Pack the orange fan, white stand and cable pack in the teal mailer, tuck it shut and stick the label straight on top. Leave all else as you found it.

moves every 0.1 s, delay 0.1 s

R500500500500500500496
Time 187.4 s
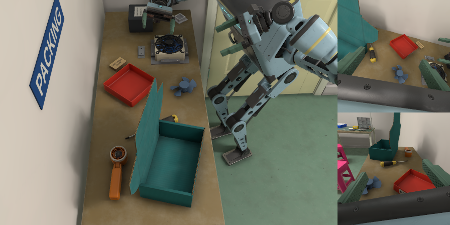C552 R488718530498512401404472498110e502754648 L542684467413550497495497600110e647686427

R494501501502501499500 L499507498500502500500
R485503502505503497492 L498518494500505500500
R475505504509505495500 L497531488499508500500
R467506506512506494500 L496542485499510500500
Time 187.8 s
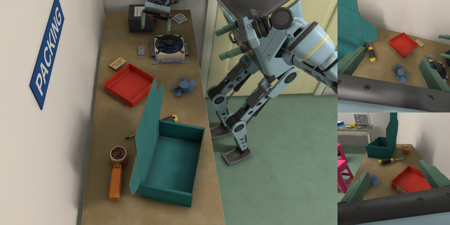C552 R484718530496516401403475500099e501752648 L541689466413550502500497600110e646692425

R462507509514507494493 L494548485499512500500e475589488
R462507511515508493500 L490550488499514500500
R463506513515508493493 L485550493498515500500
R464506515515508493500 L479548500498515500500
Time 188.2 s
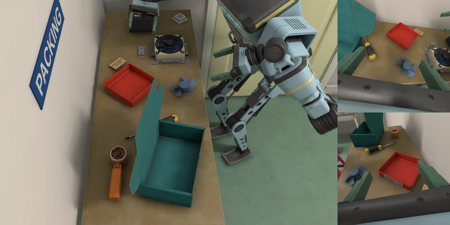C552 R468721535488537408401484506086e496744647 L538709461415550518520498598110e636727420

R469505515513507494494 L477539506498513499497
R477503512510506495500 L478526509498508498500e501479495
R482503510508505496500 L480516511498504497500e498466490
R484502510507504497500 L482514510499502497500e489480492
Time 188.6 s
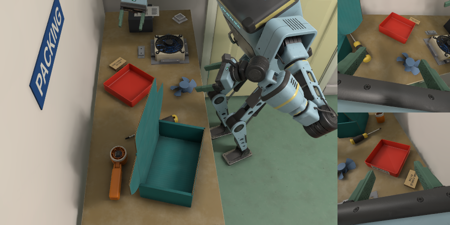C552 R456723540484554417401491513079e493737645 L529725463420553530535501594107e635735421

R483502510508504497493 L481513511499502497500e472508496
R481502512509505496500 L476512515499502497500e455525499
R479501514510505495500 L473510519498503497500e447527502
R478502517511506495493 L470510523498503497500
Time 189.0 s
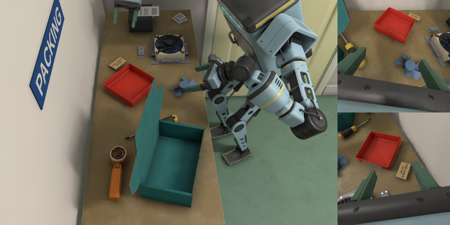C552 R448724545482564425402495519072e491732643 L519730469424556532539501592107e623735419

R475501520512507494500 L465509527498504496500
R475500521513507494496 L461510532498504496500
R480499519511506495500 L459510533498504496500
R487499514508504497500 L459510533498504496500
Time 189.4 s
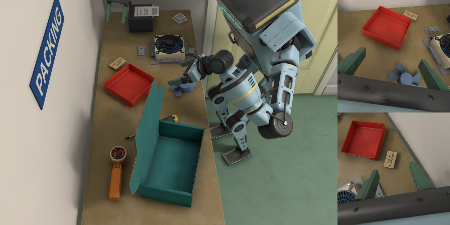C552 R438724554482578440404499527061e488724639 L504735482429562534544502590107e597744424

L459509533498504496500
R499500501 L459510533498504496497
L459510533498505496500
L459510533498505496500
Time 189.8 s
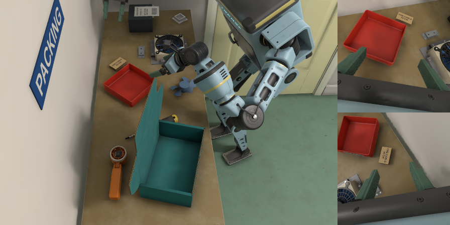C552 R436723556482581444405500530061e487721638 L484739498437568537551502586104e569745437

L460509532498504496500
L460510532498504497500
L459511532498504497500
L459513530498504496500
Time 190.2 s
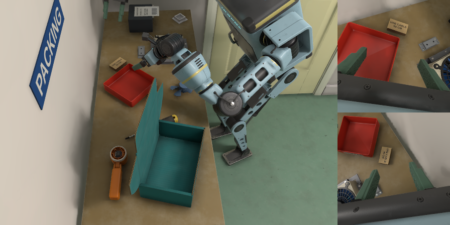C552 R436723556482581444405500530061e487721638 L469743510442572538556502583104e556743448

L459516528499504496500
L459521526499504496497
L460525524499504496500
L465525520499503497500
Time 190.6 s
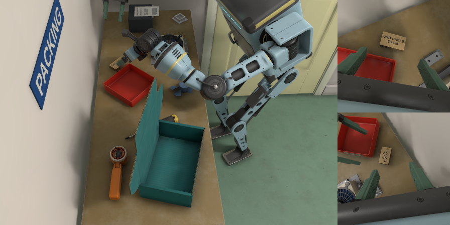C552 R436723556482581444405500530061e487721638 L451751522450577539562500579101e543738464

L476524513499502499500
L488518505500501500500
L496510500
hold
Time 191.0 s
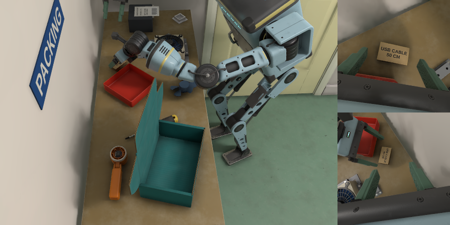C552 R436723556482581444405500530061e487721638 L443760527453579539564500577101e537735477

hold
hold
L496505502500500500496
L494510506
L493515509500499500495
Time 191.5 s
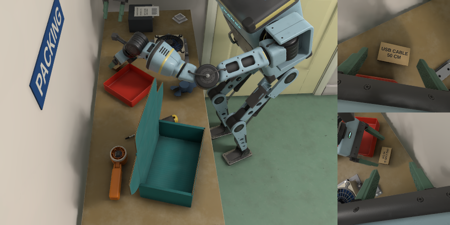C552 R436723556482581444405500530061e487721638 L442761528453579539564500577097e537735479

L493518507
L495517505500500500495
L497513503
hold
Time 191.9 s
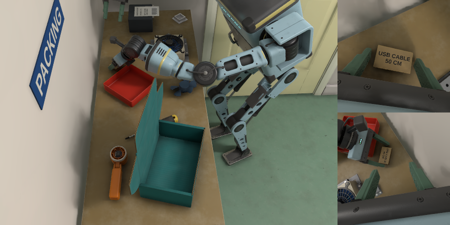C552 R436724556482581444405500530061e487721638 L439767531453579539564500577087e536737482

L499502500
hold
R499500500500500499500 L500501500500500500495
hold
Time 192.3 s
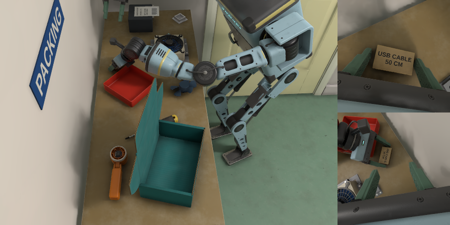C552 R436723556482581444405500530061e487721638 L439769531453579539564500577086e536737483

L500501501500500500495
hold
L500501501501500499495
hold
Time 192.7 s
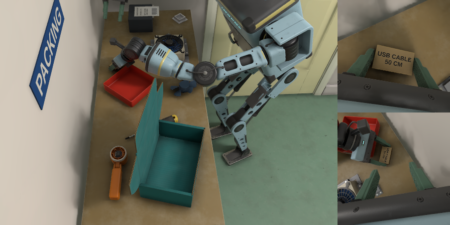C552 R436723556483581444405500530061e487721638 L439769531452579539564501577077e536737483

L500501501500500500495
hold
L500501501500501499495
hold
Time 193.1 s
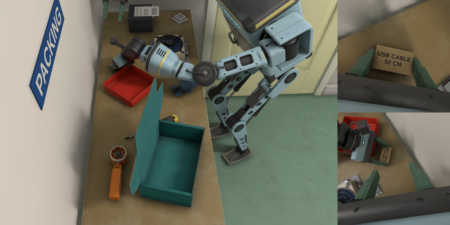C552 R436723556483581444405500530061e487721638 L439769531452579538563501577072e536737483

L500501500501500500500
hold
L500501500500500500505
L500501500500500499500
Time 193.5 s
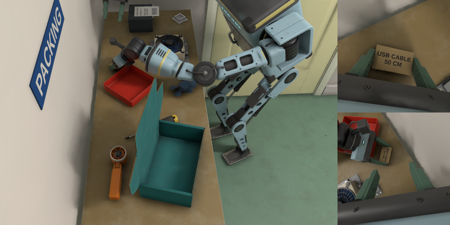C552 R436723556483581444405500530061e487721638 L439769531452579539564501577072e536737483

R500500500
hold
L500495500
L501485500
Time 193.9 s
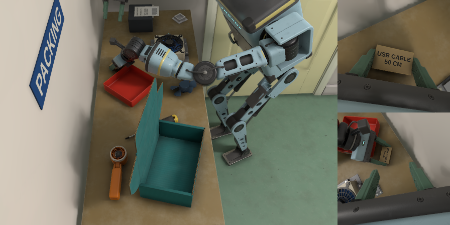C552 R436723556483581444405500530061e487721638 L439769531453579539564500577072e536737483

L503470501
L508457500500499500500
L517452500e502490486
L528456499500498500500e505496479
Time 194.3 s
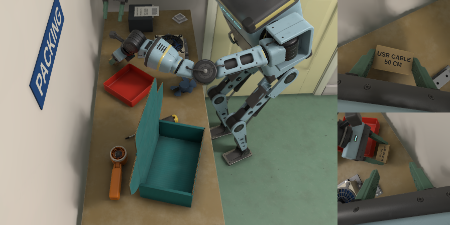C552 R436723556483581444405500530061e487721638 L440758531453579539563500577072e536732481

L539467499500498500500
L548480499500498500500
L553489500
L554492501500499499500
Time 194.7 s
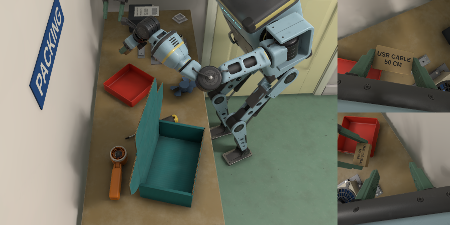C552 R436723556483581444405500530061e487721638 L456743531451579537561500579072e539733470

L554492501500498499500
L554493501
L555493501500499500500
L555492501500499499500e510507487
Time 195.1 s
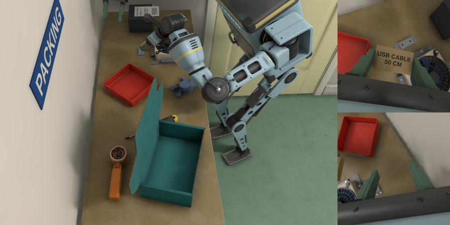C552 R436723556483581444405500530061e487721638 L479739531450578536559500581072e545738459

L549493500499498499500
L539495500
L526497501
L511499501
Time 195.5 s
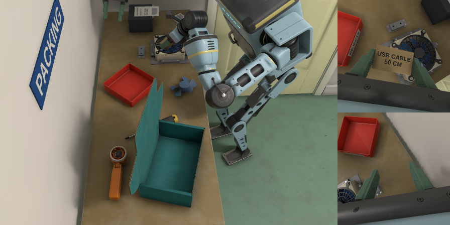C552 R436723556483581444405500530061e487721638 L500736532449579535557501582072e549739455

hold
hold
L500500500
hold
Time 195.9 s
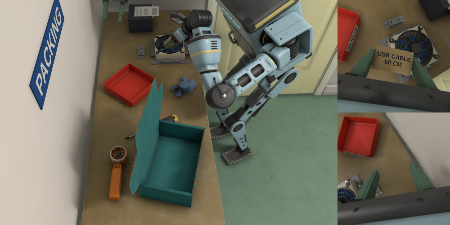C552 R436723556483581444405500530061e487721638 L502736532450579535557500582072e549739454

B501502501
B503505504
B505509506
B507513509
B509517511
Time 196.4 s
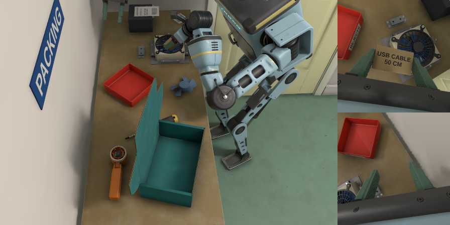C552 R436723553483581444404500529061e486721634 L502736529449579534556500583072e550739452

B512520514
B513524516
B515527518
B516529519
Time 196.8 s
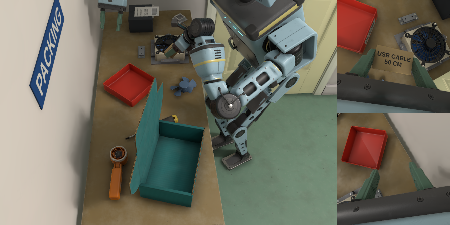C552 R435723534486581443403501524061e481721615 L503736513448579532552500585072e555739436

B517531521
B518534523
B519536524
B520537525
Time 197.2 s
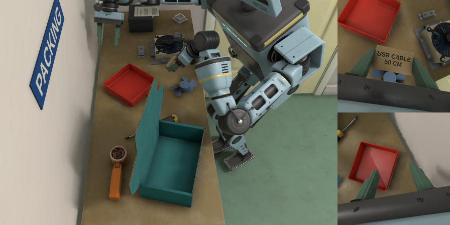C552 R436723510489581442402500519061e477721597 L505736493446579529547500588072e560739421

B521538526
B521539526
B521540526
B521540527
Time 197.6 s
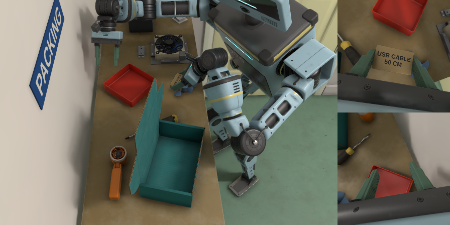C552 R439723475494581442401500510061e473721561 L509736464444579524540500592072e572739394

B521539527
B521538526
B521537525
B520536524
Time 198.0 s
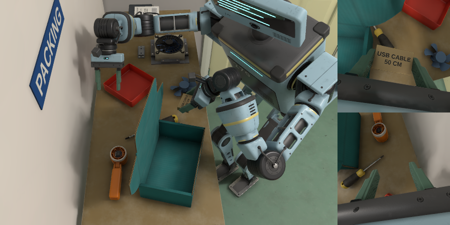C552 R444723446498581441400500503061e472721538 L515736440442579520533500594072e580739378

B518534522
B517532521
B516529520
B514526518
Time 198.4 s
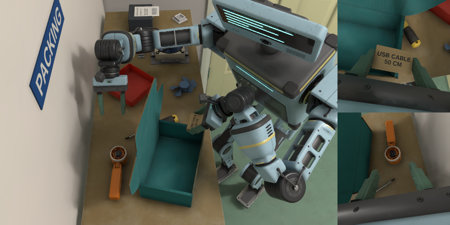C552 R451723419502581442400500497061e472721512 L522736417441579516527500596072e592739360

B513523515
B511520513
B509517511
B507513509
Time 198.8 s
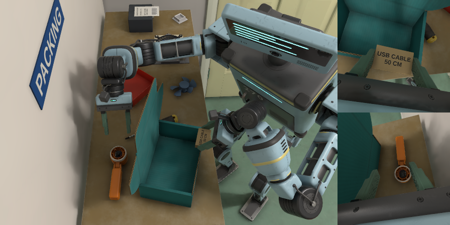C552 R457723400505581442400500492061e474721494 L528736402440579513522500598072e600739348

B505509507
B503505504
hold
hold
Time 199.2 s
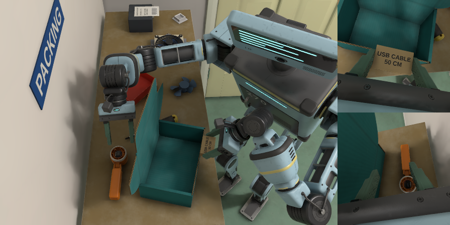C552 R460723391506581442401500490061e475721486 L531736395440579512520500598072e604739343

L489500504
L476500508
L463501512
R499502500 L455501514500501500500
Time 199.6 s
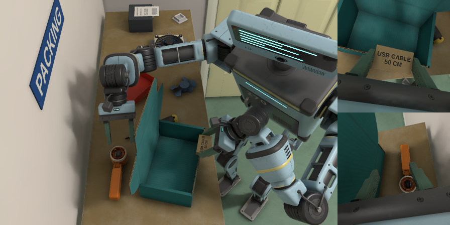C552 R460723392506581442401500490061e475721487 L526736397440579512520500598072e601738345

R496510499500502500500 L451501516
R493521497501504500500 L450503516
R489533495502506500500 L453509515
R486540493502507500500 L457518513
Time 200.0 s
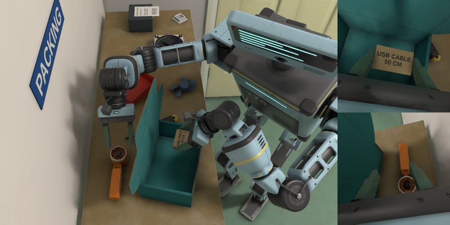C552 R458729391504582442400500494061e475725487 L503737404441579512521500598072e585734357

R488540489501507501500 L469530509
R491536486501506501500 L481540504501501501500
R495530484 L491544501
R497524483 L497543500500500500500
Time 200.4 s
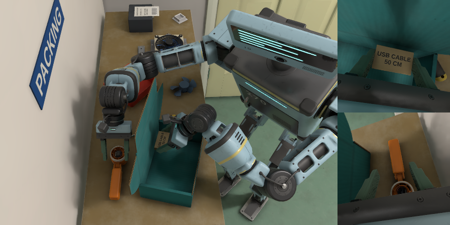C552 R453744387499583444400500502061e476730486 L492749407440579513521500598072e583738361

R498518485 L500538500
R499512488 L500531500
R500506493 L500522500
L501513500
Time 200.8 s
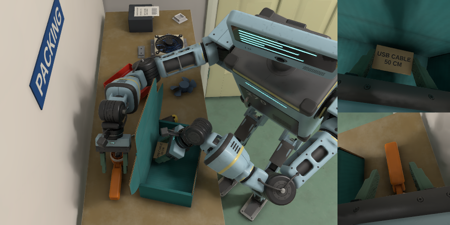C552 R452753381498583444400500503061e478732481 L491765407440579513522500598072e586746362

hold
R500500501 L500501500
hold
hold
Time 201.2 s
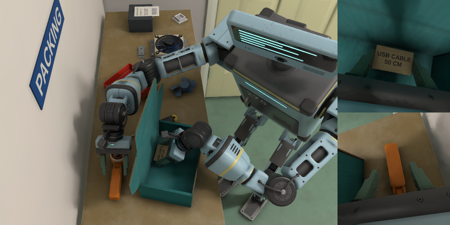C552 R452753380498583444400500503061e478733480 L491768407440579513522500598072e587748362

R500504499500500499496 L500501500500500500510
R500508498500500499491 L500500500
R500512497 L500493500
R500515498500500500489 L500483499
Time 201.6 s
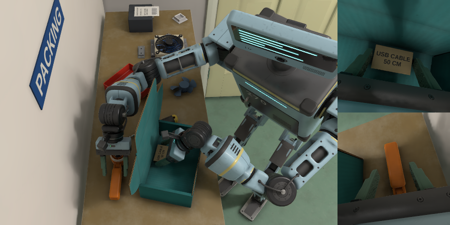C552 R452756379499583444400500503061e478734480 L491768407440579513522501598082e587747362

R500516499 L502466500
R500514500500500500494 L504452500
R500513500 L505445500
R500514499 L506446499
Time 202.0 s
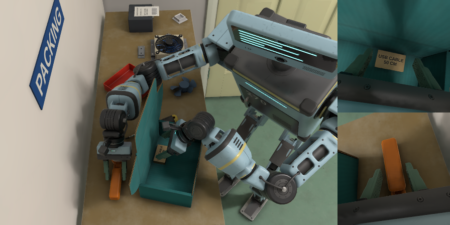C552 R452762379499583444400500503047e479737480 L493749407440579513521500598082e584738361

R500512499 L505454499e492477501
R500509500 L504466499
R500505500 L502482500
hold
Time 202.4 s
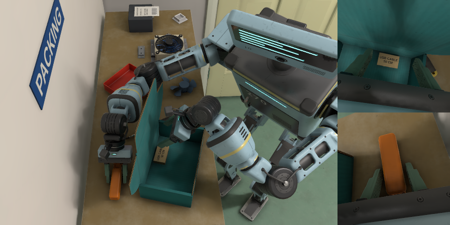C552 R452767379499583444400500503047e479738481 L494734407440579513521500598082e581730361

hold
R500499500500500500460
R500499500500500500460
R500500500500500500460
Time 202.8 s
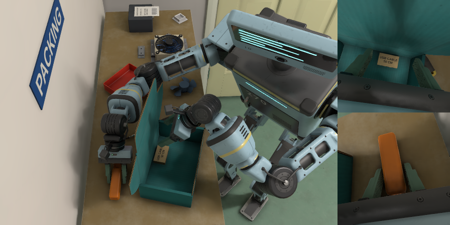C552 R452767379499583444400500503035e479738481 L494734407440579513521500598082e581730361

R500500500500500500490
R500500500500500500490
R500500500500500500490
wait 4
R500494500 L507498490500501500495
R500486501 L514497478501502501485
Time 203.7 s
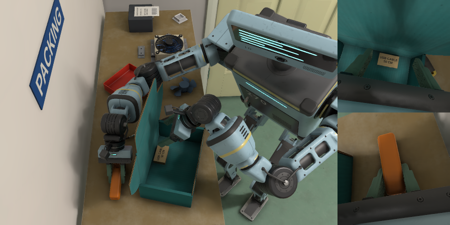C552 R452766379499583444400500503033e479738481 L494734407440579513522500598082e581730361

R500476502 L523495465501503502500
R500469504 L528493458501503502491
R500462509 L530492455500503502500
R500461515 L530494455500503502491
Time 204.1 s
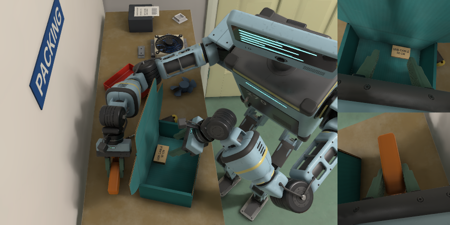C552 R452753381499583444400500503033e478733481 L506731388438577516526500597057e595733348

R502466524 L530494456500503502500
R503471531 L530493455501503501491
R504477536 L529493456501504501500
R505480537 L528493457500504502495
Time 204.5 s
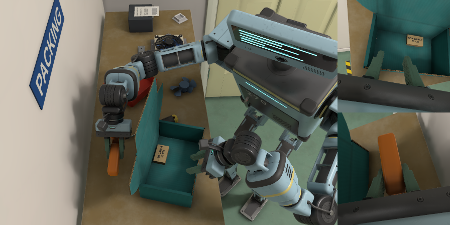C552 R453740393498583444400500503033e475728491 L519728369438575520531500595039e610735338

R504485532 L524495464
R503489524 L518496472500502501500
R502495513 L509498485
hold
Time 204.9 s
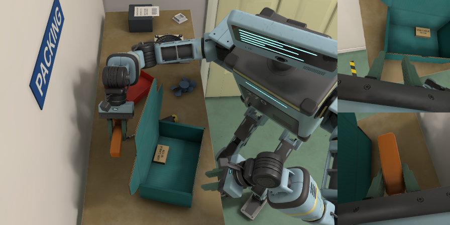C552 R455735404499583444400501503033e475727500 L527727357437574522534500594034e619735334

hold
R500500500 L500500500
hold
B499502495
B498506484
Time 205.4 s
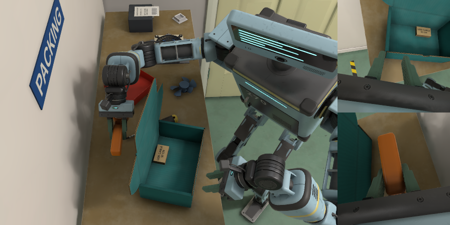C552 R455735404499583444400501503033e475727501 L527726357437574522534500594034e620735334

R500500500 B497510472
R500499500500500501500 B496514462
B495517452
R501500500 B494521443
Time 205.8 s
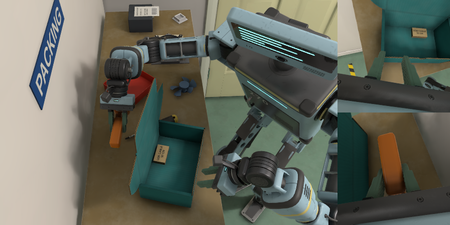C552 R454735416493583444401500512033e485727513 L522727363439574528542500591034e610735331

B493523435
B493526429
B493527425
B492528422
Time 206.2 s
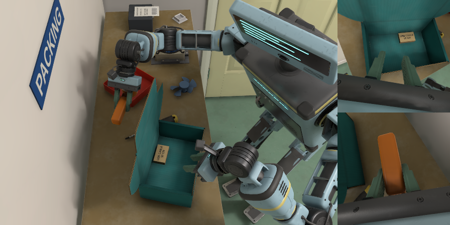C552 R456735440484583446404500529033e500727528 L513726376445574538557500582034e597735329

B492529421
B492529421
B493528423
B493526426
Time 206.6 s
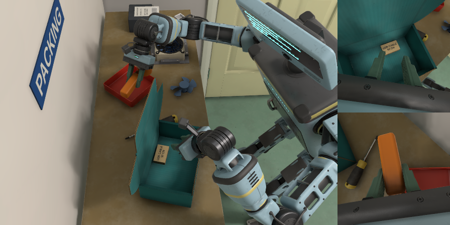C552 R467735474470583452415500553033e536727550 L505726398457574551577500564034e571735331

R499500500 B493524433
B494522439
B495519447
B495515457
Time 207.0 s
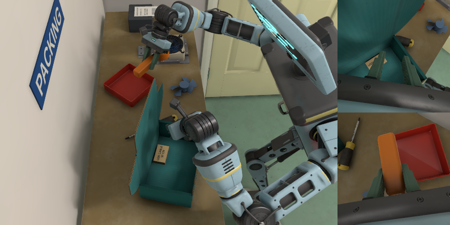C552 R478735496462583458426500567033e556727556 L503726413467574558587500550034e558735335

B496512467
B498508478
B499503489
hold
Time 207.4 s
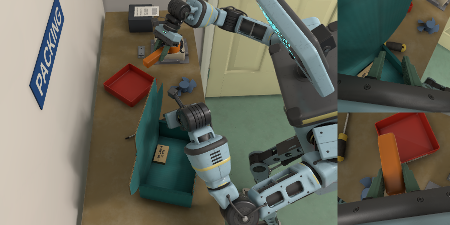C552 R487735507458583462433500574033e571727559 L503726422473574561591500540034e550735339

hold
hold
hold
hold
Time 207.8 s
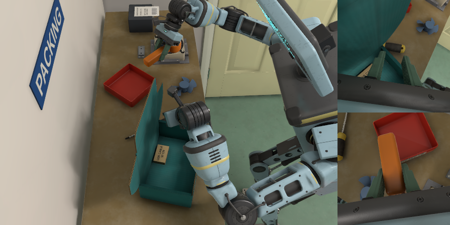C552 R487735508458583463434500575033e571727560 L503726423473574561592500540034e549735340

hold
R507500490499497501500 L499499489500501500500
R514500477498495502500 L498498475500502500500
R521499464498492502500 L498498460501503500500
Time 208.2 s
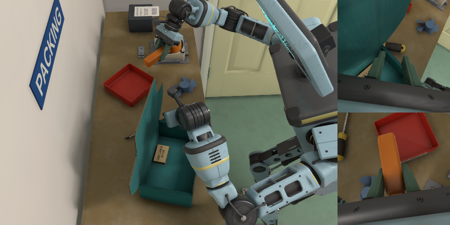C552 R488735506458582462432500574033e572727560 L502726422473574561592500539034e550735339

R526499457498490502500 L498497452501504500500
R528500454498488502500 L497497449501504501500
R529500453497488501500 L496496449501504501500
R528500453497488501500 L496497449501504500500
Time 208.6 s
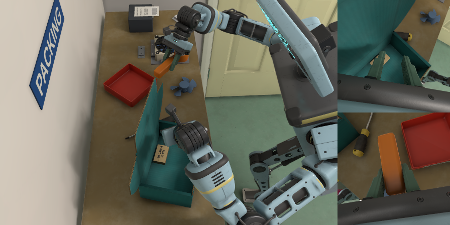C552 R499735489461580454423499564033e571730559 L501725402476573564594500535034e556735327

R527500452498488501500 L497497449501504500500
R524500452498488501500 L497497449501503500500
R522500451498488501500 L496497449501503500500
R519501450498488500500 L496497449501504501500
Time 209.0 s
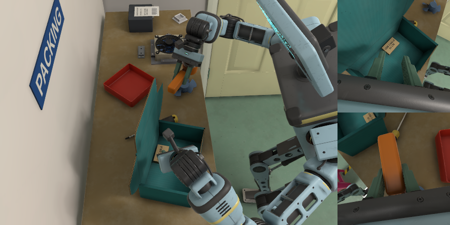C552 R510735468469577445413500549033e566733553 L500724380480572566596500530034e563734317

R515501449498488500500 L496497449501504501500
R509500448499488500500 L497497450500504500500
R505499447499488500500 L497497452500504500500e508482488
R500499448499488501500 L497497459501503501500e508481488
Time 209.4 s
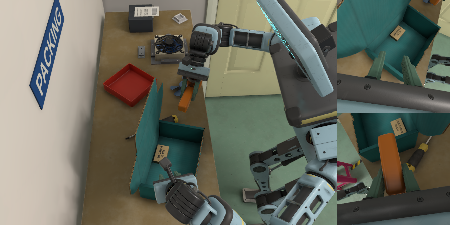C552 R517736443481576438405500530033e555734535 L498722356484571568597500523034e569728310

R497499448500489500500 L498497469501502501500e505485492
R496499449501490500500 L499499484500501500500e502491496
R495499448501490500500
R496499449502491500500
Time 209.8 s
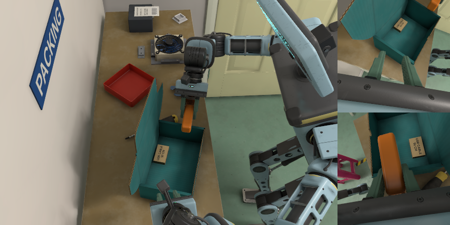C552 R516736423490577436401500516033e548732520 L497721345486570570598500520034e570724308

R497500449503492500500
R497502449504493500500
R497504450505493500500
R496505459505495501500
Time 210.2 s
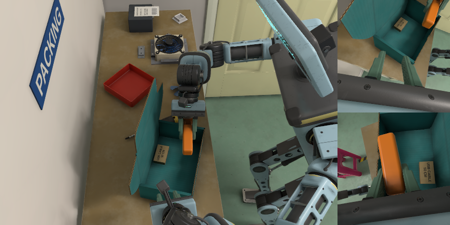C552 R514736401499579439400501503033e544727498 L497721345486571569598500520034e570724308

R496504470504497501500
R497502485
hold
R500500501500500500500
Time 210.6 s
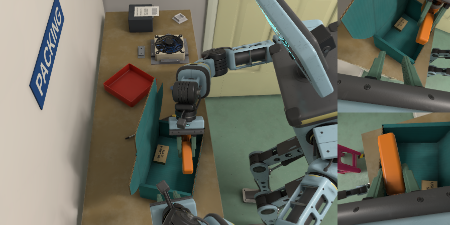C552 R513738388501583444400500498033e545721483 L497721345486571569598500520034e570724308

hold
R499501500
R496506500500499500500
R493513502
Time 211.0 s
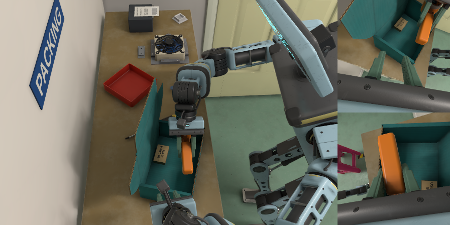C552 R513738388501583444400500497033e545721483 L497721345486571569598500520034e570724308

R492523502
R493533502
R496540501500499500500
R499540501
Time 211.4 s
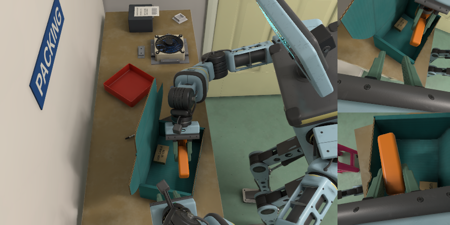C552 R510750389502583444400500496033e545728484 L497721345486571569598500520034e570724308

R500536500
R501530500 L500500500
R501520500
R500512500
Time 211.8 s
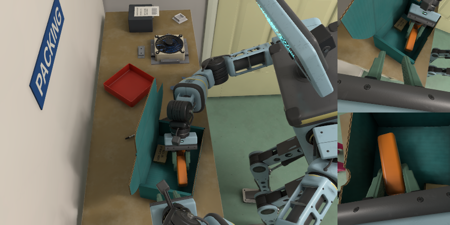C552 R510764389503583444400500495033e547736485 L497721345486571569598500520034e570724308

R500505500
hold
hold
hold
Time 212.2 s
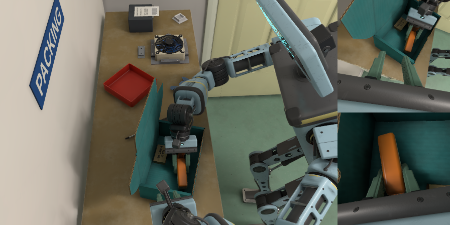C552 R510766389502583444400500495033e547736485 L497721345486571569598500520034e570724308

R500500500499500499510
hold
R500500500500501500500
R500500500
R500496500
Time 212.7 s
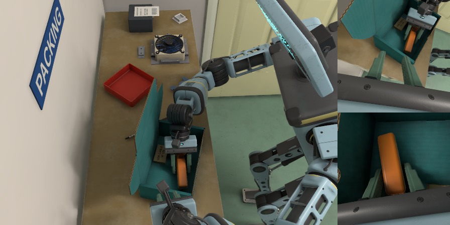C552 R510766389502583444400500496043e547736485 L497721345486571569598500520034e570724308

R499489500
R501475500
R503459499
R505448499499501500500
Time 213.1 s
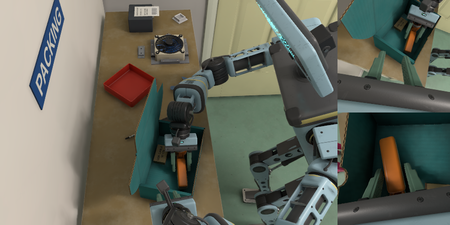C552 R510761389502583444400500496043e546734485 L497721345486571569598500520034e570724308

R505445500497502500500
R505454512496504500500
R504468531495505500500
R503484547494506500503
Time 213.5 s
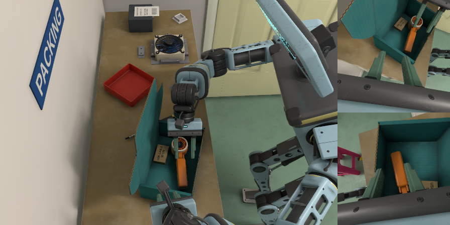C552 R512739390500581441400500500043e544724487 L497721345486571569598500520034e570724308

R502495554493508501500e505523558
R502501555492509501500
R502503555491510501500
R501503555492512501500
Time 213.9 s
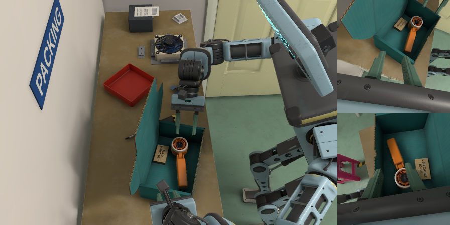C552 R513735411492574433401499511046e546731510 L497721345486571569598500520034e571724308

R500503556492513502500
R499504555493514502503
R498505555494515502500
R497505555494515502500
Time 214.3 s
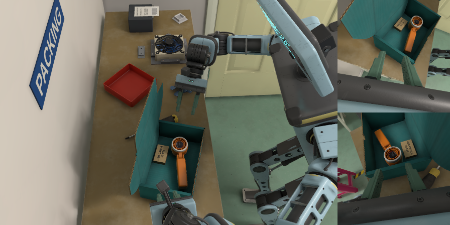C552 R513736435476565428405498530046e556740535 L497721345486571569598500520034e571724308

R496505556495516503500
R496506556496517503500
R495507556496518503500
R493508555497518502503
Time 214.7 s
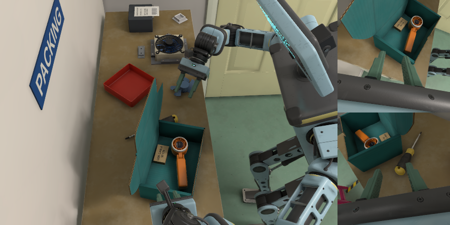C552 R512738459456558431415498552049e573743555 L497721345486571569598500520034e571724308

R493508554498519502500
R492508553499519501500e537488527
R492508551500519500500
R492508550501519500500
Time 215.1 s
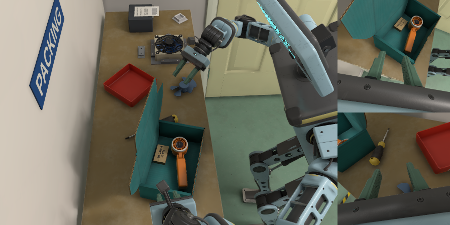C552 R509742483437554444433498574052e591741568 L497721345486571569598500520034e571724308

R493508550501519500500
R493507549501519499503
R493506548501519498500
R494506547501520497500
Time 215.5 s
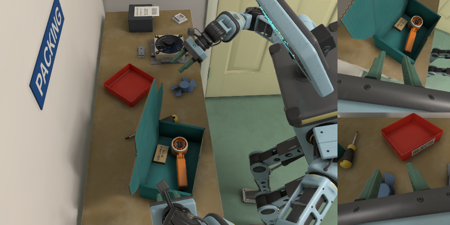C552 R506745505424555464456498590054e603736575 L497721345486571569598500520034e570724308

R495505547501520496500e511487506
R495504546501519496500e509487505
R496503546501519496500
R497503547501519495503
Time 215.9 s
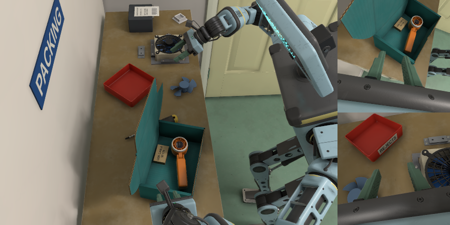C552 R504747525420559488484498599055e608730578 L497721345486571569598500520034e570724308

R498502547500518494500
R498499548500518494504
R499498549499519495500
R501497550499519495500
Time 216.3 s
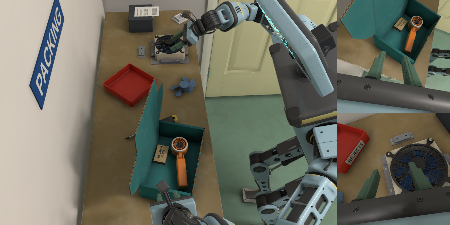C552 R503747546425565509511499599059e610727579 L497721345486571569598500520034e571724308

R502496551499519495500
R503495552498519495500
R505494552498519495500
R508493553498518495503
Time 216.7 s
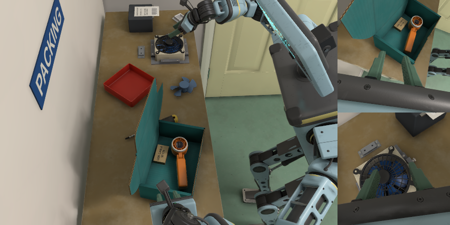C552 R504746568435571527538500593059e610726579 L497721345486571569598500520034e571724308

R510492552497518495500
R513492552497518496500
R517491551497517496500
R519496550498515497500
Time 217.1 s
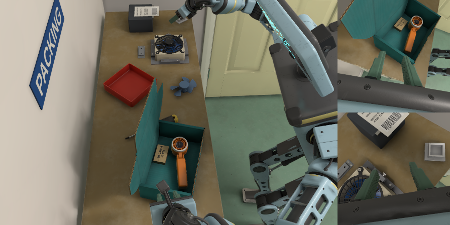C552 R508743590449577539561500579062e609724579 L497721345486571569598500520034e571724308

R519506548499511498500
R515521543499509499503
R508536535499508499500
R503541524499506499500
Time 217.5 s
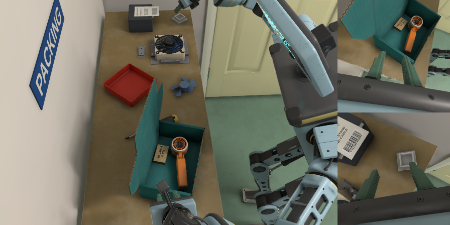C552 R516745611459580545575500567064e613721580 L497721345486571569598500520034e571724308

R501536514
R501523507500502500500
hold
hold
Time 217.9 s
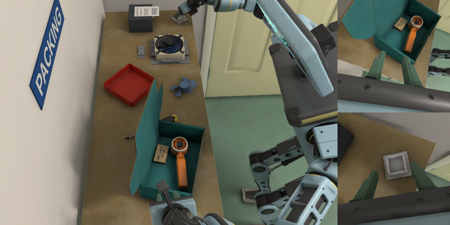C552 R517760618463580546579500562065e613724580 L497721345486571569598500520034e571724308

hold
R500500500
R500500501500500500493
R498501506e496499500
R496502511500500500493
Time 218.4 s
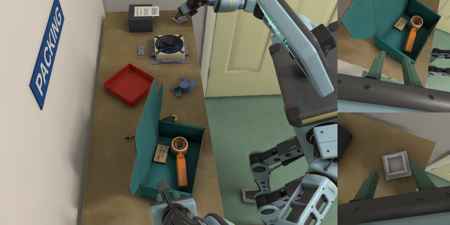C552 R517760618463580547579500562059e613724580 L497721345486571569598500520034e571724308

R496505511
R496509507
R498507503
R499503501
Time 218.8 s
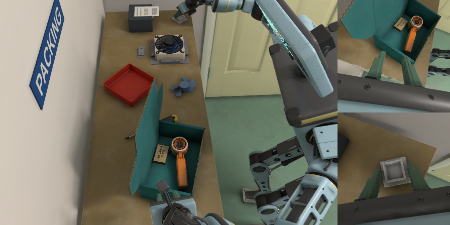C552 R515763622463581547579500562052e611725579 L497721345486571569598500520034e570724308

hold
R500500500500500500493
hold
R500500500500500500493
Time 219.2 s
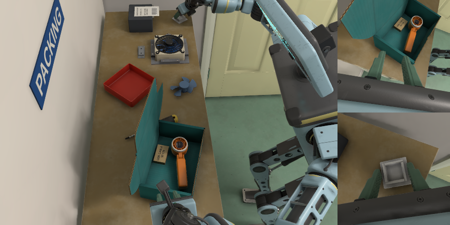C552 R515763622463580547579500562049e610726579 L497721345486571569598500520034e570724308

R500500500500500500493
hold
hold
R500500500500500500493
R500500500500500500504
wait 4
R500500500500500500510
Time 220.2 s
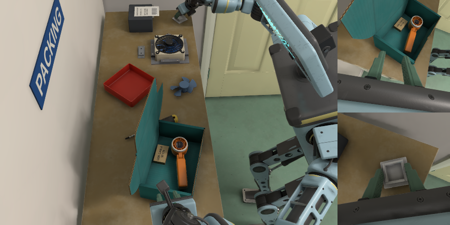C552 R515763622463580547579500562043e611726579 L497721345486571569598500520034e570724308

R500500500500500500507
hold
hold
R500501500
R500503501
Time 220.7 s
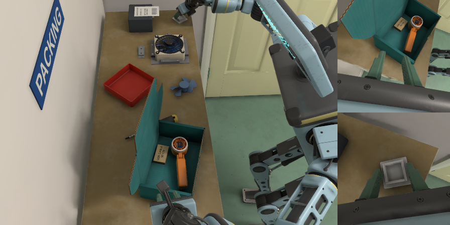C552 R515763622463580547579500562050e611726579 L497721345486571569598500520034e570724308

R500504501
R499505501
hold
R500502500
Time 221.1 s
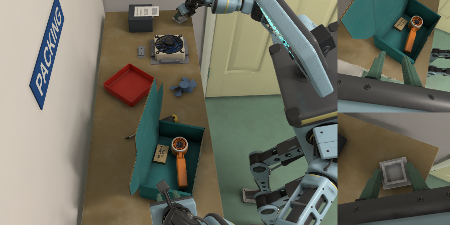C552 R515765623463580547579500562050e610726579 L497721345486571569598500520034e570724308

hold
R500500500500500500493
hold
R500500500500500500493
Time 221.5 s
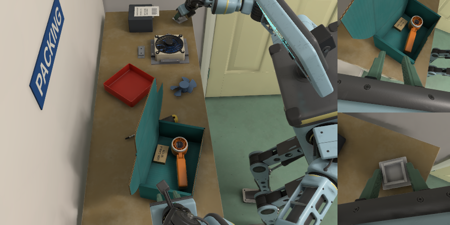C552 R515765623463580547579500562045e610726579 L497721345486571569598500520034e570724308

hold
hold
R500500500500500500493
R500500500500500500504
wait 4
R499490498
R498480494500499500500
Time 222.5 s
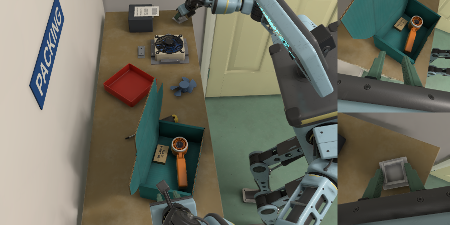C552 R515765623463580547579500562043e610726579 L497721345486571569598500520034e570724308

R494474478500494499500
R491474461499490499500
R490475451499488499500
R492479448499487500500
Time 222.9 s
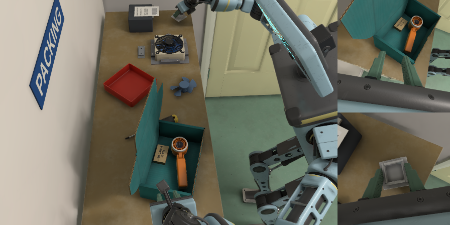C552 R513756614460581543574500568043e610725579 L497721345486571569598500520034e570724308

R493483446499486500500
R495486446499486500500
R496488445500487500500
R497490445500487500500
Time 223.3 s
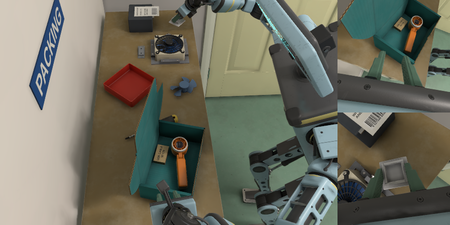C552 R510748591453581534559500581043e610724579 L497721345486571569598500520034e570724308

R498491444500487500500
R498492444500487500500
R498493445500487500500
R499494444499486500500
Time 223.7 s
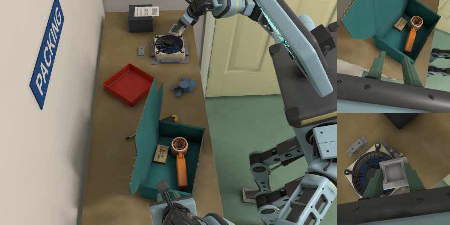C552 R508743567447581525542499591043e606726578 L497721345486571569598500520034e570724308

R500495444499487501500
R500495444500487501500
R500496444500487500500
R499496444500487500500
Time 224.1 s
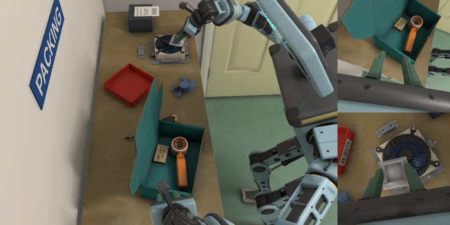C552 R508741543442580514524500597043e597731574 L497721345486571569598500520034e570724308

R500496444499488500500e472508484
R501497444499488500500
R501498444500487500500
R501498444500487500500
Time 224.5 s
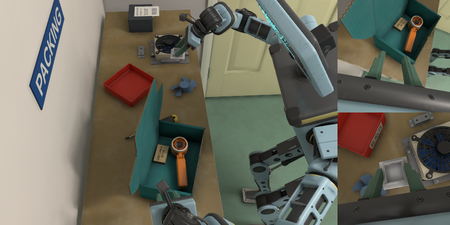C552 R508739519441580503505500600043e585735567 L497721345486571569598500520034e570724308

R501497444499488501500
R501498444499488501500
R501499444499488500500
R501499443500488500500e472492473
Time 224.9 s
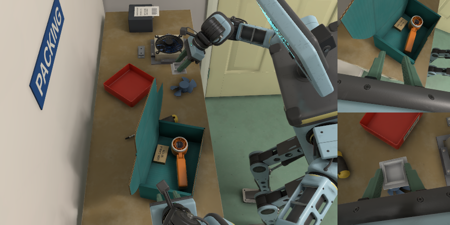C552 R508738491441580491484500599043e568738552 L497721345486571569598500520034e570724308

R500499443500488500500e473489473
R499498444499488500500
R499499444499488500500
R497498444500488500500
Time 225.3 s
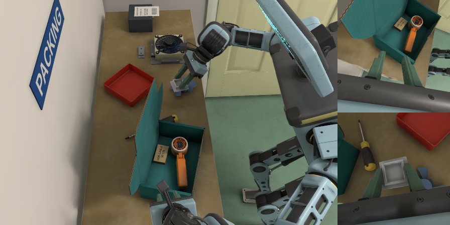C552 R508738467444580480467500594043e557736538 L497721345486571569598500520034e570724308

R496498445500488500500
R495498444499489500500
R494498445499489500500
R493498445500489500500
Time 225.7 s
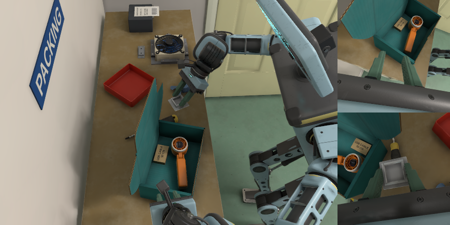C552 R507737446447580472453500588043e550734525 L497721345486571569598500520034e570724308

R491498445500489500500
R490497445499489500500
R489497446499489500500
R488497446500489501500
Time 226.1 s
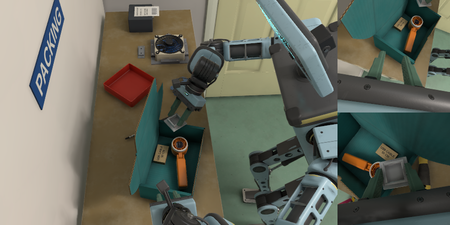C552 R503737422453581464439500580043e545731507 L497721345486571569598500520034e570724308

R486498446500489501500
R486498446499490500500
R485500447499492500500
R484505451499493500500
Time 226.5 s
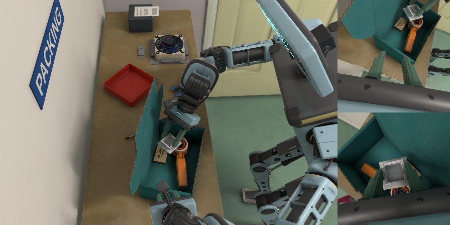C552 R498736399460581458428500569043e544725488 L497721345486571569598500520034e570724308

R484522467499494501500
R486540484499494501500
R491548496
R495546501
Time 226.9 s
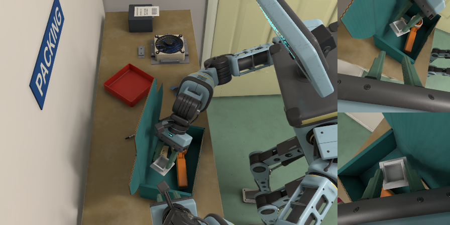C552 R491747383464581453421500561043e548727474 L497721345486571569598500520034e570724308

R498540501500500500500
R500534501
R501523500
R500514501
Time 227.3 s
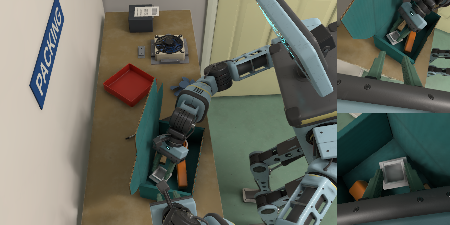C552 R490764384464581453420500561043e549735475 L497721345486571569598500520034e570724308

R500507500
hold
hold
R500504501501500499510
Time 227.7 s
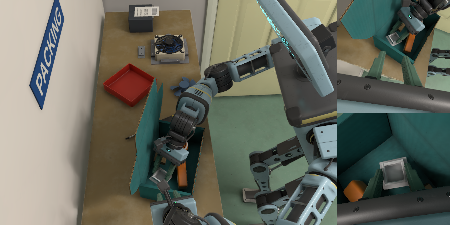C552 R490764384463580452420499561043e549735475 L498721345486571569598500520034e570724308

R500500501
R500492500500500499500
R501481499
R502467499
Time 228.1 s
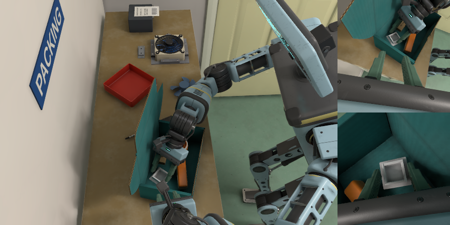C552 R490761384464580453420500561053e548733475 L497721345486571569598500520034e570724308

R504455500501499500500
R506448501504497500500e497470492
R506449504507495500495
R507454516509493500500
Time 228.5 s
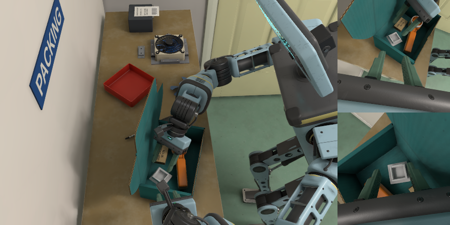C552 R492743384465582455419498558053e547725474 L497721345486571569598500520034e570724308

R507461530510493500500 L499499500499500500500
R506468542509494500500 L495496503496502501500
R506472548508494500495 L491491507492505503500e487486510
R506475550509493500500 L485486511488507504500e484472513
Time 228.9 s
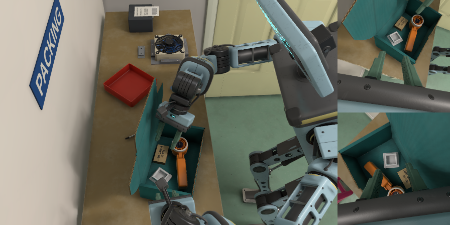C552 R496727397469588463414491549043e545713478 L496720345486573567598502518034e569723309

R507476549509493499500 L482482512486508505500e480464517
R507476549509494499500 L481481512484509506500e481461520
R506476550509494500495 L480481512484509506500e483462523
R506475549509494500500e502472536 L479483511484509506500e483464526
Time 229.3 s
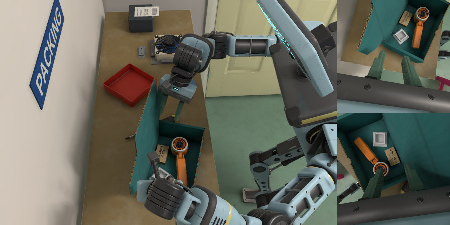C552 R499716418473592472409485539038e543708492 L488713350488585551599512504034e561709316

R505477548509493499497e506463539 L478488511484509506500e484467529
R496480545510493499500e510461531 L475494511484509506500
R486485539510493500500e509468517 L473499510484508506500
R477494524508494500500e505482500 L476504508487507505500
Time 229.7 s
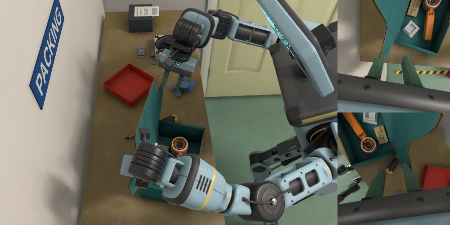C552 R498706440476596483405480526035e547691508 L477708355486595529597519485034e552693333

R475501510506496500500 L481504505490505504500
R483504501 L489504502
R494501499501499500500
L500499500500500500500
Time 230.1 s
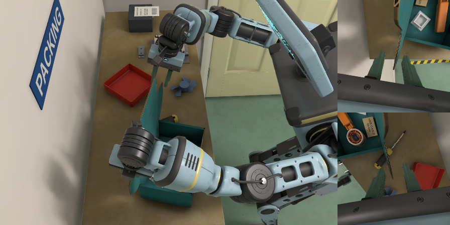C552 R490706443477596487404480521035e547689504 L472709356484596521595521479034e550691340

hold
hold
L500501500
hold
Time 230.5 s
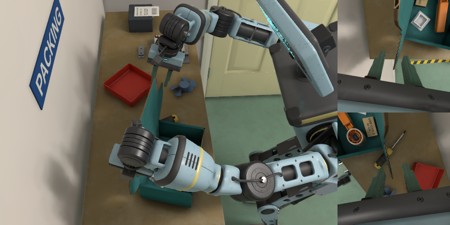C552 R491706443477596487404480521035e547689504 L472709356484596521595521478034e550690340

R500503499500501499497 L501503500500500499497
R501508496500501498500 L502508501499500498500
R502514493499501497491 L503513502499499497492
R503518491498503496500 L505516502500497495500
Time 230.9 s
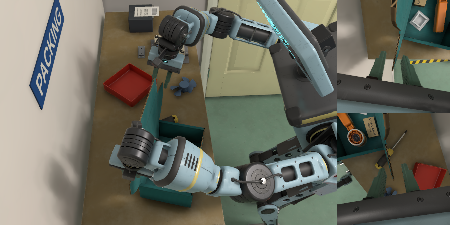C552 R491709442478597487404481522026e546689503 L472711357486597520596519478025e549691340

R504518491498505496493 L506515502500495495493
R504513493499505497500 L506511502500495496500
R503507496499504498500 L504507501500496498500
L502503501
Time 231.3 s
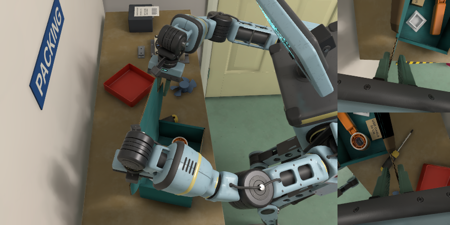C552 R492715438482598487405487529018e545694502 L475717358490598520598513485017e550695337

R501500500
hold
R500500500500500500482 L500500500500500500482
hold
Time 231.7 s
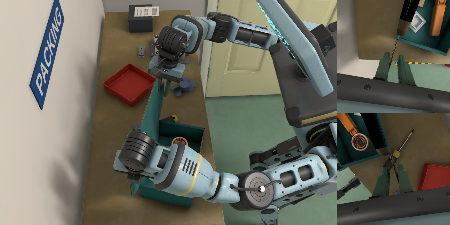C552 R493715438483598486405487530016e545694502 L475717358490598520598513486010e550696336

hold
hold
L500499500
hold
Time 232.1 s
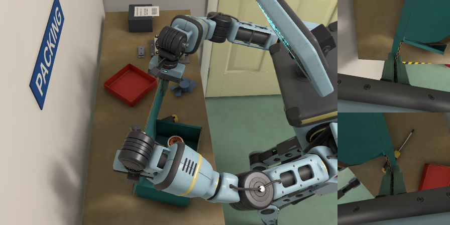C552 R492716438483598486405487529003e545694502 L475718358491598520598512486002e550696337

hold
hold
R503500500500504499500 L502500500501496499500
R505500499499509499500 L505500499501491499500
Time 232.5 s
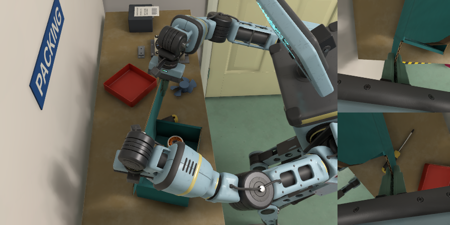C552 R493715438483598486405487530003e545694502 L475717358491598520598512486002e550696337

R508501497498514499500 L509500498501487499500
R510501496498517499500 L511501498502484498500
R510501496498518500500 L510501499502482499500
R508501497498518501500 L508500500503481500500
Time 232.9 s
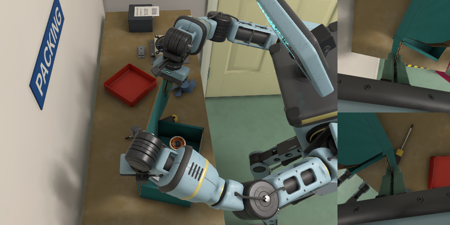C552 R496716437481597487414489549003e545694503 L479718357489597519599510507002e552698331

R506501497498518501500 L507500501503481500500
R506501496498519501500 L507500501503481500500
R506501496498519501500 L507501501503481501500
R506501495498519502500 L507501501503481501500
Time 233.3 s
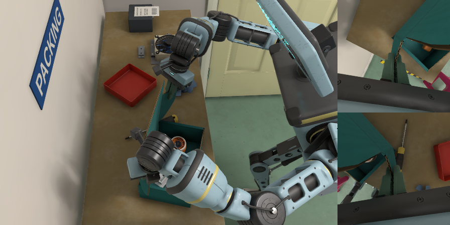C552 R499716435475596491433489573003e545694504 L482718358481596519592511537002e556701323

R506501495498518502500 L507501501503481501500
R506502495498518502500 L507501501503481501500
R505502495498519502500 L507501502503481501500
R505502494498519503500e502494497 L506501502504481501500
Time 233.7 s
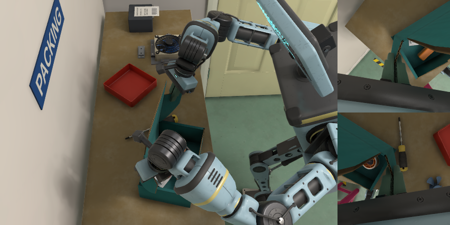C552 R501717433470595495452490587003e545693503 L485719359475595517581510558002e559703320

R505502494498518503500e503488496 L507501502504481502500
R505502495497518503500e502490495 L507501502504482502500
R506503495497518504500e501494494 L507501503504482502500
R505503494497518504500 L506502503505482502500
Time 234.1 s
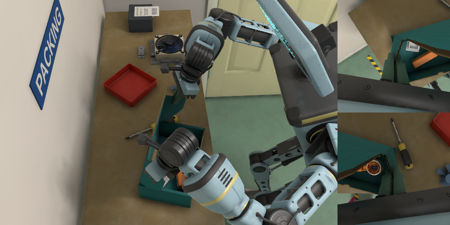C552 R503717431464593500477491597003e546690501 L488719360468593515563509577003e562704316

R505503494497518505500 L507503502505481503500
R506504494497518506500 L508503502506482504500
R506505494497518506500e502494493 L508503502506482504500
R507505494497517507500e504488493 L508504501506482505500
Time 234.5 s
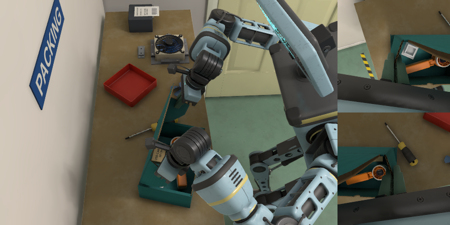C552 R505719428458590506504495600003e547689498 L491721362459590513540506591003e566707312

R509507494497515510500e504489494 L509506500507484508500
R511510494498513513500 L511509498508487510500
R513512495499510515500 L512511497507490513500
R514514497501506516500 L512513495506493514500
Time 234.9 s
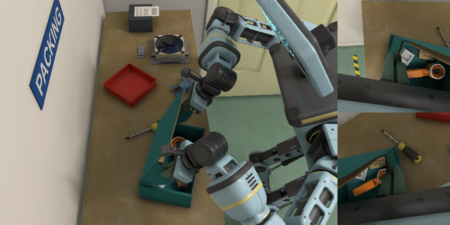C552 R509722425445582513524500597003e548684494 L496724363444582513521500598003e572710306

R514516498502503517500 L512515494505496516500
R514518498503501516500e503494489 L512516493504498516500
R513519499504500516500e506489485 L511517493503499517500
R512520500504499515500e505493483 L509518493502499516500
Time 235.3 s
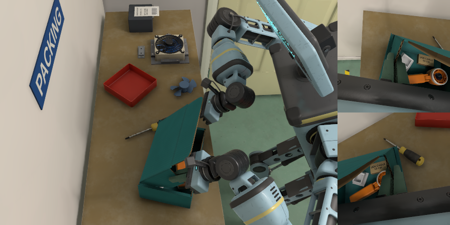C552 R515728423426565518526502597003e549683490 L502730362425565517519497598003e587715297

R510518501503499513500e503499484 L507516494502499514500
R508514501502500509500 L505512494501499510500
R505509501501500504500 L502507495500499505500
hold
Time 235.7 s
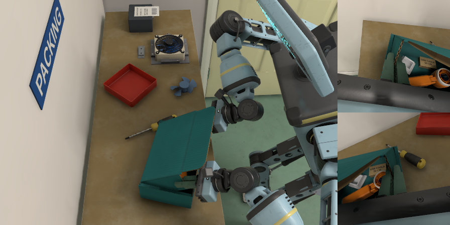C552 R518734423415548520524501597003e551681483 L505736362414548520522499598003e600717292

hold
L500500500500500500500
hold
hold
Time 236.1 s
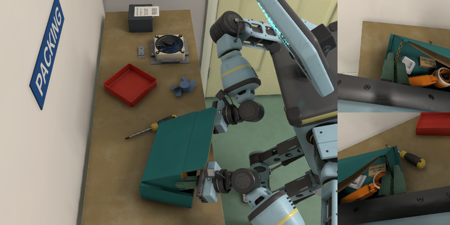C552 R518734423414547520524501597003e551681482 L506736362414547520522499597003e602717291

hold
L500500500500500500500
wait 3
L500500500500500500500
hold
hold
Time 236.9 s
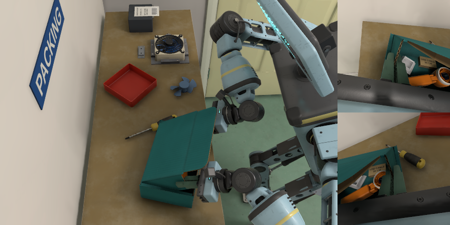C552 R518734423414547520524501597003e551681482 L506736362414547520522500597002e602717291

hold
hold
L500500500500500500511
hold
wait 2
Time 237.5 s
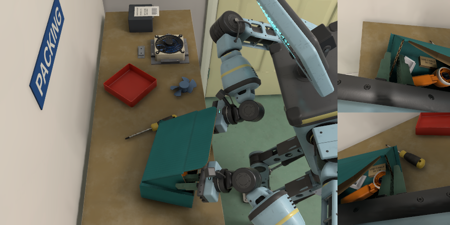C552 R518734423414547520524501597003e551681482 L506736362414547520522500597013e602717291

L502498498501499499500
L509494494501498498500
L514489490501499498507
L517486486501503497500
L511489482502507494507
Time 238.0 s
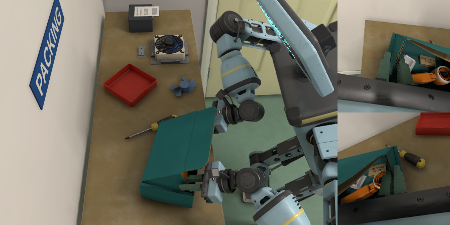C552 R518734423414547520524502597003e551681483 L510732359415549519521498598021e609714290

L498495475503510490500
L483497474504512488509
L470494477505512488500
L461489486504511489507
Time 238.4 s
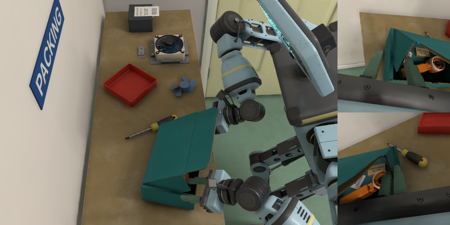C552 R519734421414548518522502597003e551681482 L510731354427558535536490593046e611712289

L454485491504510489500
R501503510 L454486501504510489505
L458491506504509489500e444501526
L466499516505509489505
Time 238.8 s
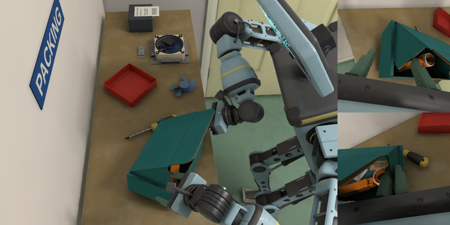C552 R518733421414548519524504597009e551681482 L494728356448567553553476582072e589717296

L474506524505509489500
L481515535505511488510
L485519542505512488500
L487520545505513488512
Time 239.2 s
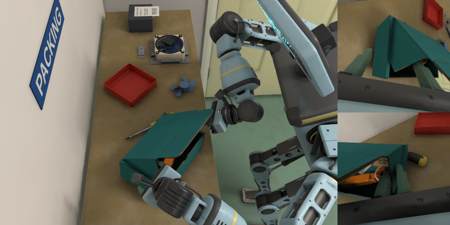C552 R518734423415548522526503596012e551681482 L484730366471570565560461569089e569717309

L487520545504513488500
L490519543504513488509
L495519541503512488500
L503521539501511490500
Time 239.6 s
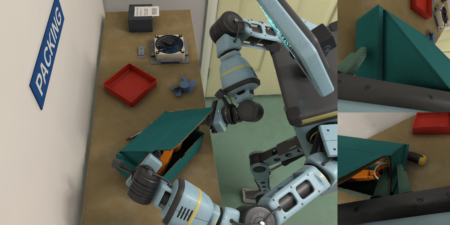C552 R518734424416548524528502596016e551681482 L478738384500566575565443551109e551719331

L515518535500508492500
L521514528498506494500
L522511523497504495500
L518508522497503495500
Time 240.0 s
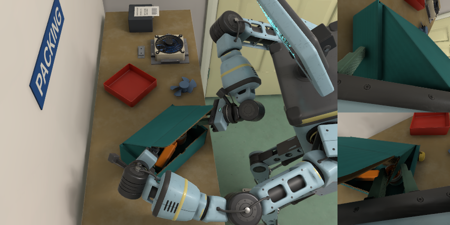C552 R520733425416548525530501595032e551681482 L482743392512563577565436542110e550723334

hold
L509502517
L508501515496502498500
hold
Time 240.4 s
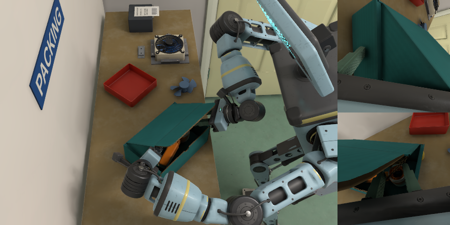C552 R520734425416548526530502595035e551681482 L484745394514562577564435541110e550724334

hold
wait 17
L504501506
R496502490 L500501498
R503496490e505490498 L500500499
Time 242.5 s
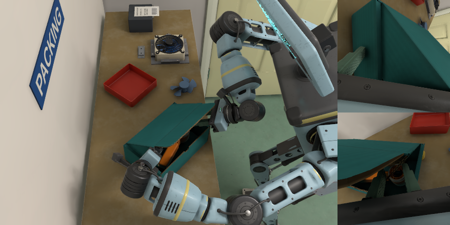C552 R520734425416549524529502596033e551681482 L484745393515562577564435541110e550724334

R512489491501495499490e510480496
R519483492499495498490e510480499 L503502505
R521482493495495497495e506486506
R514487498490495495500
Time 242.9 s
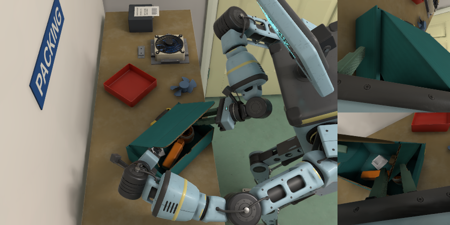C552 R526730423417551521526504596024e554676481 L483744392517562577563433540110e549723336

R507495502486495493500
R503498505484496493490 L500504502
R503498505484496493503
R504499505484496492500
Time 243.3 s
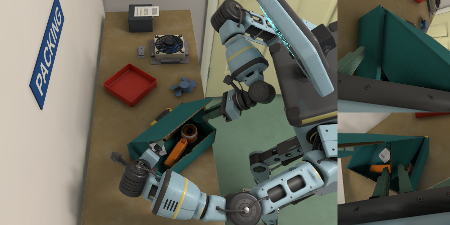C552 R529727424421562505523522595015e552676492 L484745393517564575563434541110e549723335

R504499506484497492509
R503498506484497492500
R503497505483497492500e499513535
R503497504483498492500e500514534
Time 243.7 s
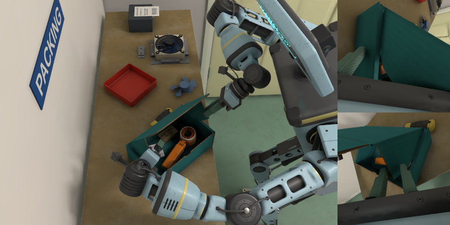C552 R531727426429569485522542588027e550681507 L484745393516564575563435542110e549723335

R502496503483498492503e501516533
R501496502484497492500
R501496501484497493500
R502496500484498493500
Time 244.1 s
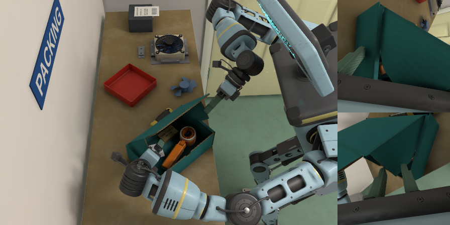C552 R531725427438570465525560576030e550688521 L484745393516564575563435542110e549723335

R501495499483498492500
R501495499483497492500
R500495499483497492504
R500495499484498492500e507518522
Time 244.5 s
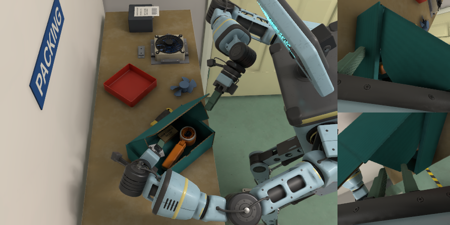C552 R532723427448565445530574560030e552698532 L484745393516564575563435542110e549723335

R500494499484498492500
R501493498484497493500
R500493498483497493500
R500493499483498492500
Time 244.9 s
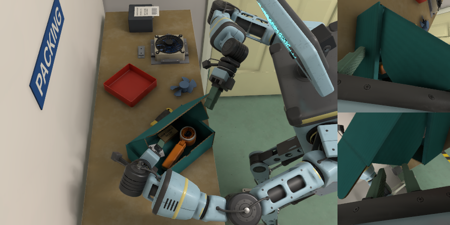C552 R532721426457555429537583542034e555706540 L484745393516564575563435542110e549723335

R500493499483498492503
R500492498483497492500
R499492499483497492503e509519512
R499492499484497492500
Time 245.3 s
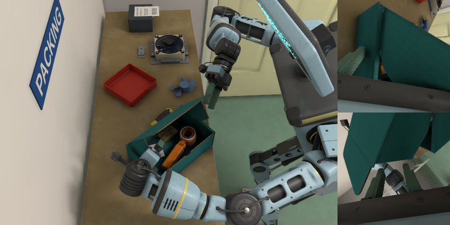C552 R532717425466540415546586522037e558716546 L484745393516564575563435542110e549723335

R500492499484498492500
R500492499483498493500
R499492500483497493500
R499491501483497492503e507517504
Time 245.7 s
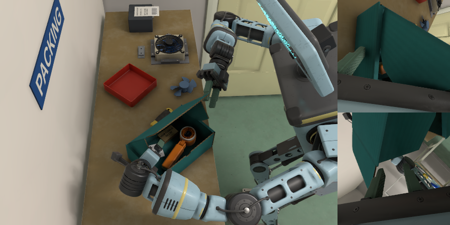C552 R532714425473521406555584503037e561725549 L484745393516564575563435542110e549723335

R499491500484498492500e506515503
R499493500487498494500
R499495500490499496500
R499498501494499498500
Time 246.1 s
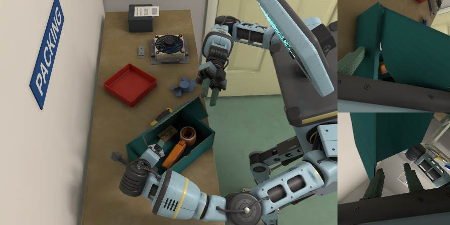C552 R531711425477503403563577488040e564731550 L484745393516564575563435542110e549723335

hold
R500499500
hold
L501500498
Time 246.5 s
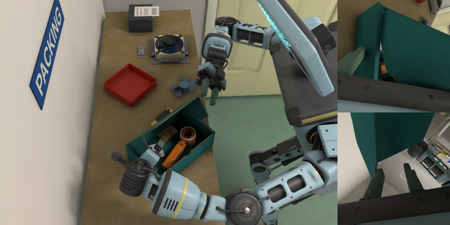C552 R531710425478500402564575486040e564733550 L484745393516564575563435542110e549723335

L505498488498499503500
L509497477495498507484
L511497472493496512500
L510498474491496515463
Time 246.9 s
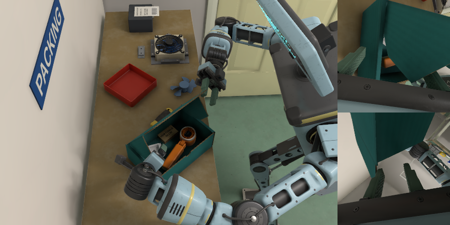C552 R531710425478500402564575486040e564733550 L486744386510569572567442546101e552723329

L508498480490496516500
L506499486490495515478
L504501490490495515500
L501501492491495516488
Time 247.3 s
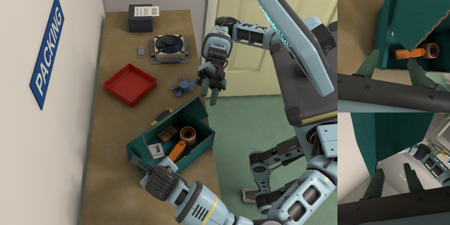C552 R531710425478500402564575486040e564733550 L490744378485579560575469559058e564722313

L500500493491495516500
L500499494490495515494
L500499495492496513500
L500499496494497510500e509495492
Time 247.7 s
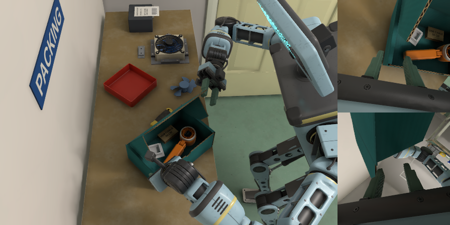C552 R531710425478500402564575486040e564733550 L490743376466581548575492566040e569721309

L500501498497499505500
hold
L500500500500500500500
hold
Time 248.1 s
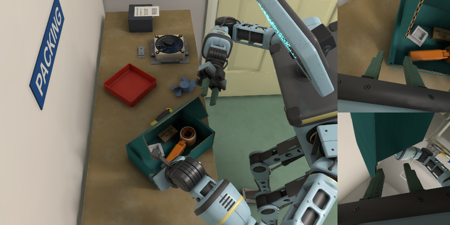C552 R531710425478500402564575486040e564733550 L490744375460580545574500567040e572720306

L500500500500500500497
L497503502
L495507505
L492510507500500500497
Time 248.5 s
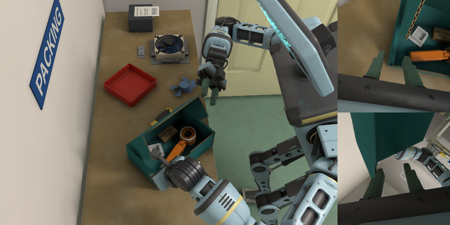C552 R531710425478500402564575486040e564733550 L489744375459580545574500567037e572720307

L491512508500500500494
L491512508
L493513508500500500496
L494512507
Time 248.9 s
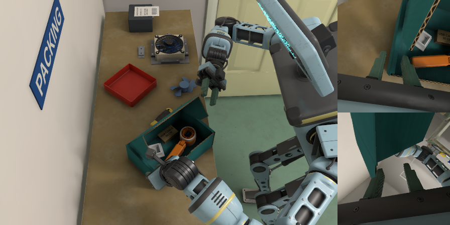C552 R531710425478500402564575486040e564733550 L485749379459580545574500567027e569722310

L494512506
L495510505
L497508504
L499504502
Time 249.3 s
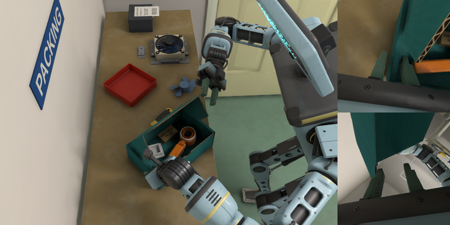C552 R531710425478500402564575486040e564733550 L483754382460580545574500567027e566724312

hold
L500500500
L500500500500500500473
hold
hold
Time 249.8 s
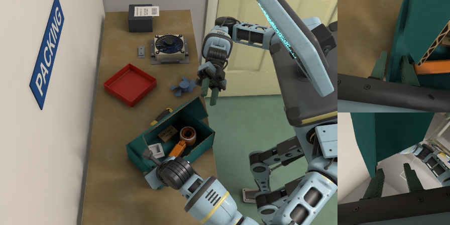C552 R531710425478500402564575486040e564733550 L483755382459580545574500567026e566725312

hold
hold
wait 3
L503500496500497500500
L506500492500494500500
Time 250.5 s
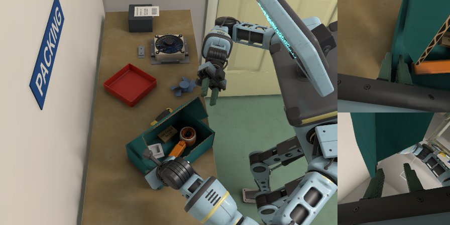C552 R531710425478500402564575486040e564733550 L483755382459580545574500567010e566725312

L510500487500492500500
L512500484500491500500
L513500484500490500500
L514500485500489500500
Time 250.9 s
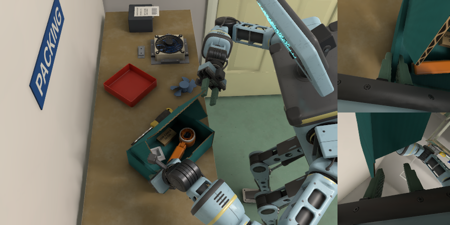C552 R531710425478500402564575486040e564733550 L488755376454580539565500576010e573724306

L515500485500489500500
L515500485501489500500
L515500484500488500500
L515500485500488500500
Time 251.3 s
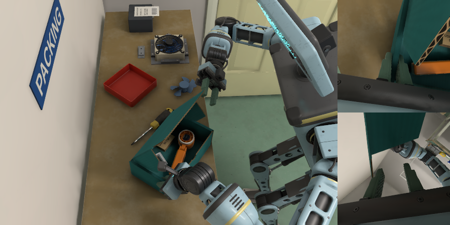C552 R531710425478500402564575486040e564733550 L493755370449580532553500585010e578723302

L516500486500488500500
L517500486500488500500
L517501487500488500500
L516501487500488501500
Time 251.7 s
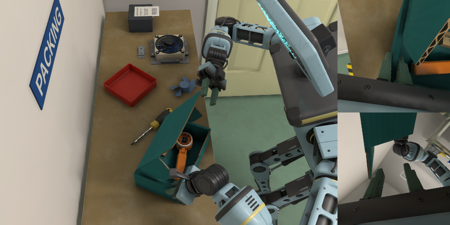C552 R531710425478500402564575486040e564733550 L500755364445580522538500593010e585722298

L514501490500490501500
L510501492500492500500
L505501495
hold
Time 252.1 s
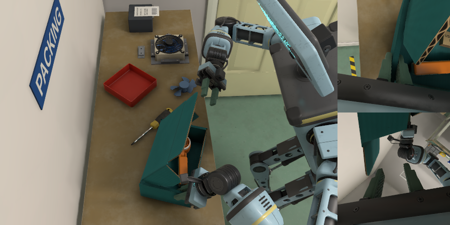C552 R531710425478500402564575486040e564733550 L506754359442580514523500597010e590720296

hold
L500501500500500500516
hold
hold
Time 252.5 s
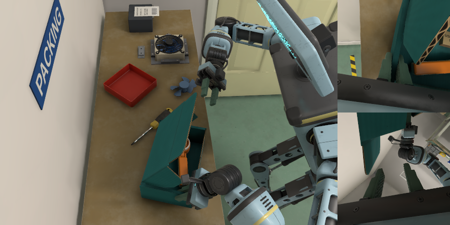C552 R531710425478500402564575486040e564733550 L507755359442580513522500598015e590720296

hold
L500498500
L503492500
L506484498500500500505
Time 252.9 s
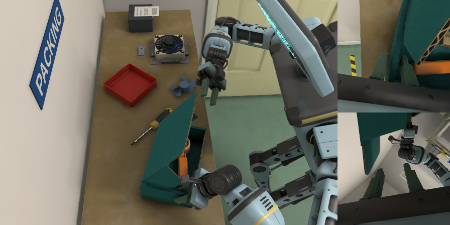C552 R531710425478500402564575486040e564733550 L507755359442580513522500597026e590720296

L508475495501501500500
R500500500500500499500 L507470490502502499509
R497498501499500497500 L501470479504506496500
R494494501499500495500 L494474470507510494507
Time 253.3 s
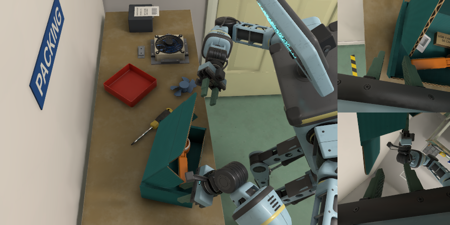C552 R531710425478500402564575486040e564733550 L509745357442580515523499597037e593717294

R490491501499501493500 L487476470509512493500e504491498
R488489502498500491500 L483479476509512493511
R487488503498500490500 L480482486509512493500
R487487503498500490500 L478486493508512492509
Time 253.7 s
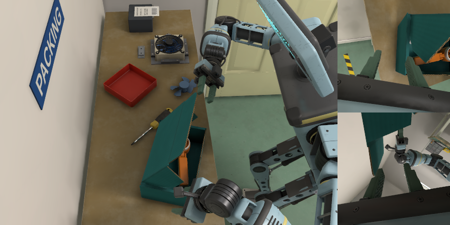C552 R528707426478500403572568484040e563731550 L505735345454583533537485591055e595714294

R487487503498500491500 L476488496508513492500
R487488503498500491500 L475488497508512493506
R489491503498501492500 L479490498507510495500
R492493502498501494500 L485492498505507496500
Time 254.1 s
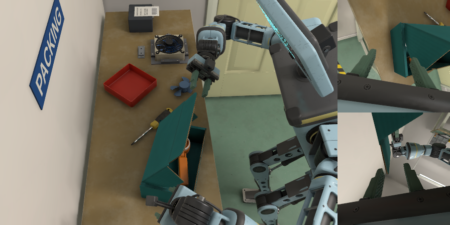C552 R522701427478500403580557482040e561729548 L495729342471582550551469580070e580714301

R497496501499500497500 L492496498503503498500
hold
L500500500500500500500
R500500500 L500500500
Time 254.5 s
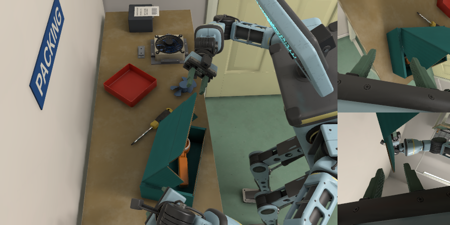C552 R520699428477500403583552480040e561728548 L491727342478580556555463575070e573713305

hold
R499500498500500500490
R497500489
R494499479500500499484
R494499475
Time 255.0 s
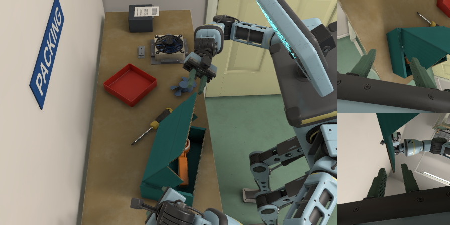C552 R519699426477500403583552480030e560728546 L491727342478580556555463575070e573713305

R494500477
R497500487
Re498495497
hold
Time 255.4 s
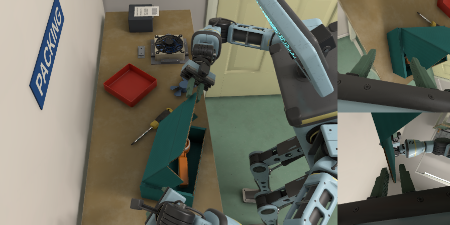C552 R517699417477500403584551481022e555725539 L490727342478580556554463575070e573713305

R500500501500500500478
hold
hold
hold
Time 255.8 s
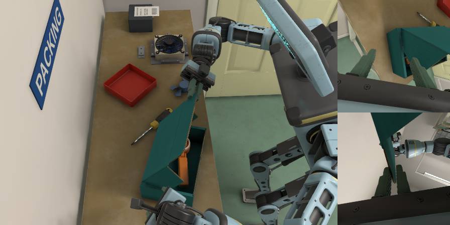C552 R517699417477500403584551480003e555725540 L490727342478580556554463575070e573713305

R501500499500500501500
R506503498501500504500
R511507497501500506500
R513509497501500507500
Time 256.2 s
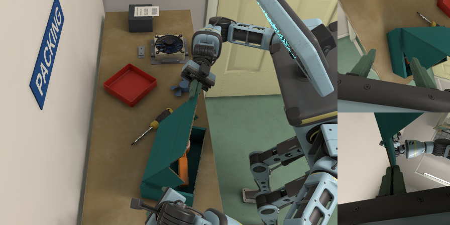C552 R518700417477500403582553481002e555725540 L490727342478580556554463575070e573713305

R513509497502499507500
R508505498501499504500
R504502499
R501500500500500500500
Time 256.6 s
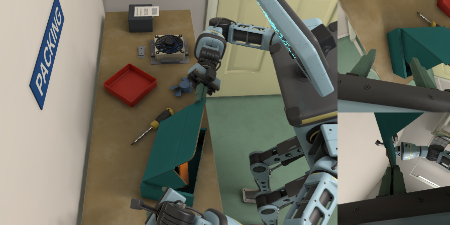C552 R522703416477500403577561482002e556727540 L491727342478580556554463575070e573713305

hold
hold
R503503499500500502500
R507505498501500504500
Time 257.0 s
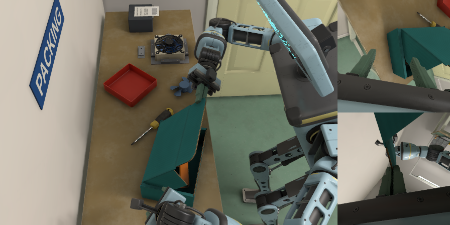C552 R523703416477500403576562482002e556728540 L491727342478580556554463575070e573713305

R510509498501500506500
R512511497502500508500
R513513497502499508500e503519497
R512513497502499508500e504519497
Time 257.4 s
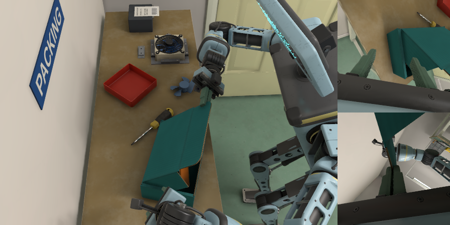C552 R527707415477500403570570483002e557731540 L491727342478580556554463575070e573713305

R510511498501500507500e503512497
R507508498501500505500e502507500
R504505499
hold
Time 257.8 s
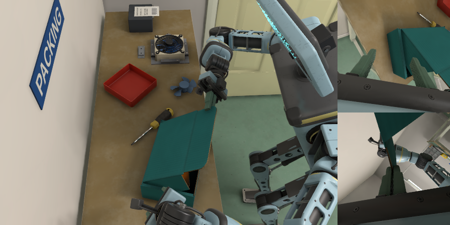C552 R531711414477500403563576485002e558738539 L491727342478580556554463575070e573713305

hold
hold
L499498513501502499503
L498497528503504497510
L496497544505506496500
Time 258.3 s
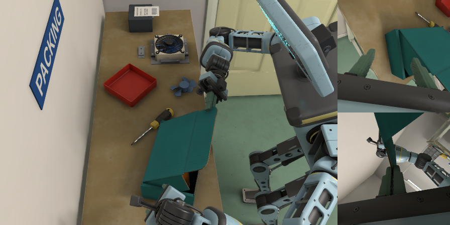C552 R531711414477500403563576485002e558738539 L490726346480580557556461574079e572713306

R500500500 L493500552507508496511
L489510553508509495500
L485520549508509494511
L483527546508509494500
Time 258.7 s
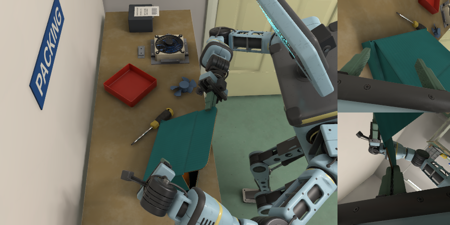C552 R531711414477500403563576485002e558738539 L487728367493574566560450562097e563715315

L483528544508510495507
L488527540508509495500
L496524536506507496500
L507517526504505497500
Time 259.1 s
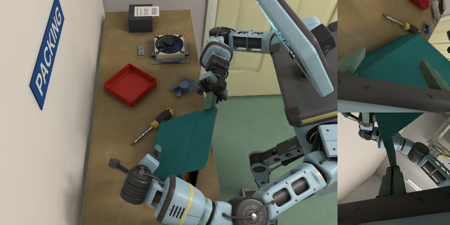C552 R531711414477500403563576485002e558738539 L481740385508566574563439547109e551720330

L514511519503503498500
L515506511
R500500500500500500500 L512504508501501500500
L506502505
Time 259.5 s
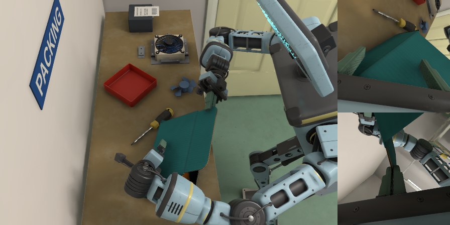C552 R531711414477500403563576485002e558738539 L486745393513563576564436543109e551725331

hold
hold
hold
R500502499501500505500 L500501500
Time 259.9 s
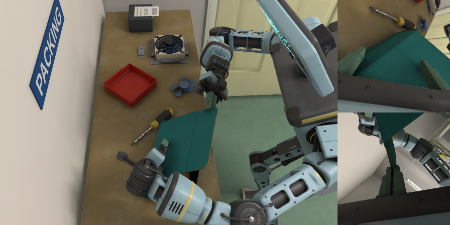C552 R531711414477500403563576485002e558738539 L487745394514563576564436542109e552726331

R502504499502500509500 L499500499
R503506499503500514500
R504508498504500517500
R503508498504500518500e501497504
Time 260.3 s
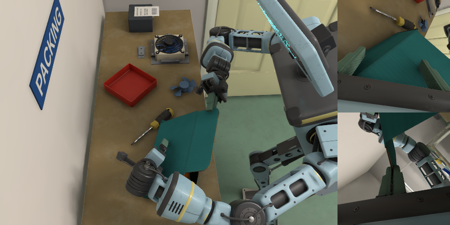C552 R532713414477500403550586488002e558738540 L487745394514563576564436542109e552726331

R503508499504500519500e501495503
R502508499505501520500e500495503
R502508499505501520500e500498502
R501508500505501519500
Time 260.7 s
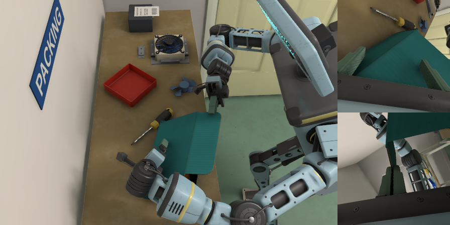C552 R534716413477500403525597494003e558736541 L487745393513563576564436542109e552726331

R501508500504501519500
R500509500504501520500
R499509500505501520500
R498509500505501520500
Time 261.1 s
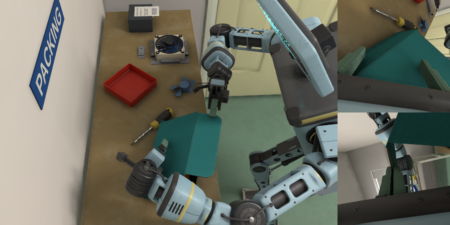C552 R534720413477500403498600500003e559736542 L487745393514563576564436542109e552726331

R497508501504501519500
R497508501504501519500e502506500
R497509501505501519500e503510499
R496509501504501519500e503510499
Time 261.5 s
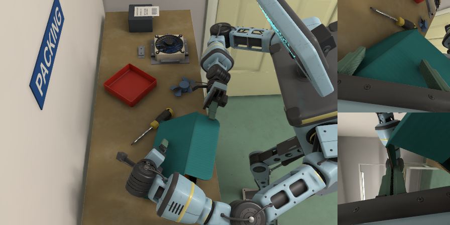C552 R533724414478500403470595507003e559736542 L487745393514563576564436542109e552726331

R495508501504501519500e502505499
R494508501504501519500e502505500
R494507501504501520500e502506500
R494507501504501519500e502506500
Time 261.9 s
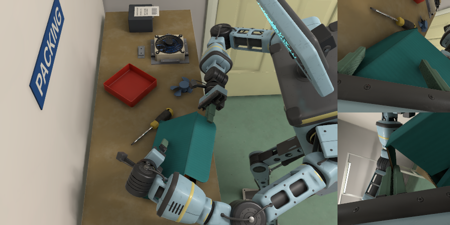C552 R531728414478500402442580514002e560738543 L487745393514563576564436542109e552726331

R494507501504501519500e502505500
R493506501504501519500
R493506501504501519500
R493504501503501516500
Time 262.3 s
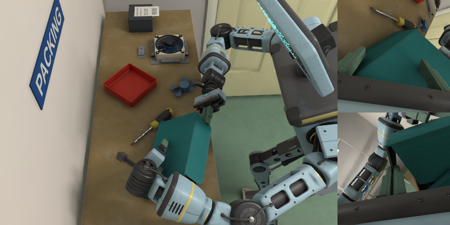C552 R529730415478501403425563518002e560737543 L487745393514563576564436542109e552726331

R495503501502501511500
R498501500500501503500e502509499
R501499499498501495500e503513498
R503496499497501488500
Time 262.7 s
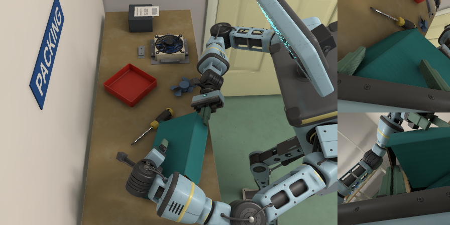C552 R528731415477501403418554519002e560737543 L487745393514563576564436542109e552726331

R504495499496501485500
R505495498495500484500
R505494499495500484500
R505493499496501484500
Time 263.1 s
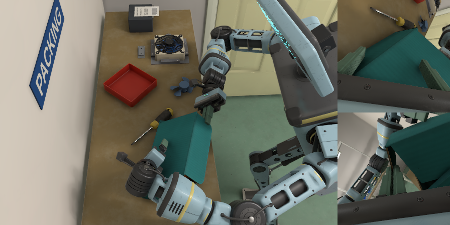C552 R530729414477501403433572516002e561740542 L487745393514563576564436542109e552726331

R504493499496501484500
R504493499496500484500
R503493499496500485500
R503494499496500487500
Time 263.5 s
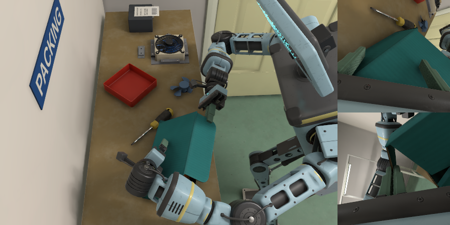C552 R532726414477501403455589511002e562746540 L487745393514563576564436542109e552726331

R502496500497500490512
R501498500
R501499500
hold
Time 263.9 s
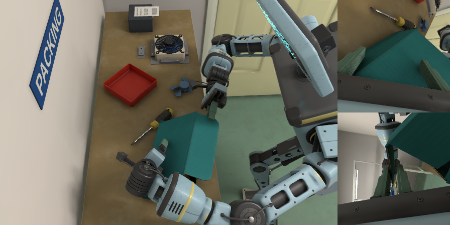C552 R533725414477500403463593509015e563748539 L487745393514563576564436542109e552726331

R500499500500500500512
R501496502
R503492506500500499503
R508489517502502499500e506491515
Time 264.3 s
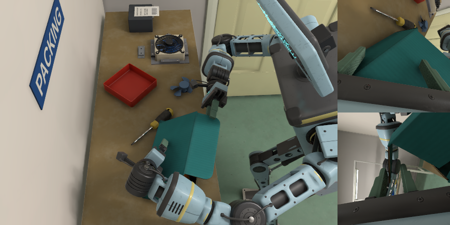C552 R533724414477500403463593509030e563748539 L487745393514563576564436542109e552726331

R512485524505503500493
R514477513509506501500
R513471495513509501494e477481479
R507475480515511501500e465472461
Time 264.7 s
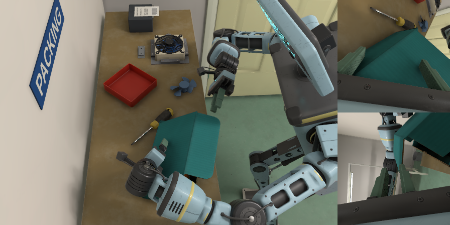C552 R538716420470510405465591520018e564744544 L487745394514563576564436542109e552726331

R500484472516512502495e463466451
R492496464516512501500e467467444
R488503459516511501496e474468439
R486507457516511501500e480468440
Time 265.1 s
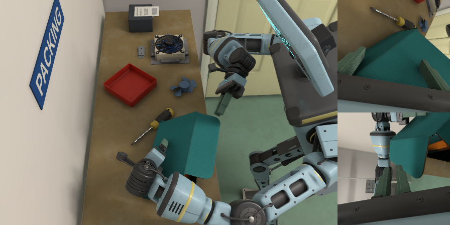C552 R538710407455530416469583546007e549731524 L487745393514563576564436542109e552726331

R486508457516511501500e487467439
R486508457516512501500e493467439
R487507459515511501493e499470442
R490506465512509501500e503476452
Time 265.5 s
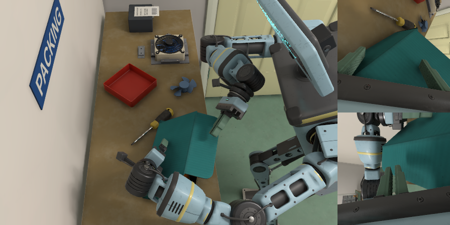C552 R532713389441547434477569569001e543717498 L487745393514563576564436542109e552726331

R492504474509507500500
R495503487505504500500
R498501496502501500500
hold
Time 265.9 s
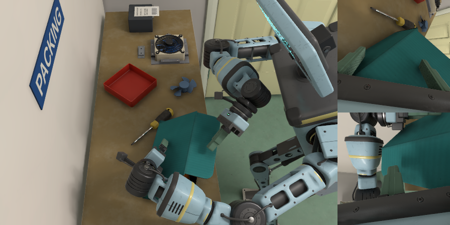C552 R529714380435553445483560578000e545709481 L487745393514563576564436542109e552726331

hold
R501506500 L500500500500500499500
R502512500 L500500499500499498500
R501518500 L500500498500499498500
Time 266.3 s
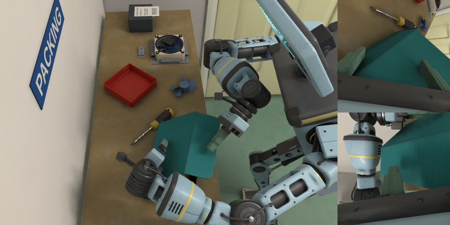C552 R529716380436553445483560578000e545709481 L487745393514564576563435542109e552726331

R500521500 L501500497500499498500
R498524501
R495524502 L500500500501500501500
R491523502 L500500500501500502500
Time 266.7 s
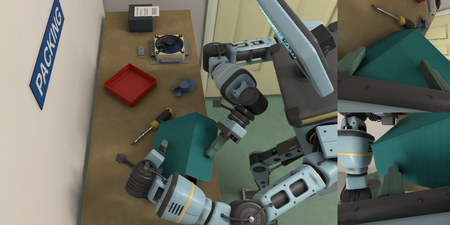C552 R529725380436553445483560578000e544715483 L487745392515563576561434543109e552726331

R489521503 L500501500501500503500
R486520504 L500501500501500504500
R484518504e500508508 L501501500501500504500
R483513504e500505507 L501501500501500503500
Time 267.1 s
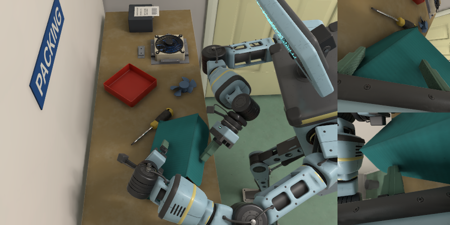C552 R524734381436553445483560578000e544721486 L487745393511563577565437542110e553727329

R485508503e499501507 L501501500500500502500
R491505502e499500504 L501501500500500501500
Re500501501
hold
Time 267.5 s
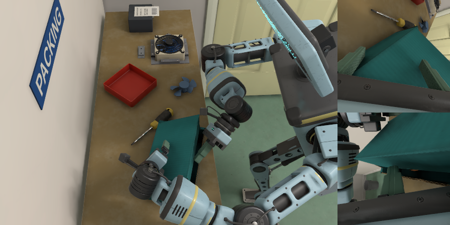C552 R520736382436553444482560578000e544722488 L487745393510563577567439541110e554727328

hold
R496504502500500500500 L500501500501499504500
R495507502500499500500 L500502500502498508500
R496509502 L500502499502498510500
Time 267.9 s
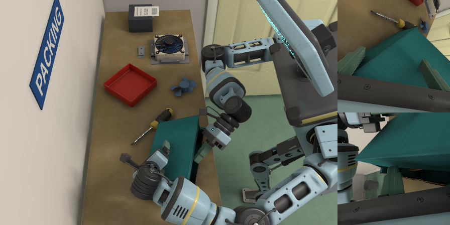C552 R519738383437553444482560578000e544723489 L487745393505562578570442541110e555729326

R498508501 L500503499502499509500
R501509499 L501504499502499509500e510504488
R504508499 L501504499502499508500
R512504500 L501504499502499507500
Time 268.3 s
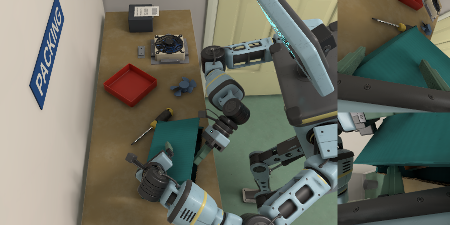C552 R520741383437553444482560578000e544725490 L487745392497561579577451541110e558730322

R521499502 L501504500502499507500
R528494506e499496499 L502505499503500510500
R530490511 L502505499504500514500
R525486519 L501506499504499516500
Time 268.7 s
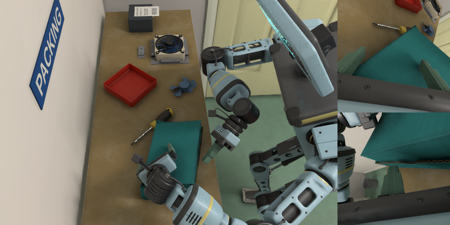C552 R531740386436553444482560578000e544725489 L488746392487557582584463539109e563733317

R518483526 L501506499504499517500
R508485529500499499500 L501506499505500517500
R500487530500498498510e499494532 L501506499505500516500
R494487538499497497507e501494545 L500506499504499514500
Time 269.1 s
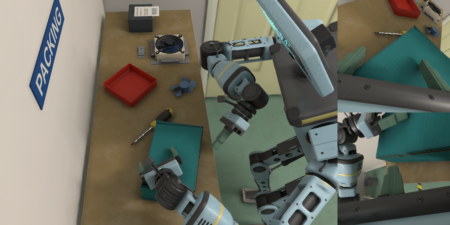C552 R536734396437553443482561577000e543723496 L488747392476548584591480537109e568737314

R492485547497497497508e506497555 L500505499503499511500
R491487552496498497500e511503561 L500506499
R490488552495499498503e517504562 L500505499
R488492552494500498500e524507562 L500497499501500500500
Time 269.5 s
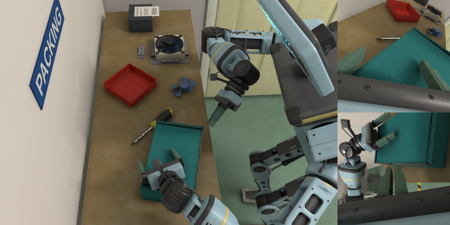C552 R532728419442553438482566573008e548723525 L489747392470543585592491537110e572740312

R486494552494502499503e529508561 L500486497
R484496553494504499500e534508558 L499475485
R483498553494505499500e538506553 L500473473
R481500552494507499500e540504548 L499477463
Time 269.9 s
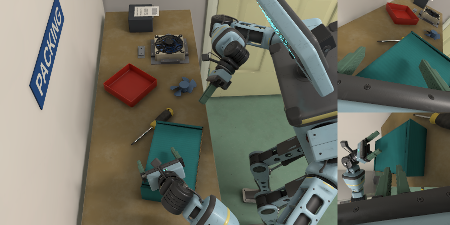C552 R527726439440548436486572568011e558726544 L488740388470542585592491537109e572738311

R478502552494509498505e540502540 L499483458
R477502551495510498500e539501535 L499485457
R476504552495512498500e538500530 L499485457
R475506552494514499500e537500526 L499485457
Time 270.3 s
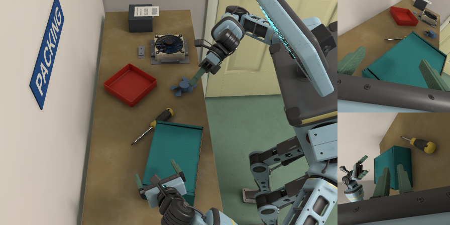C552 R516727464432544441498579562016e579727566 L488732368470542586592490537109e576732306

R475506552493516500505e534500520 L499486458
R477507549493517501500e531501517 L499489465
R479508547492517502500e528501513 L499491474
R482508543492517503500 L499496487
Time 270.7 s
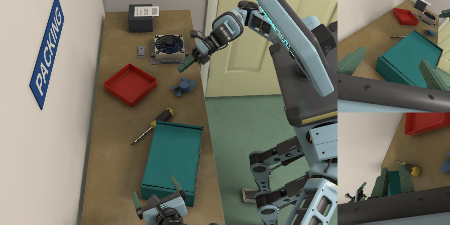C552 R506729486419537455510585551021e593727573 L487727353470542586592490537109e577729304

R485508541492518504504 L500499496
R488508539493517505500 L500500500
R491507537493516506500
R494505528495513505500
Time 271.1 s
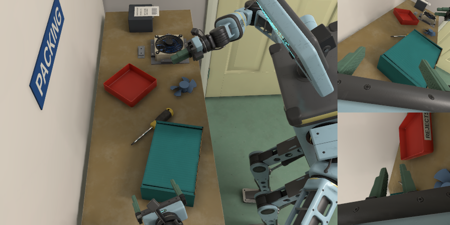C552 R501732501409528471515590540025e600729576 L487726352470542586592490537109e577728304

R496503519497509503500
R497502515498507502500
R497501514498506502503e505515498
R497501514498506502500e506533493
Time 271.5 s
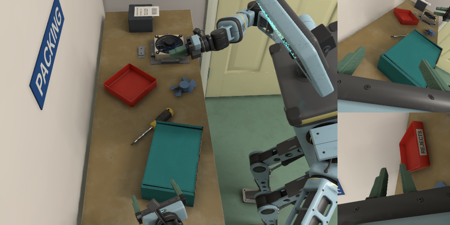C552 R500734510404522482516593533027e604730577 L487726352470542585592490537109e577728304

R498502523497508502500e511544489
R498501537495512503500e517548485
R498501548494514502504e519542486
R499498555495514499500
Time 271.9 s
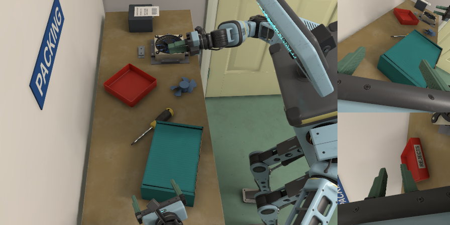C552 R499734525402519496517596523032e611750571 L487726352470542585592490537109e577728304

R500495557495512496500
R501491556495508494500e520467517
R502492555494505492504e521458518
R503491555495504491500e519459515
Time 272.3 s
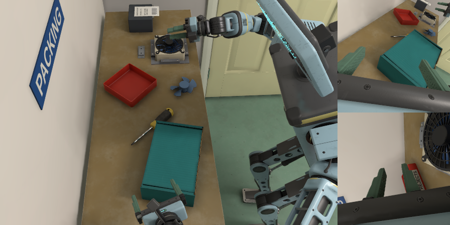C552 R499732546403525506526595514036e617744575 L487726352470542586592490537109e577728304

R503492554495502491500e515471509
R502493554495501492500e511482505
R502496555496500493503
R503500556496499494500
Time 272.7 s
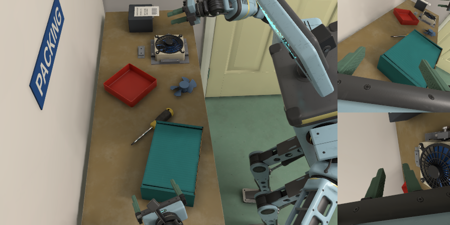C552 R501729570408538506538592506039e624731580 L487726352470542586592490537109e577728304

R503504555496498496500
R502509554497498499500
R500513551498498501500
R495515543498498502500
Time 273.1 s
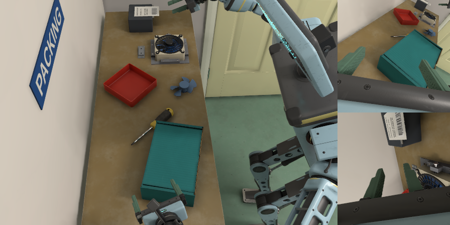C552 R502732596409541501541591502039e625731580 L487726352470542585592490537109e577728304

R490514537498498502503
R488512532499499502500
R488510525499500502500e480503498
R487508519
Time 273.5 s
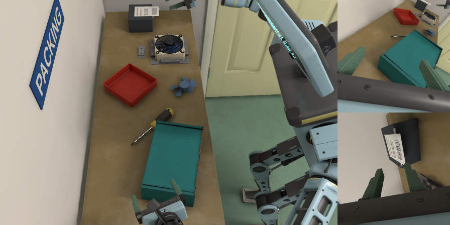C552 R498738610408538498538592501042e618728580 L487726352470542585592490537109e577728304

R489506510500499501500
hold
R499501500500500500500
hold
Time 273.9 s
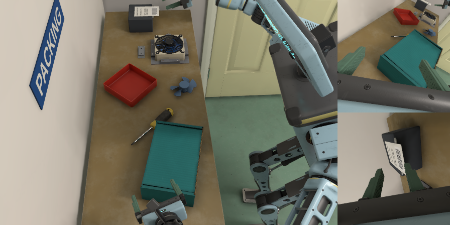C552 R495739612407538497538593501042e613732578 L487726352470542585592490537109e577728304

hold
R497505499
R494510498
R490514497
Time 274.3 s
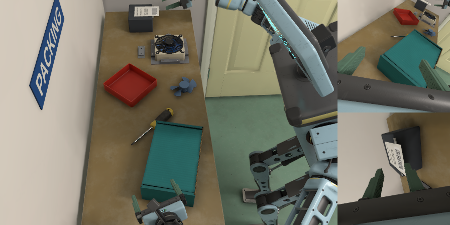C552 R494741612407538497538593501042e612733578 L487726352470542585592490537109e577728304

R487515497500500500496
R484511498
R484505499
R486501499
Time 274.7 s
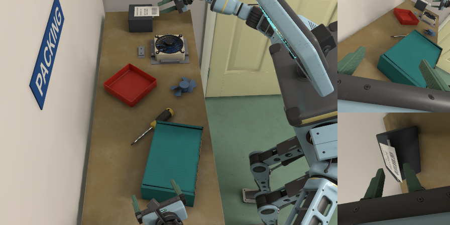C552 R488746611407538497538593501038e607736576 L487726352470542585592490537109e577728304

R490500499
R495500500
hold
hold
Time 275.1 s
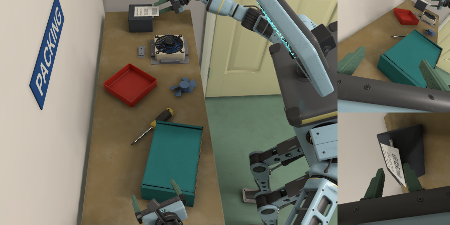C552 R484746611407538497538593501038e602737574 L487726352470542585592490537109e577728304

R500500500500500500462
hold
hold
hold
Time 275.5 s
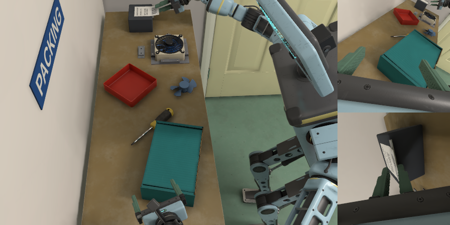C552 R484746611408538497538593501010e601737574 L487726352470542585592490537109e577728304

hold
hold
hold
hold
R501492500
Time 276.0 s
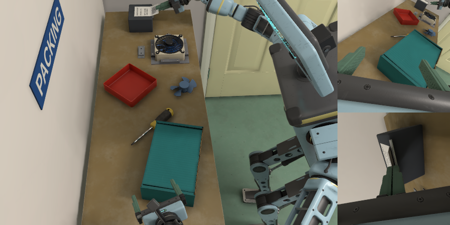C552 R484746611407538497538593501000e601737574 L487726352470542585592490537109e577728304

R502483500
R506471500500499500500
R510464498501497500500
R513461489501493499500
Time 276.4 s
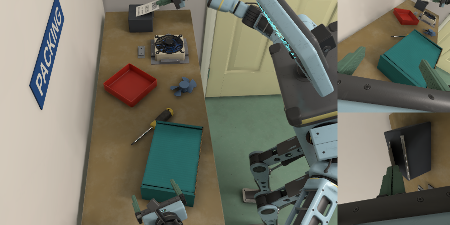C552 R486737611407538496538593501000e602734575 L487726352470542585592490537109e577728304

R515463477501489499500
R512476462500488499500
R507490449500489499500
R503499442500490499500
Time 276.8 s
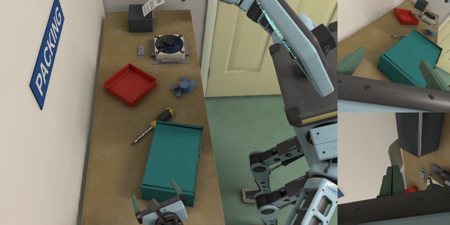C552 R491724598410539483538592508000e607728578 L488726352470542585592490537109e577728304

R503500442501490499500
R504500442501489499500
R504499442500489500500
R504500442500489500500e498505499
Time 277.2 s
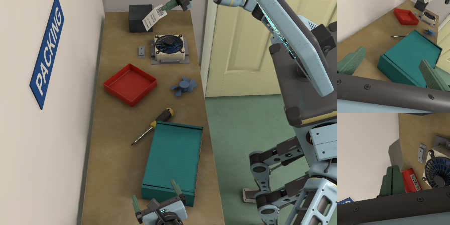C552 R493724574413541471538591515000e613726579 L487726352470542585592490537109e577728304

R504500443500490499500
R504499444500490499500
R504499443501489499500
R504500443501489499500
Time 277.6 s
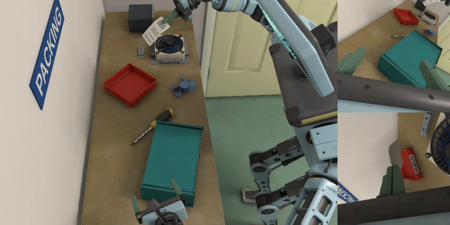C552 R494724549419542458536591521000e611728579 L487726352470542585592490537109e577728304

R504500444500490499500
R504499444500490499500
R504499444501490499500
R504499444501490500500
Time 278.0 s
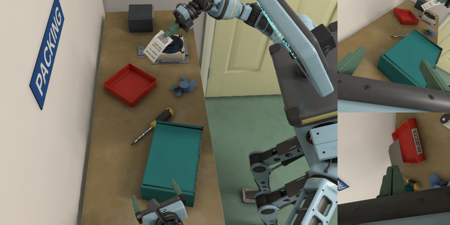C552 R496723525427543447534590528000e603733576 L487726352470542585592490537109e577728304

R504499444500490500500
R505499444500490499500
R505499444500490499500
R504499444500490499500
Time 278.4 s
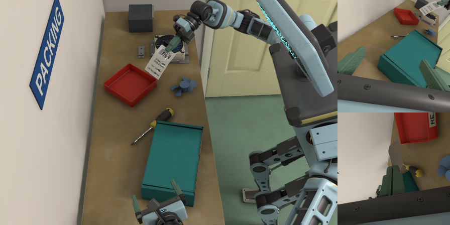C552 R497723500436545437530589533000e591738570 L487726352470542585592490537109e577728304

R504500444501490499500
R505499444501489499500
R505499444500489499500
R504499445500490499500
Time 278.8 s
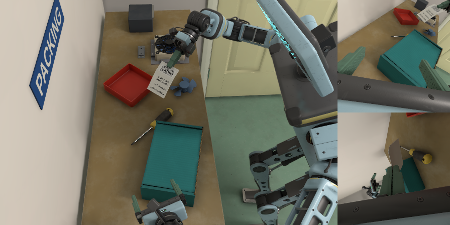C552 R499723476448547429526588539000e577741560 L487726352470542585592490537109e577728304

R505499444500490499500
R505499445500490500500
R504500445500490500500
R504499445501490499500
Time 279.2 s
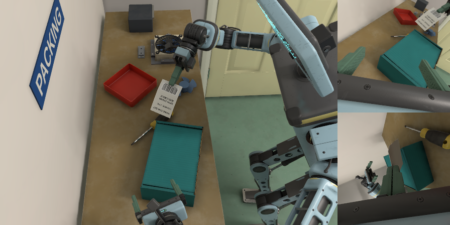C552 R501723448461547421519588543000e561742542 L487726352470542585592490537109e577728304

R505499445501490499500
R505499444500490499500
R505499445500491499500
R505499445500491499500
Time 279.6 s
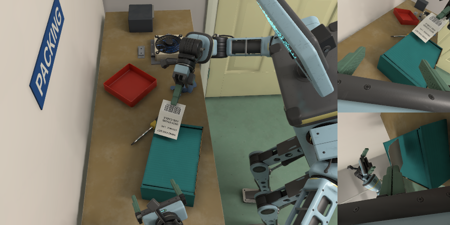C552 R503722427472549417515587546000e554741529 L487726352470542585592490537109e577728304

R504499447501490500500
R504499456501492500500
R503499467500494499500
R502499483
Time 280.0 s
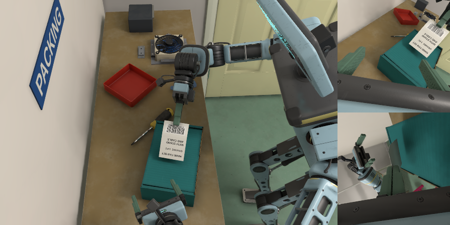C552 R505722406483550415509586549000e547737511 L487726352470542585592490537109e577728304

hold
hold
hold
R499511497 L503503506497503501489
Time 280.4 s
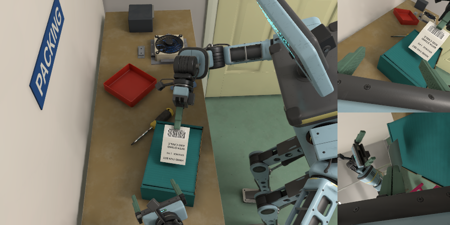C552 R505722404485550415509587549000e547736507 L487726352470542585592490537109e577728304

R499521496 L506506512493506501468
R500526498501500500500 L509509519490508500500
R500525503502500500500 L512510524488510500461
R501525505502500500500 L514512526486512500500
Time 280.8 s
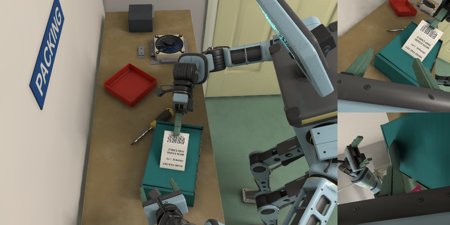C552 R505730403485551415509586550000e548740507 L490729358477551583595494530073e575728305

R501522507502500500500 L514512525486512500469
R501518506502500500500 L514512524486511500500
R501514505502500500500 L514512524487511500474
R501511503 L513512524487511500500
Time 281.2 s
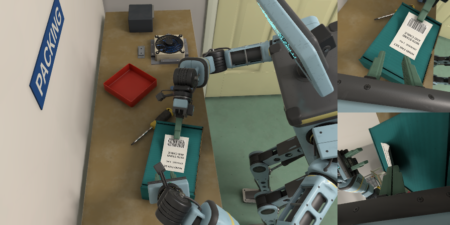C552 R505739405485553417509585553000e550745510 L496734368491567573599499513029e571726308

R500507503501500499500 L511514524488510500500
R500504502 L508515524493507500500
L506518523
L504519518
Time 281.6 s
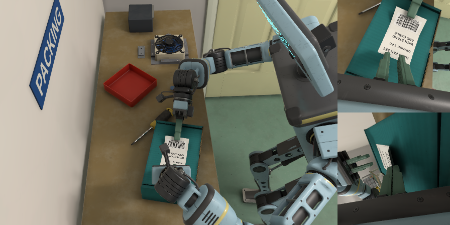C552 R506742406485554417510584553000e551746511 L501740379499577564600500501016e566726313

L502518514
L501514507
L500509502e502500498
L500507501
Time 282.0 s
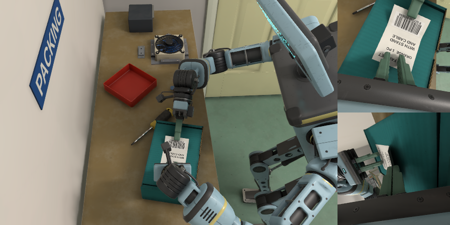C552 R506742406485555417509584554000e551746511 L502746383499576565600500501016e566730313

hold
hold
R500498499500500499510 L500506500
R500497499500500499512 L500505500
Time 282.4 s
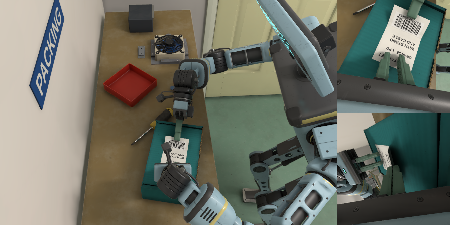C552 R506742406485555418509584554000e551746511 L502746383499576565600501501016e566729313

hold
hold
R500497506
R501494511
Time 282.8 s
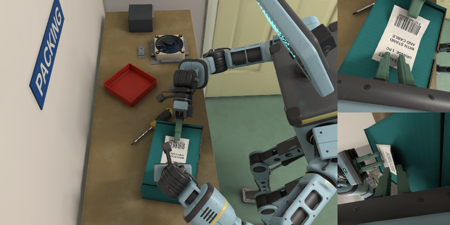C552 R506741406486555418510584554012e550746511 L502746383499576565600501501016e566729313

R502491516
R503488519500500500521 L500504501
R503484523 L500499503
R504480525500500500535 L501494509
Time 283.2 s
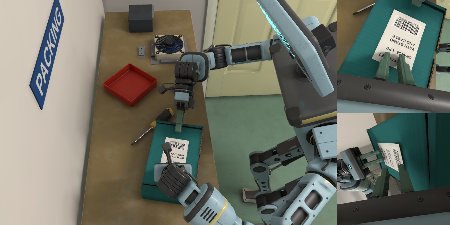C552 R507736415485555418510584554033e551744518 L502746384499576565600500501016e566729313

R505477526 L504492526
R507476526500500500530 L507495538
R510476526 L505504528
R511476527500500500530 L501510510
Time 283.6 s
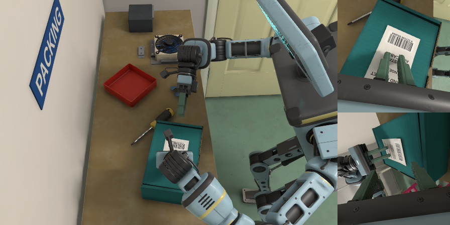C552 R510727425485554417510584554075e552741524 L504744395500576564600500500016e563729316

R512476527 L500510500
R513476526500499500520 L500505500
R511480522
R507486516 L500504500
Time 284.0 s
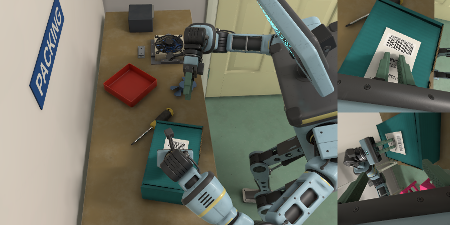C552 R516715437485554417509584553110e554736534 L504746396499576565600501501016e563730317

R503492508 L501499502499500499500
L502494508
L504492523
L505496533
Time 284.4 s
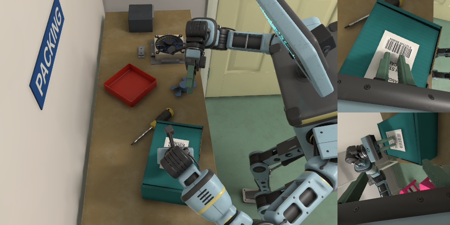C552 R516713439486554417510584553110e555735535 L504745399499577564600500501016e562730318

L504504525
L501510509
L500510500
L500506499
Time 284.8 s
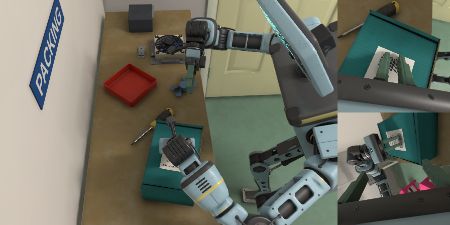C552 R516713439486554417509584553110e555735535 L506746407499576564600500501016e559730322

hold
hold
hold
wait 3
L500495497499500499506
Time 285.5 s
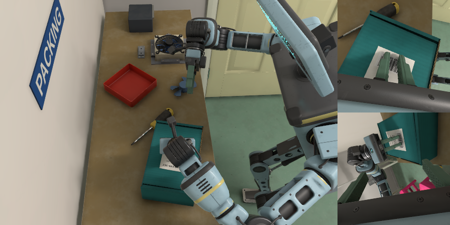C552 R517713439486554417509584553110e555735535 L506746407499576565600501501016e559731322

L500483493499500499524
R499500500 L499471482
L499468471500500500524
L498470463
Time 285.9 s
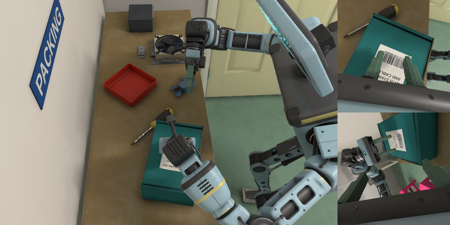C552 R516713439486554417509584553110e555735535 L505738402499577564600500501046e559728321

L497475458500500500526
L497477456
L497477456500500500526
L497477457
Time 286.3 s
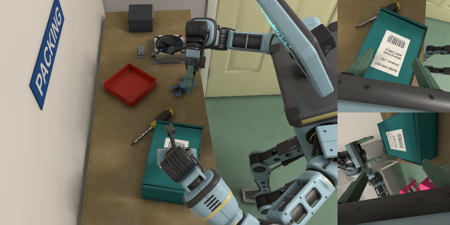C552 R516713439486554417509584553110e555735535 L504727384499576564600500501086e563722315

L498478458500500500517
L498482465
L498486474
L499493486
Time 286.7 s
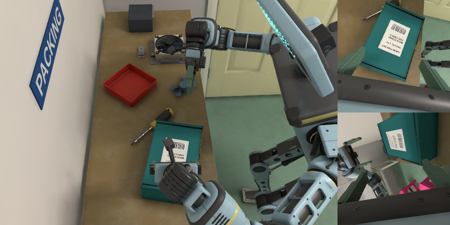C552 R516713439486554417509584553110e555735535 L503718366499576565600500501110e566716311

R500500500
L500500500
hold
hold
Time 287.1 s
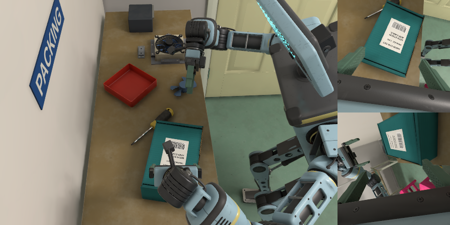C552 R516713439486554417509584553110e555735535 L503717365499576565600500501110e566716311

hold
hold
hold
hold
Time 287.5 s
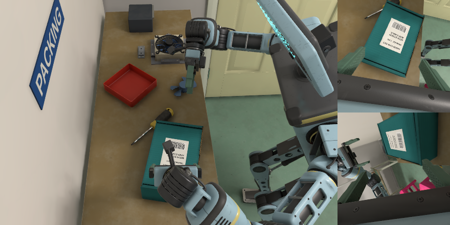C552 R516713439486554417509584553110e555735535 L503717365499576564600500502110e566716311

hold
hold
hold
hold
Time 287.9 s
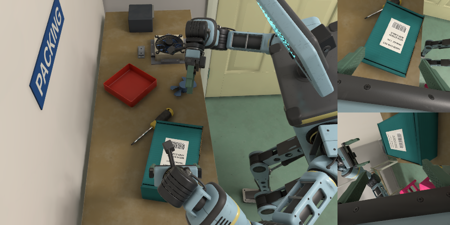C552 R516713439486554417509584553110e555735535 L503717365499576564600500502110e566716311

done
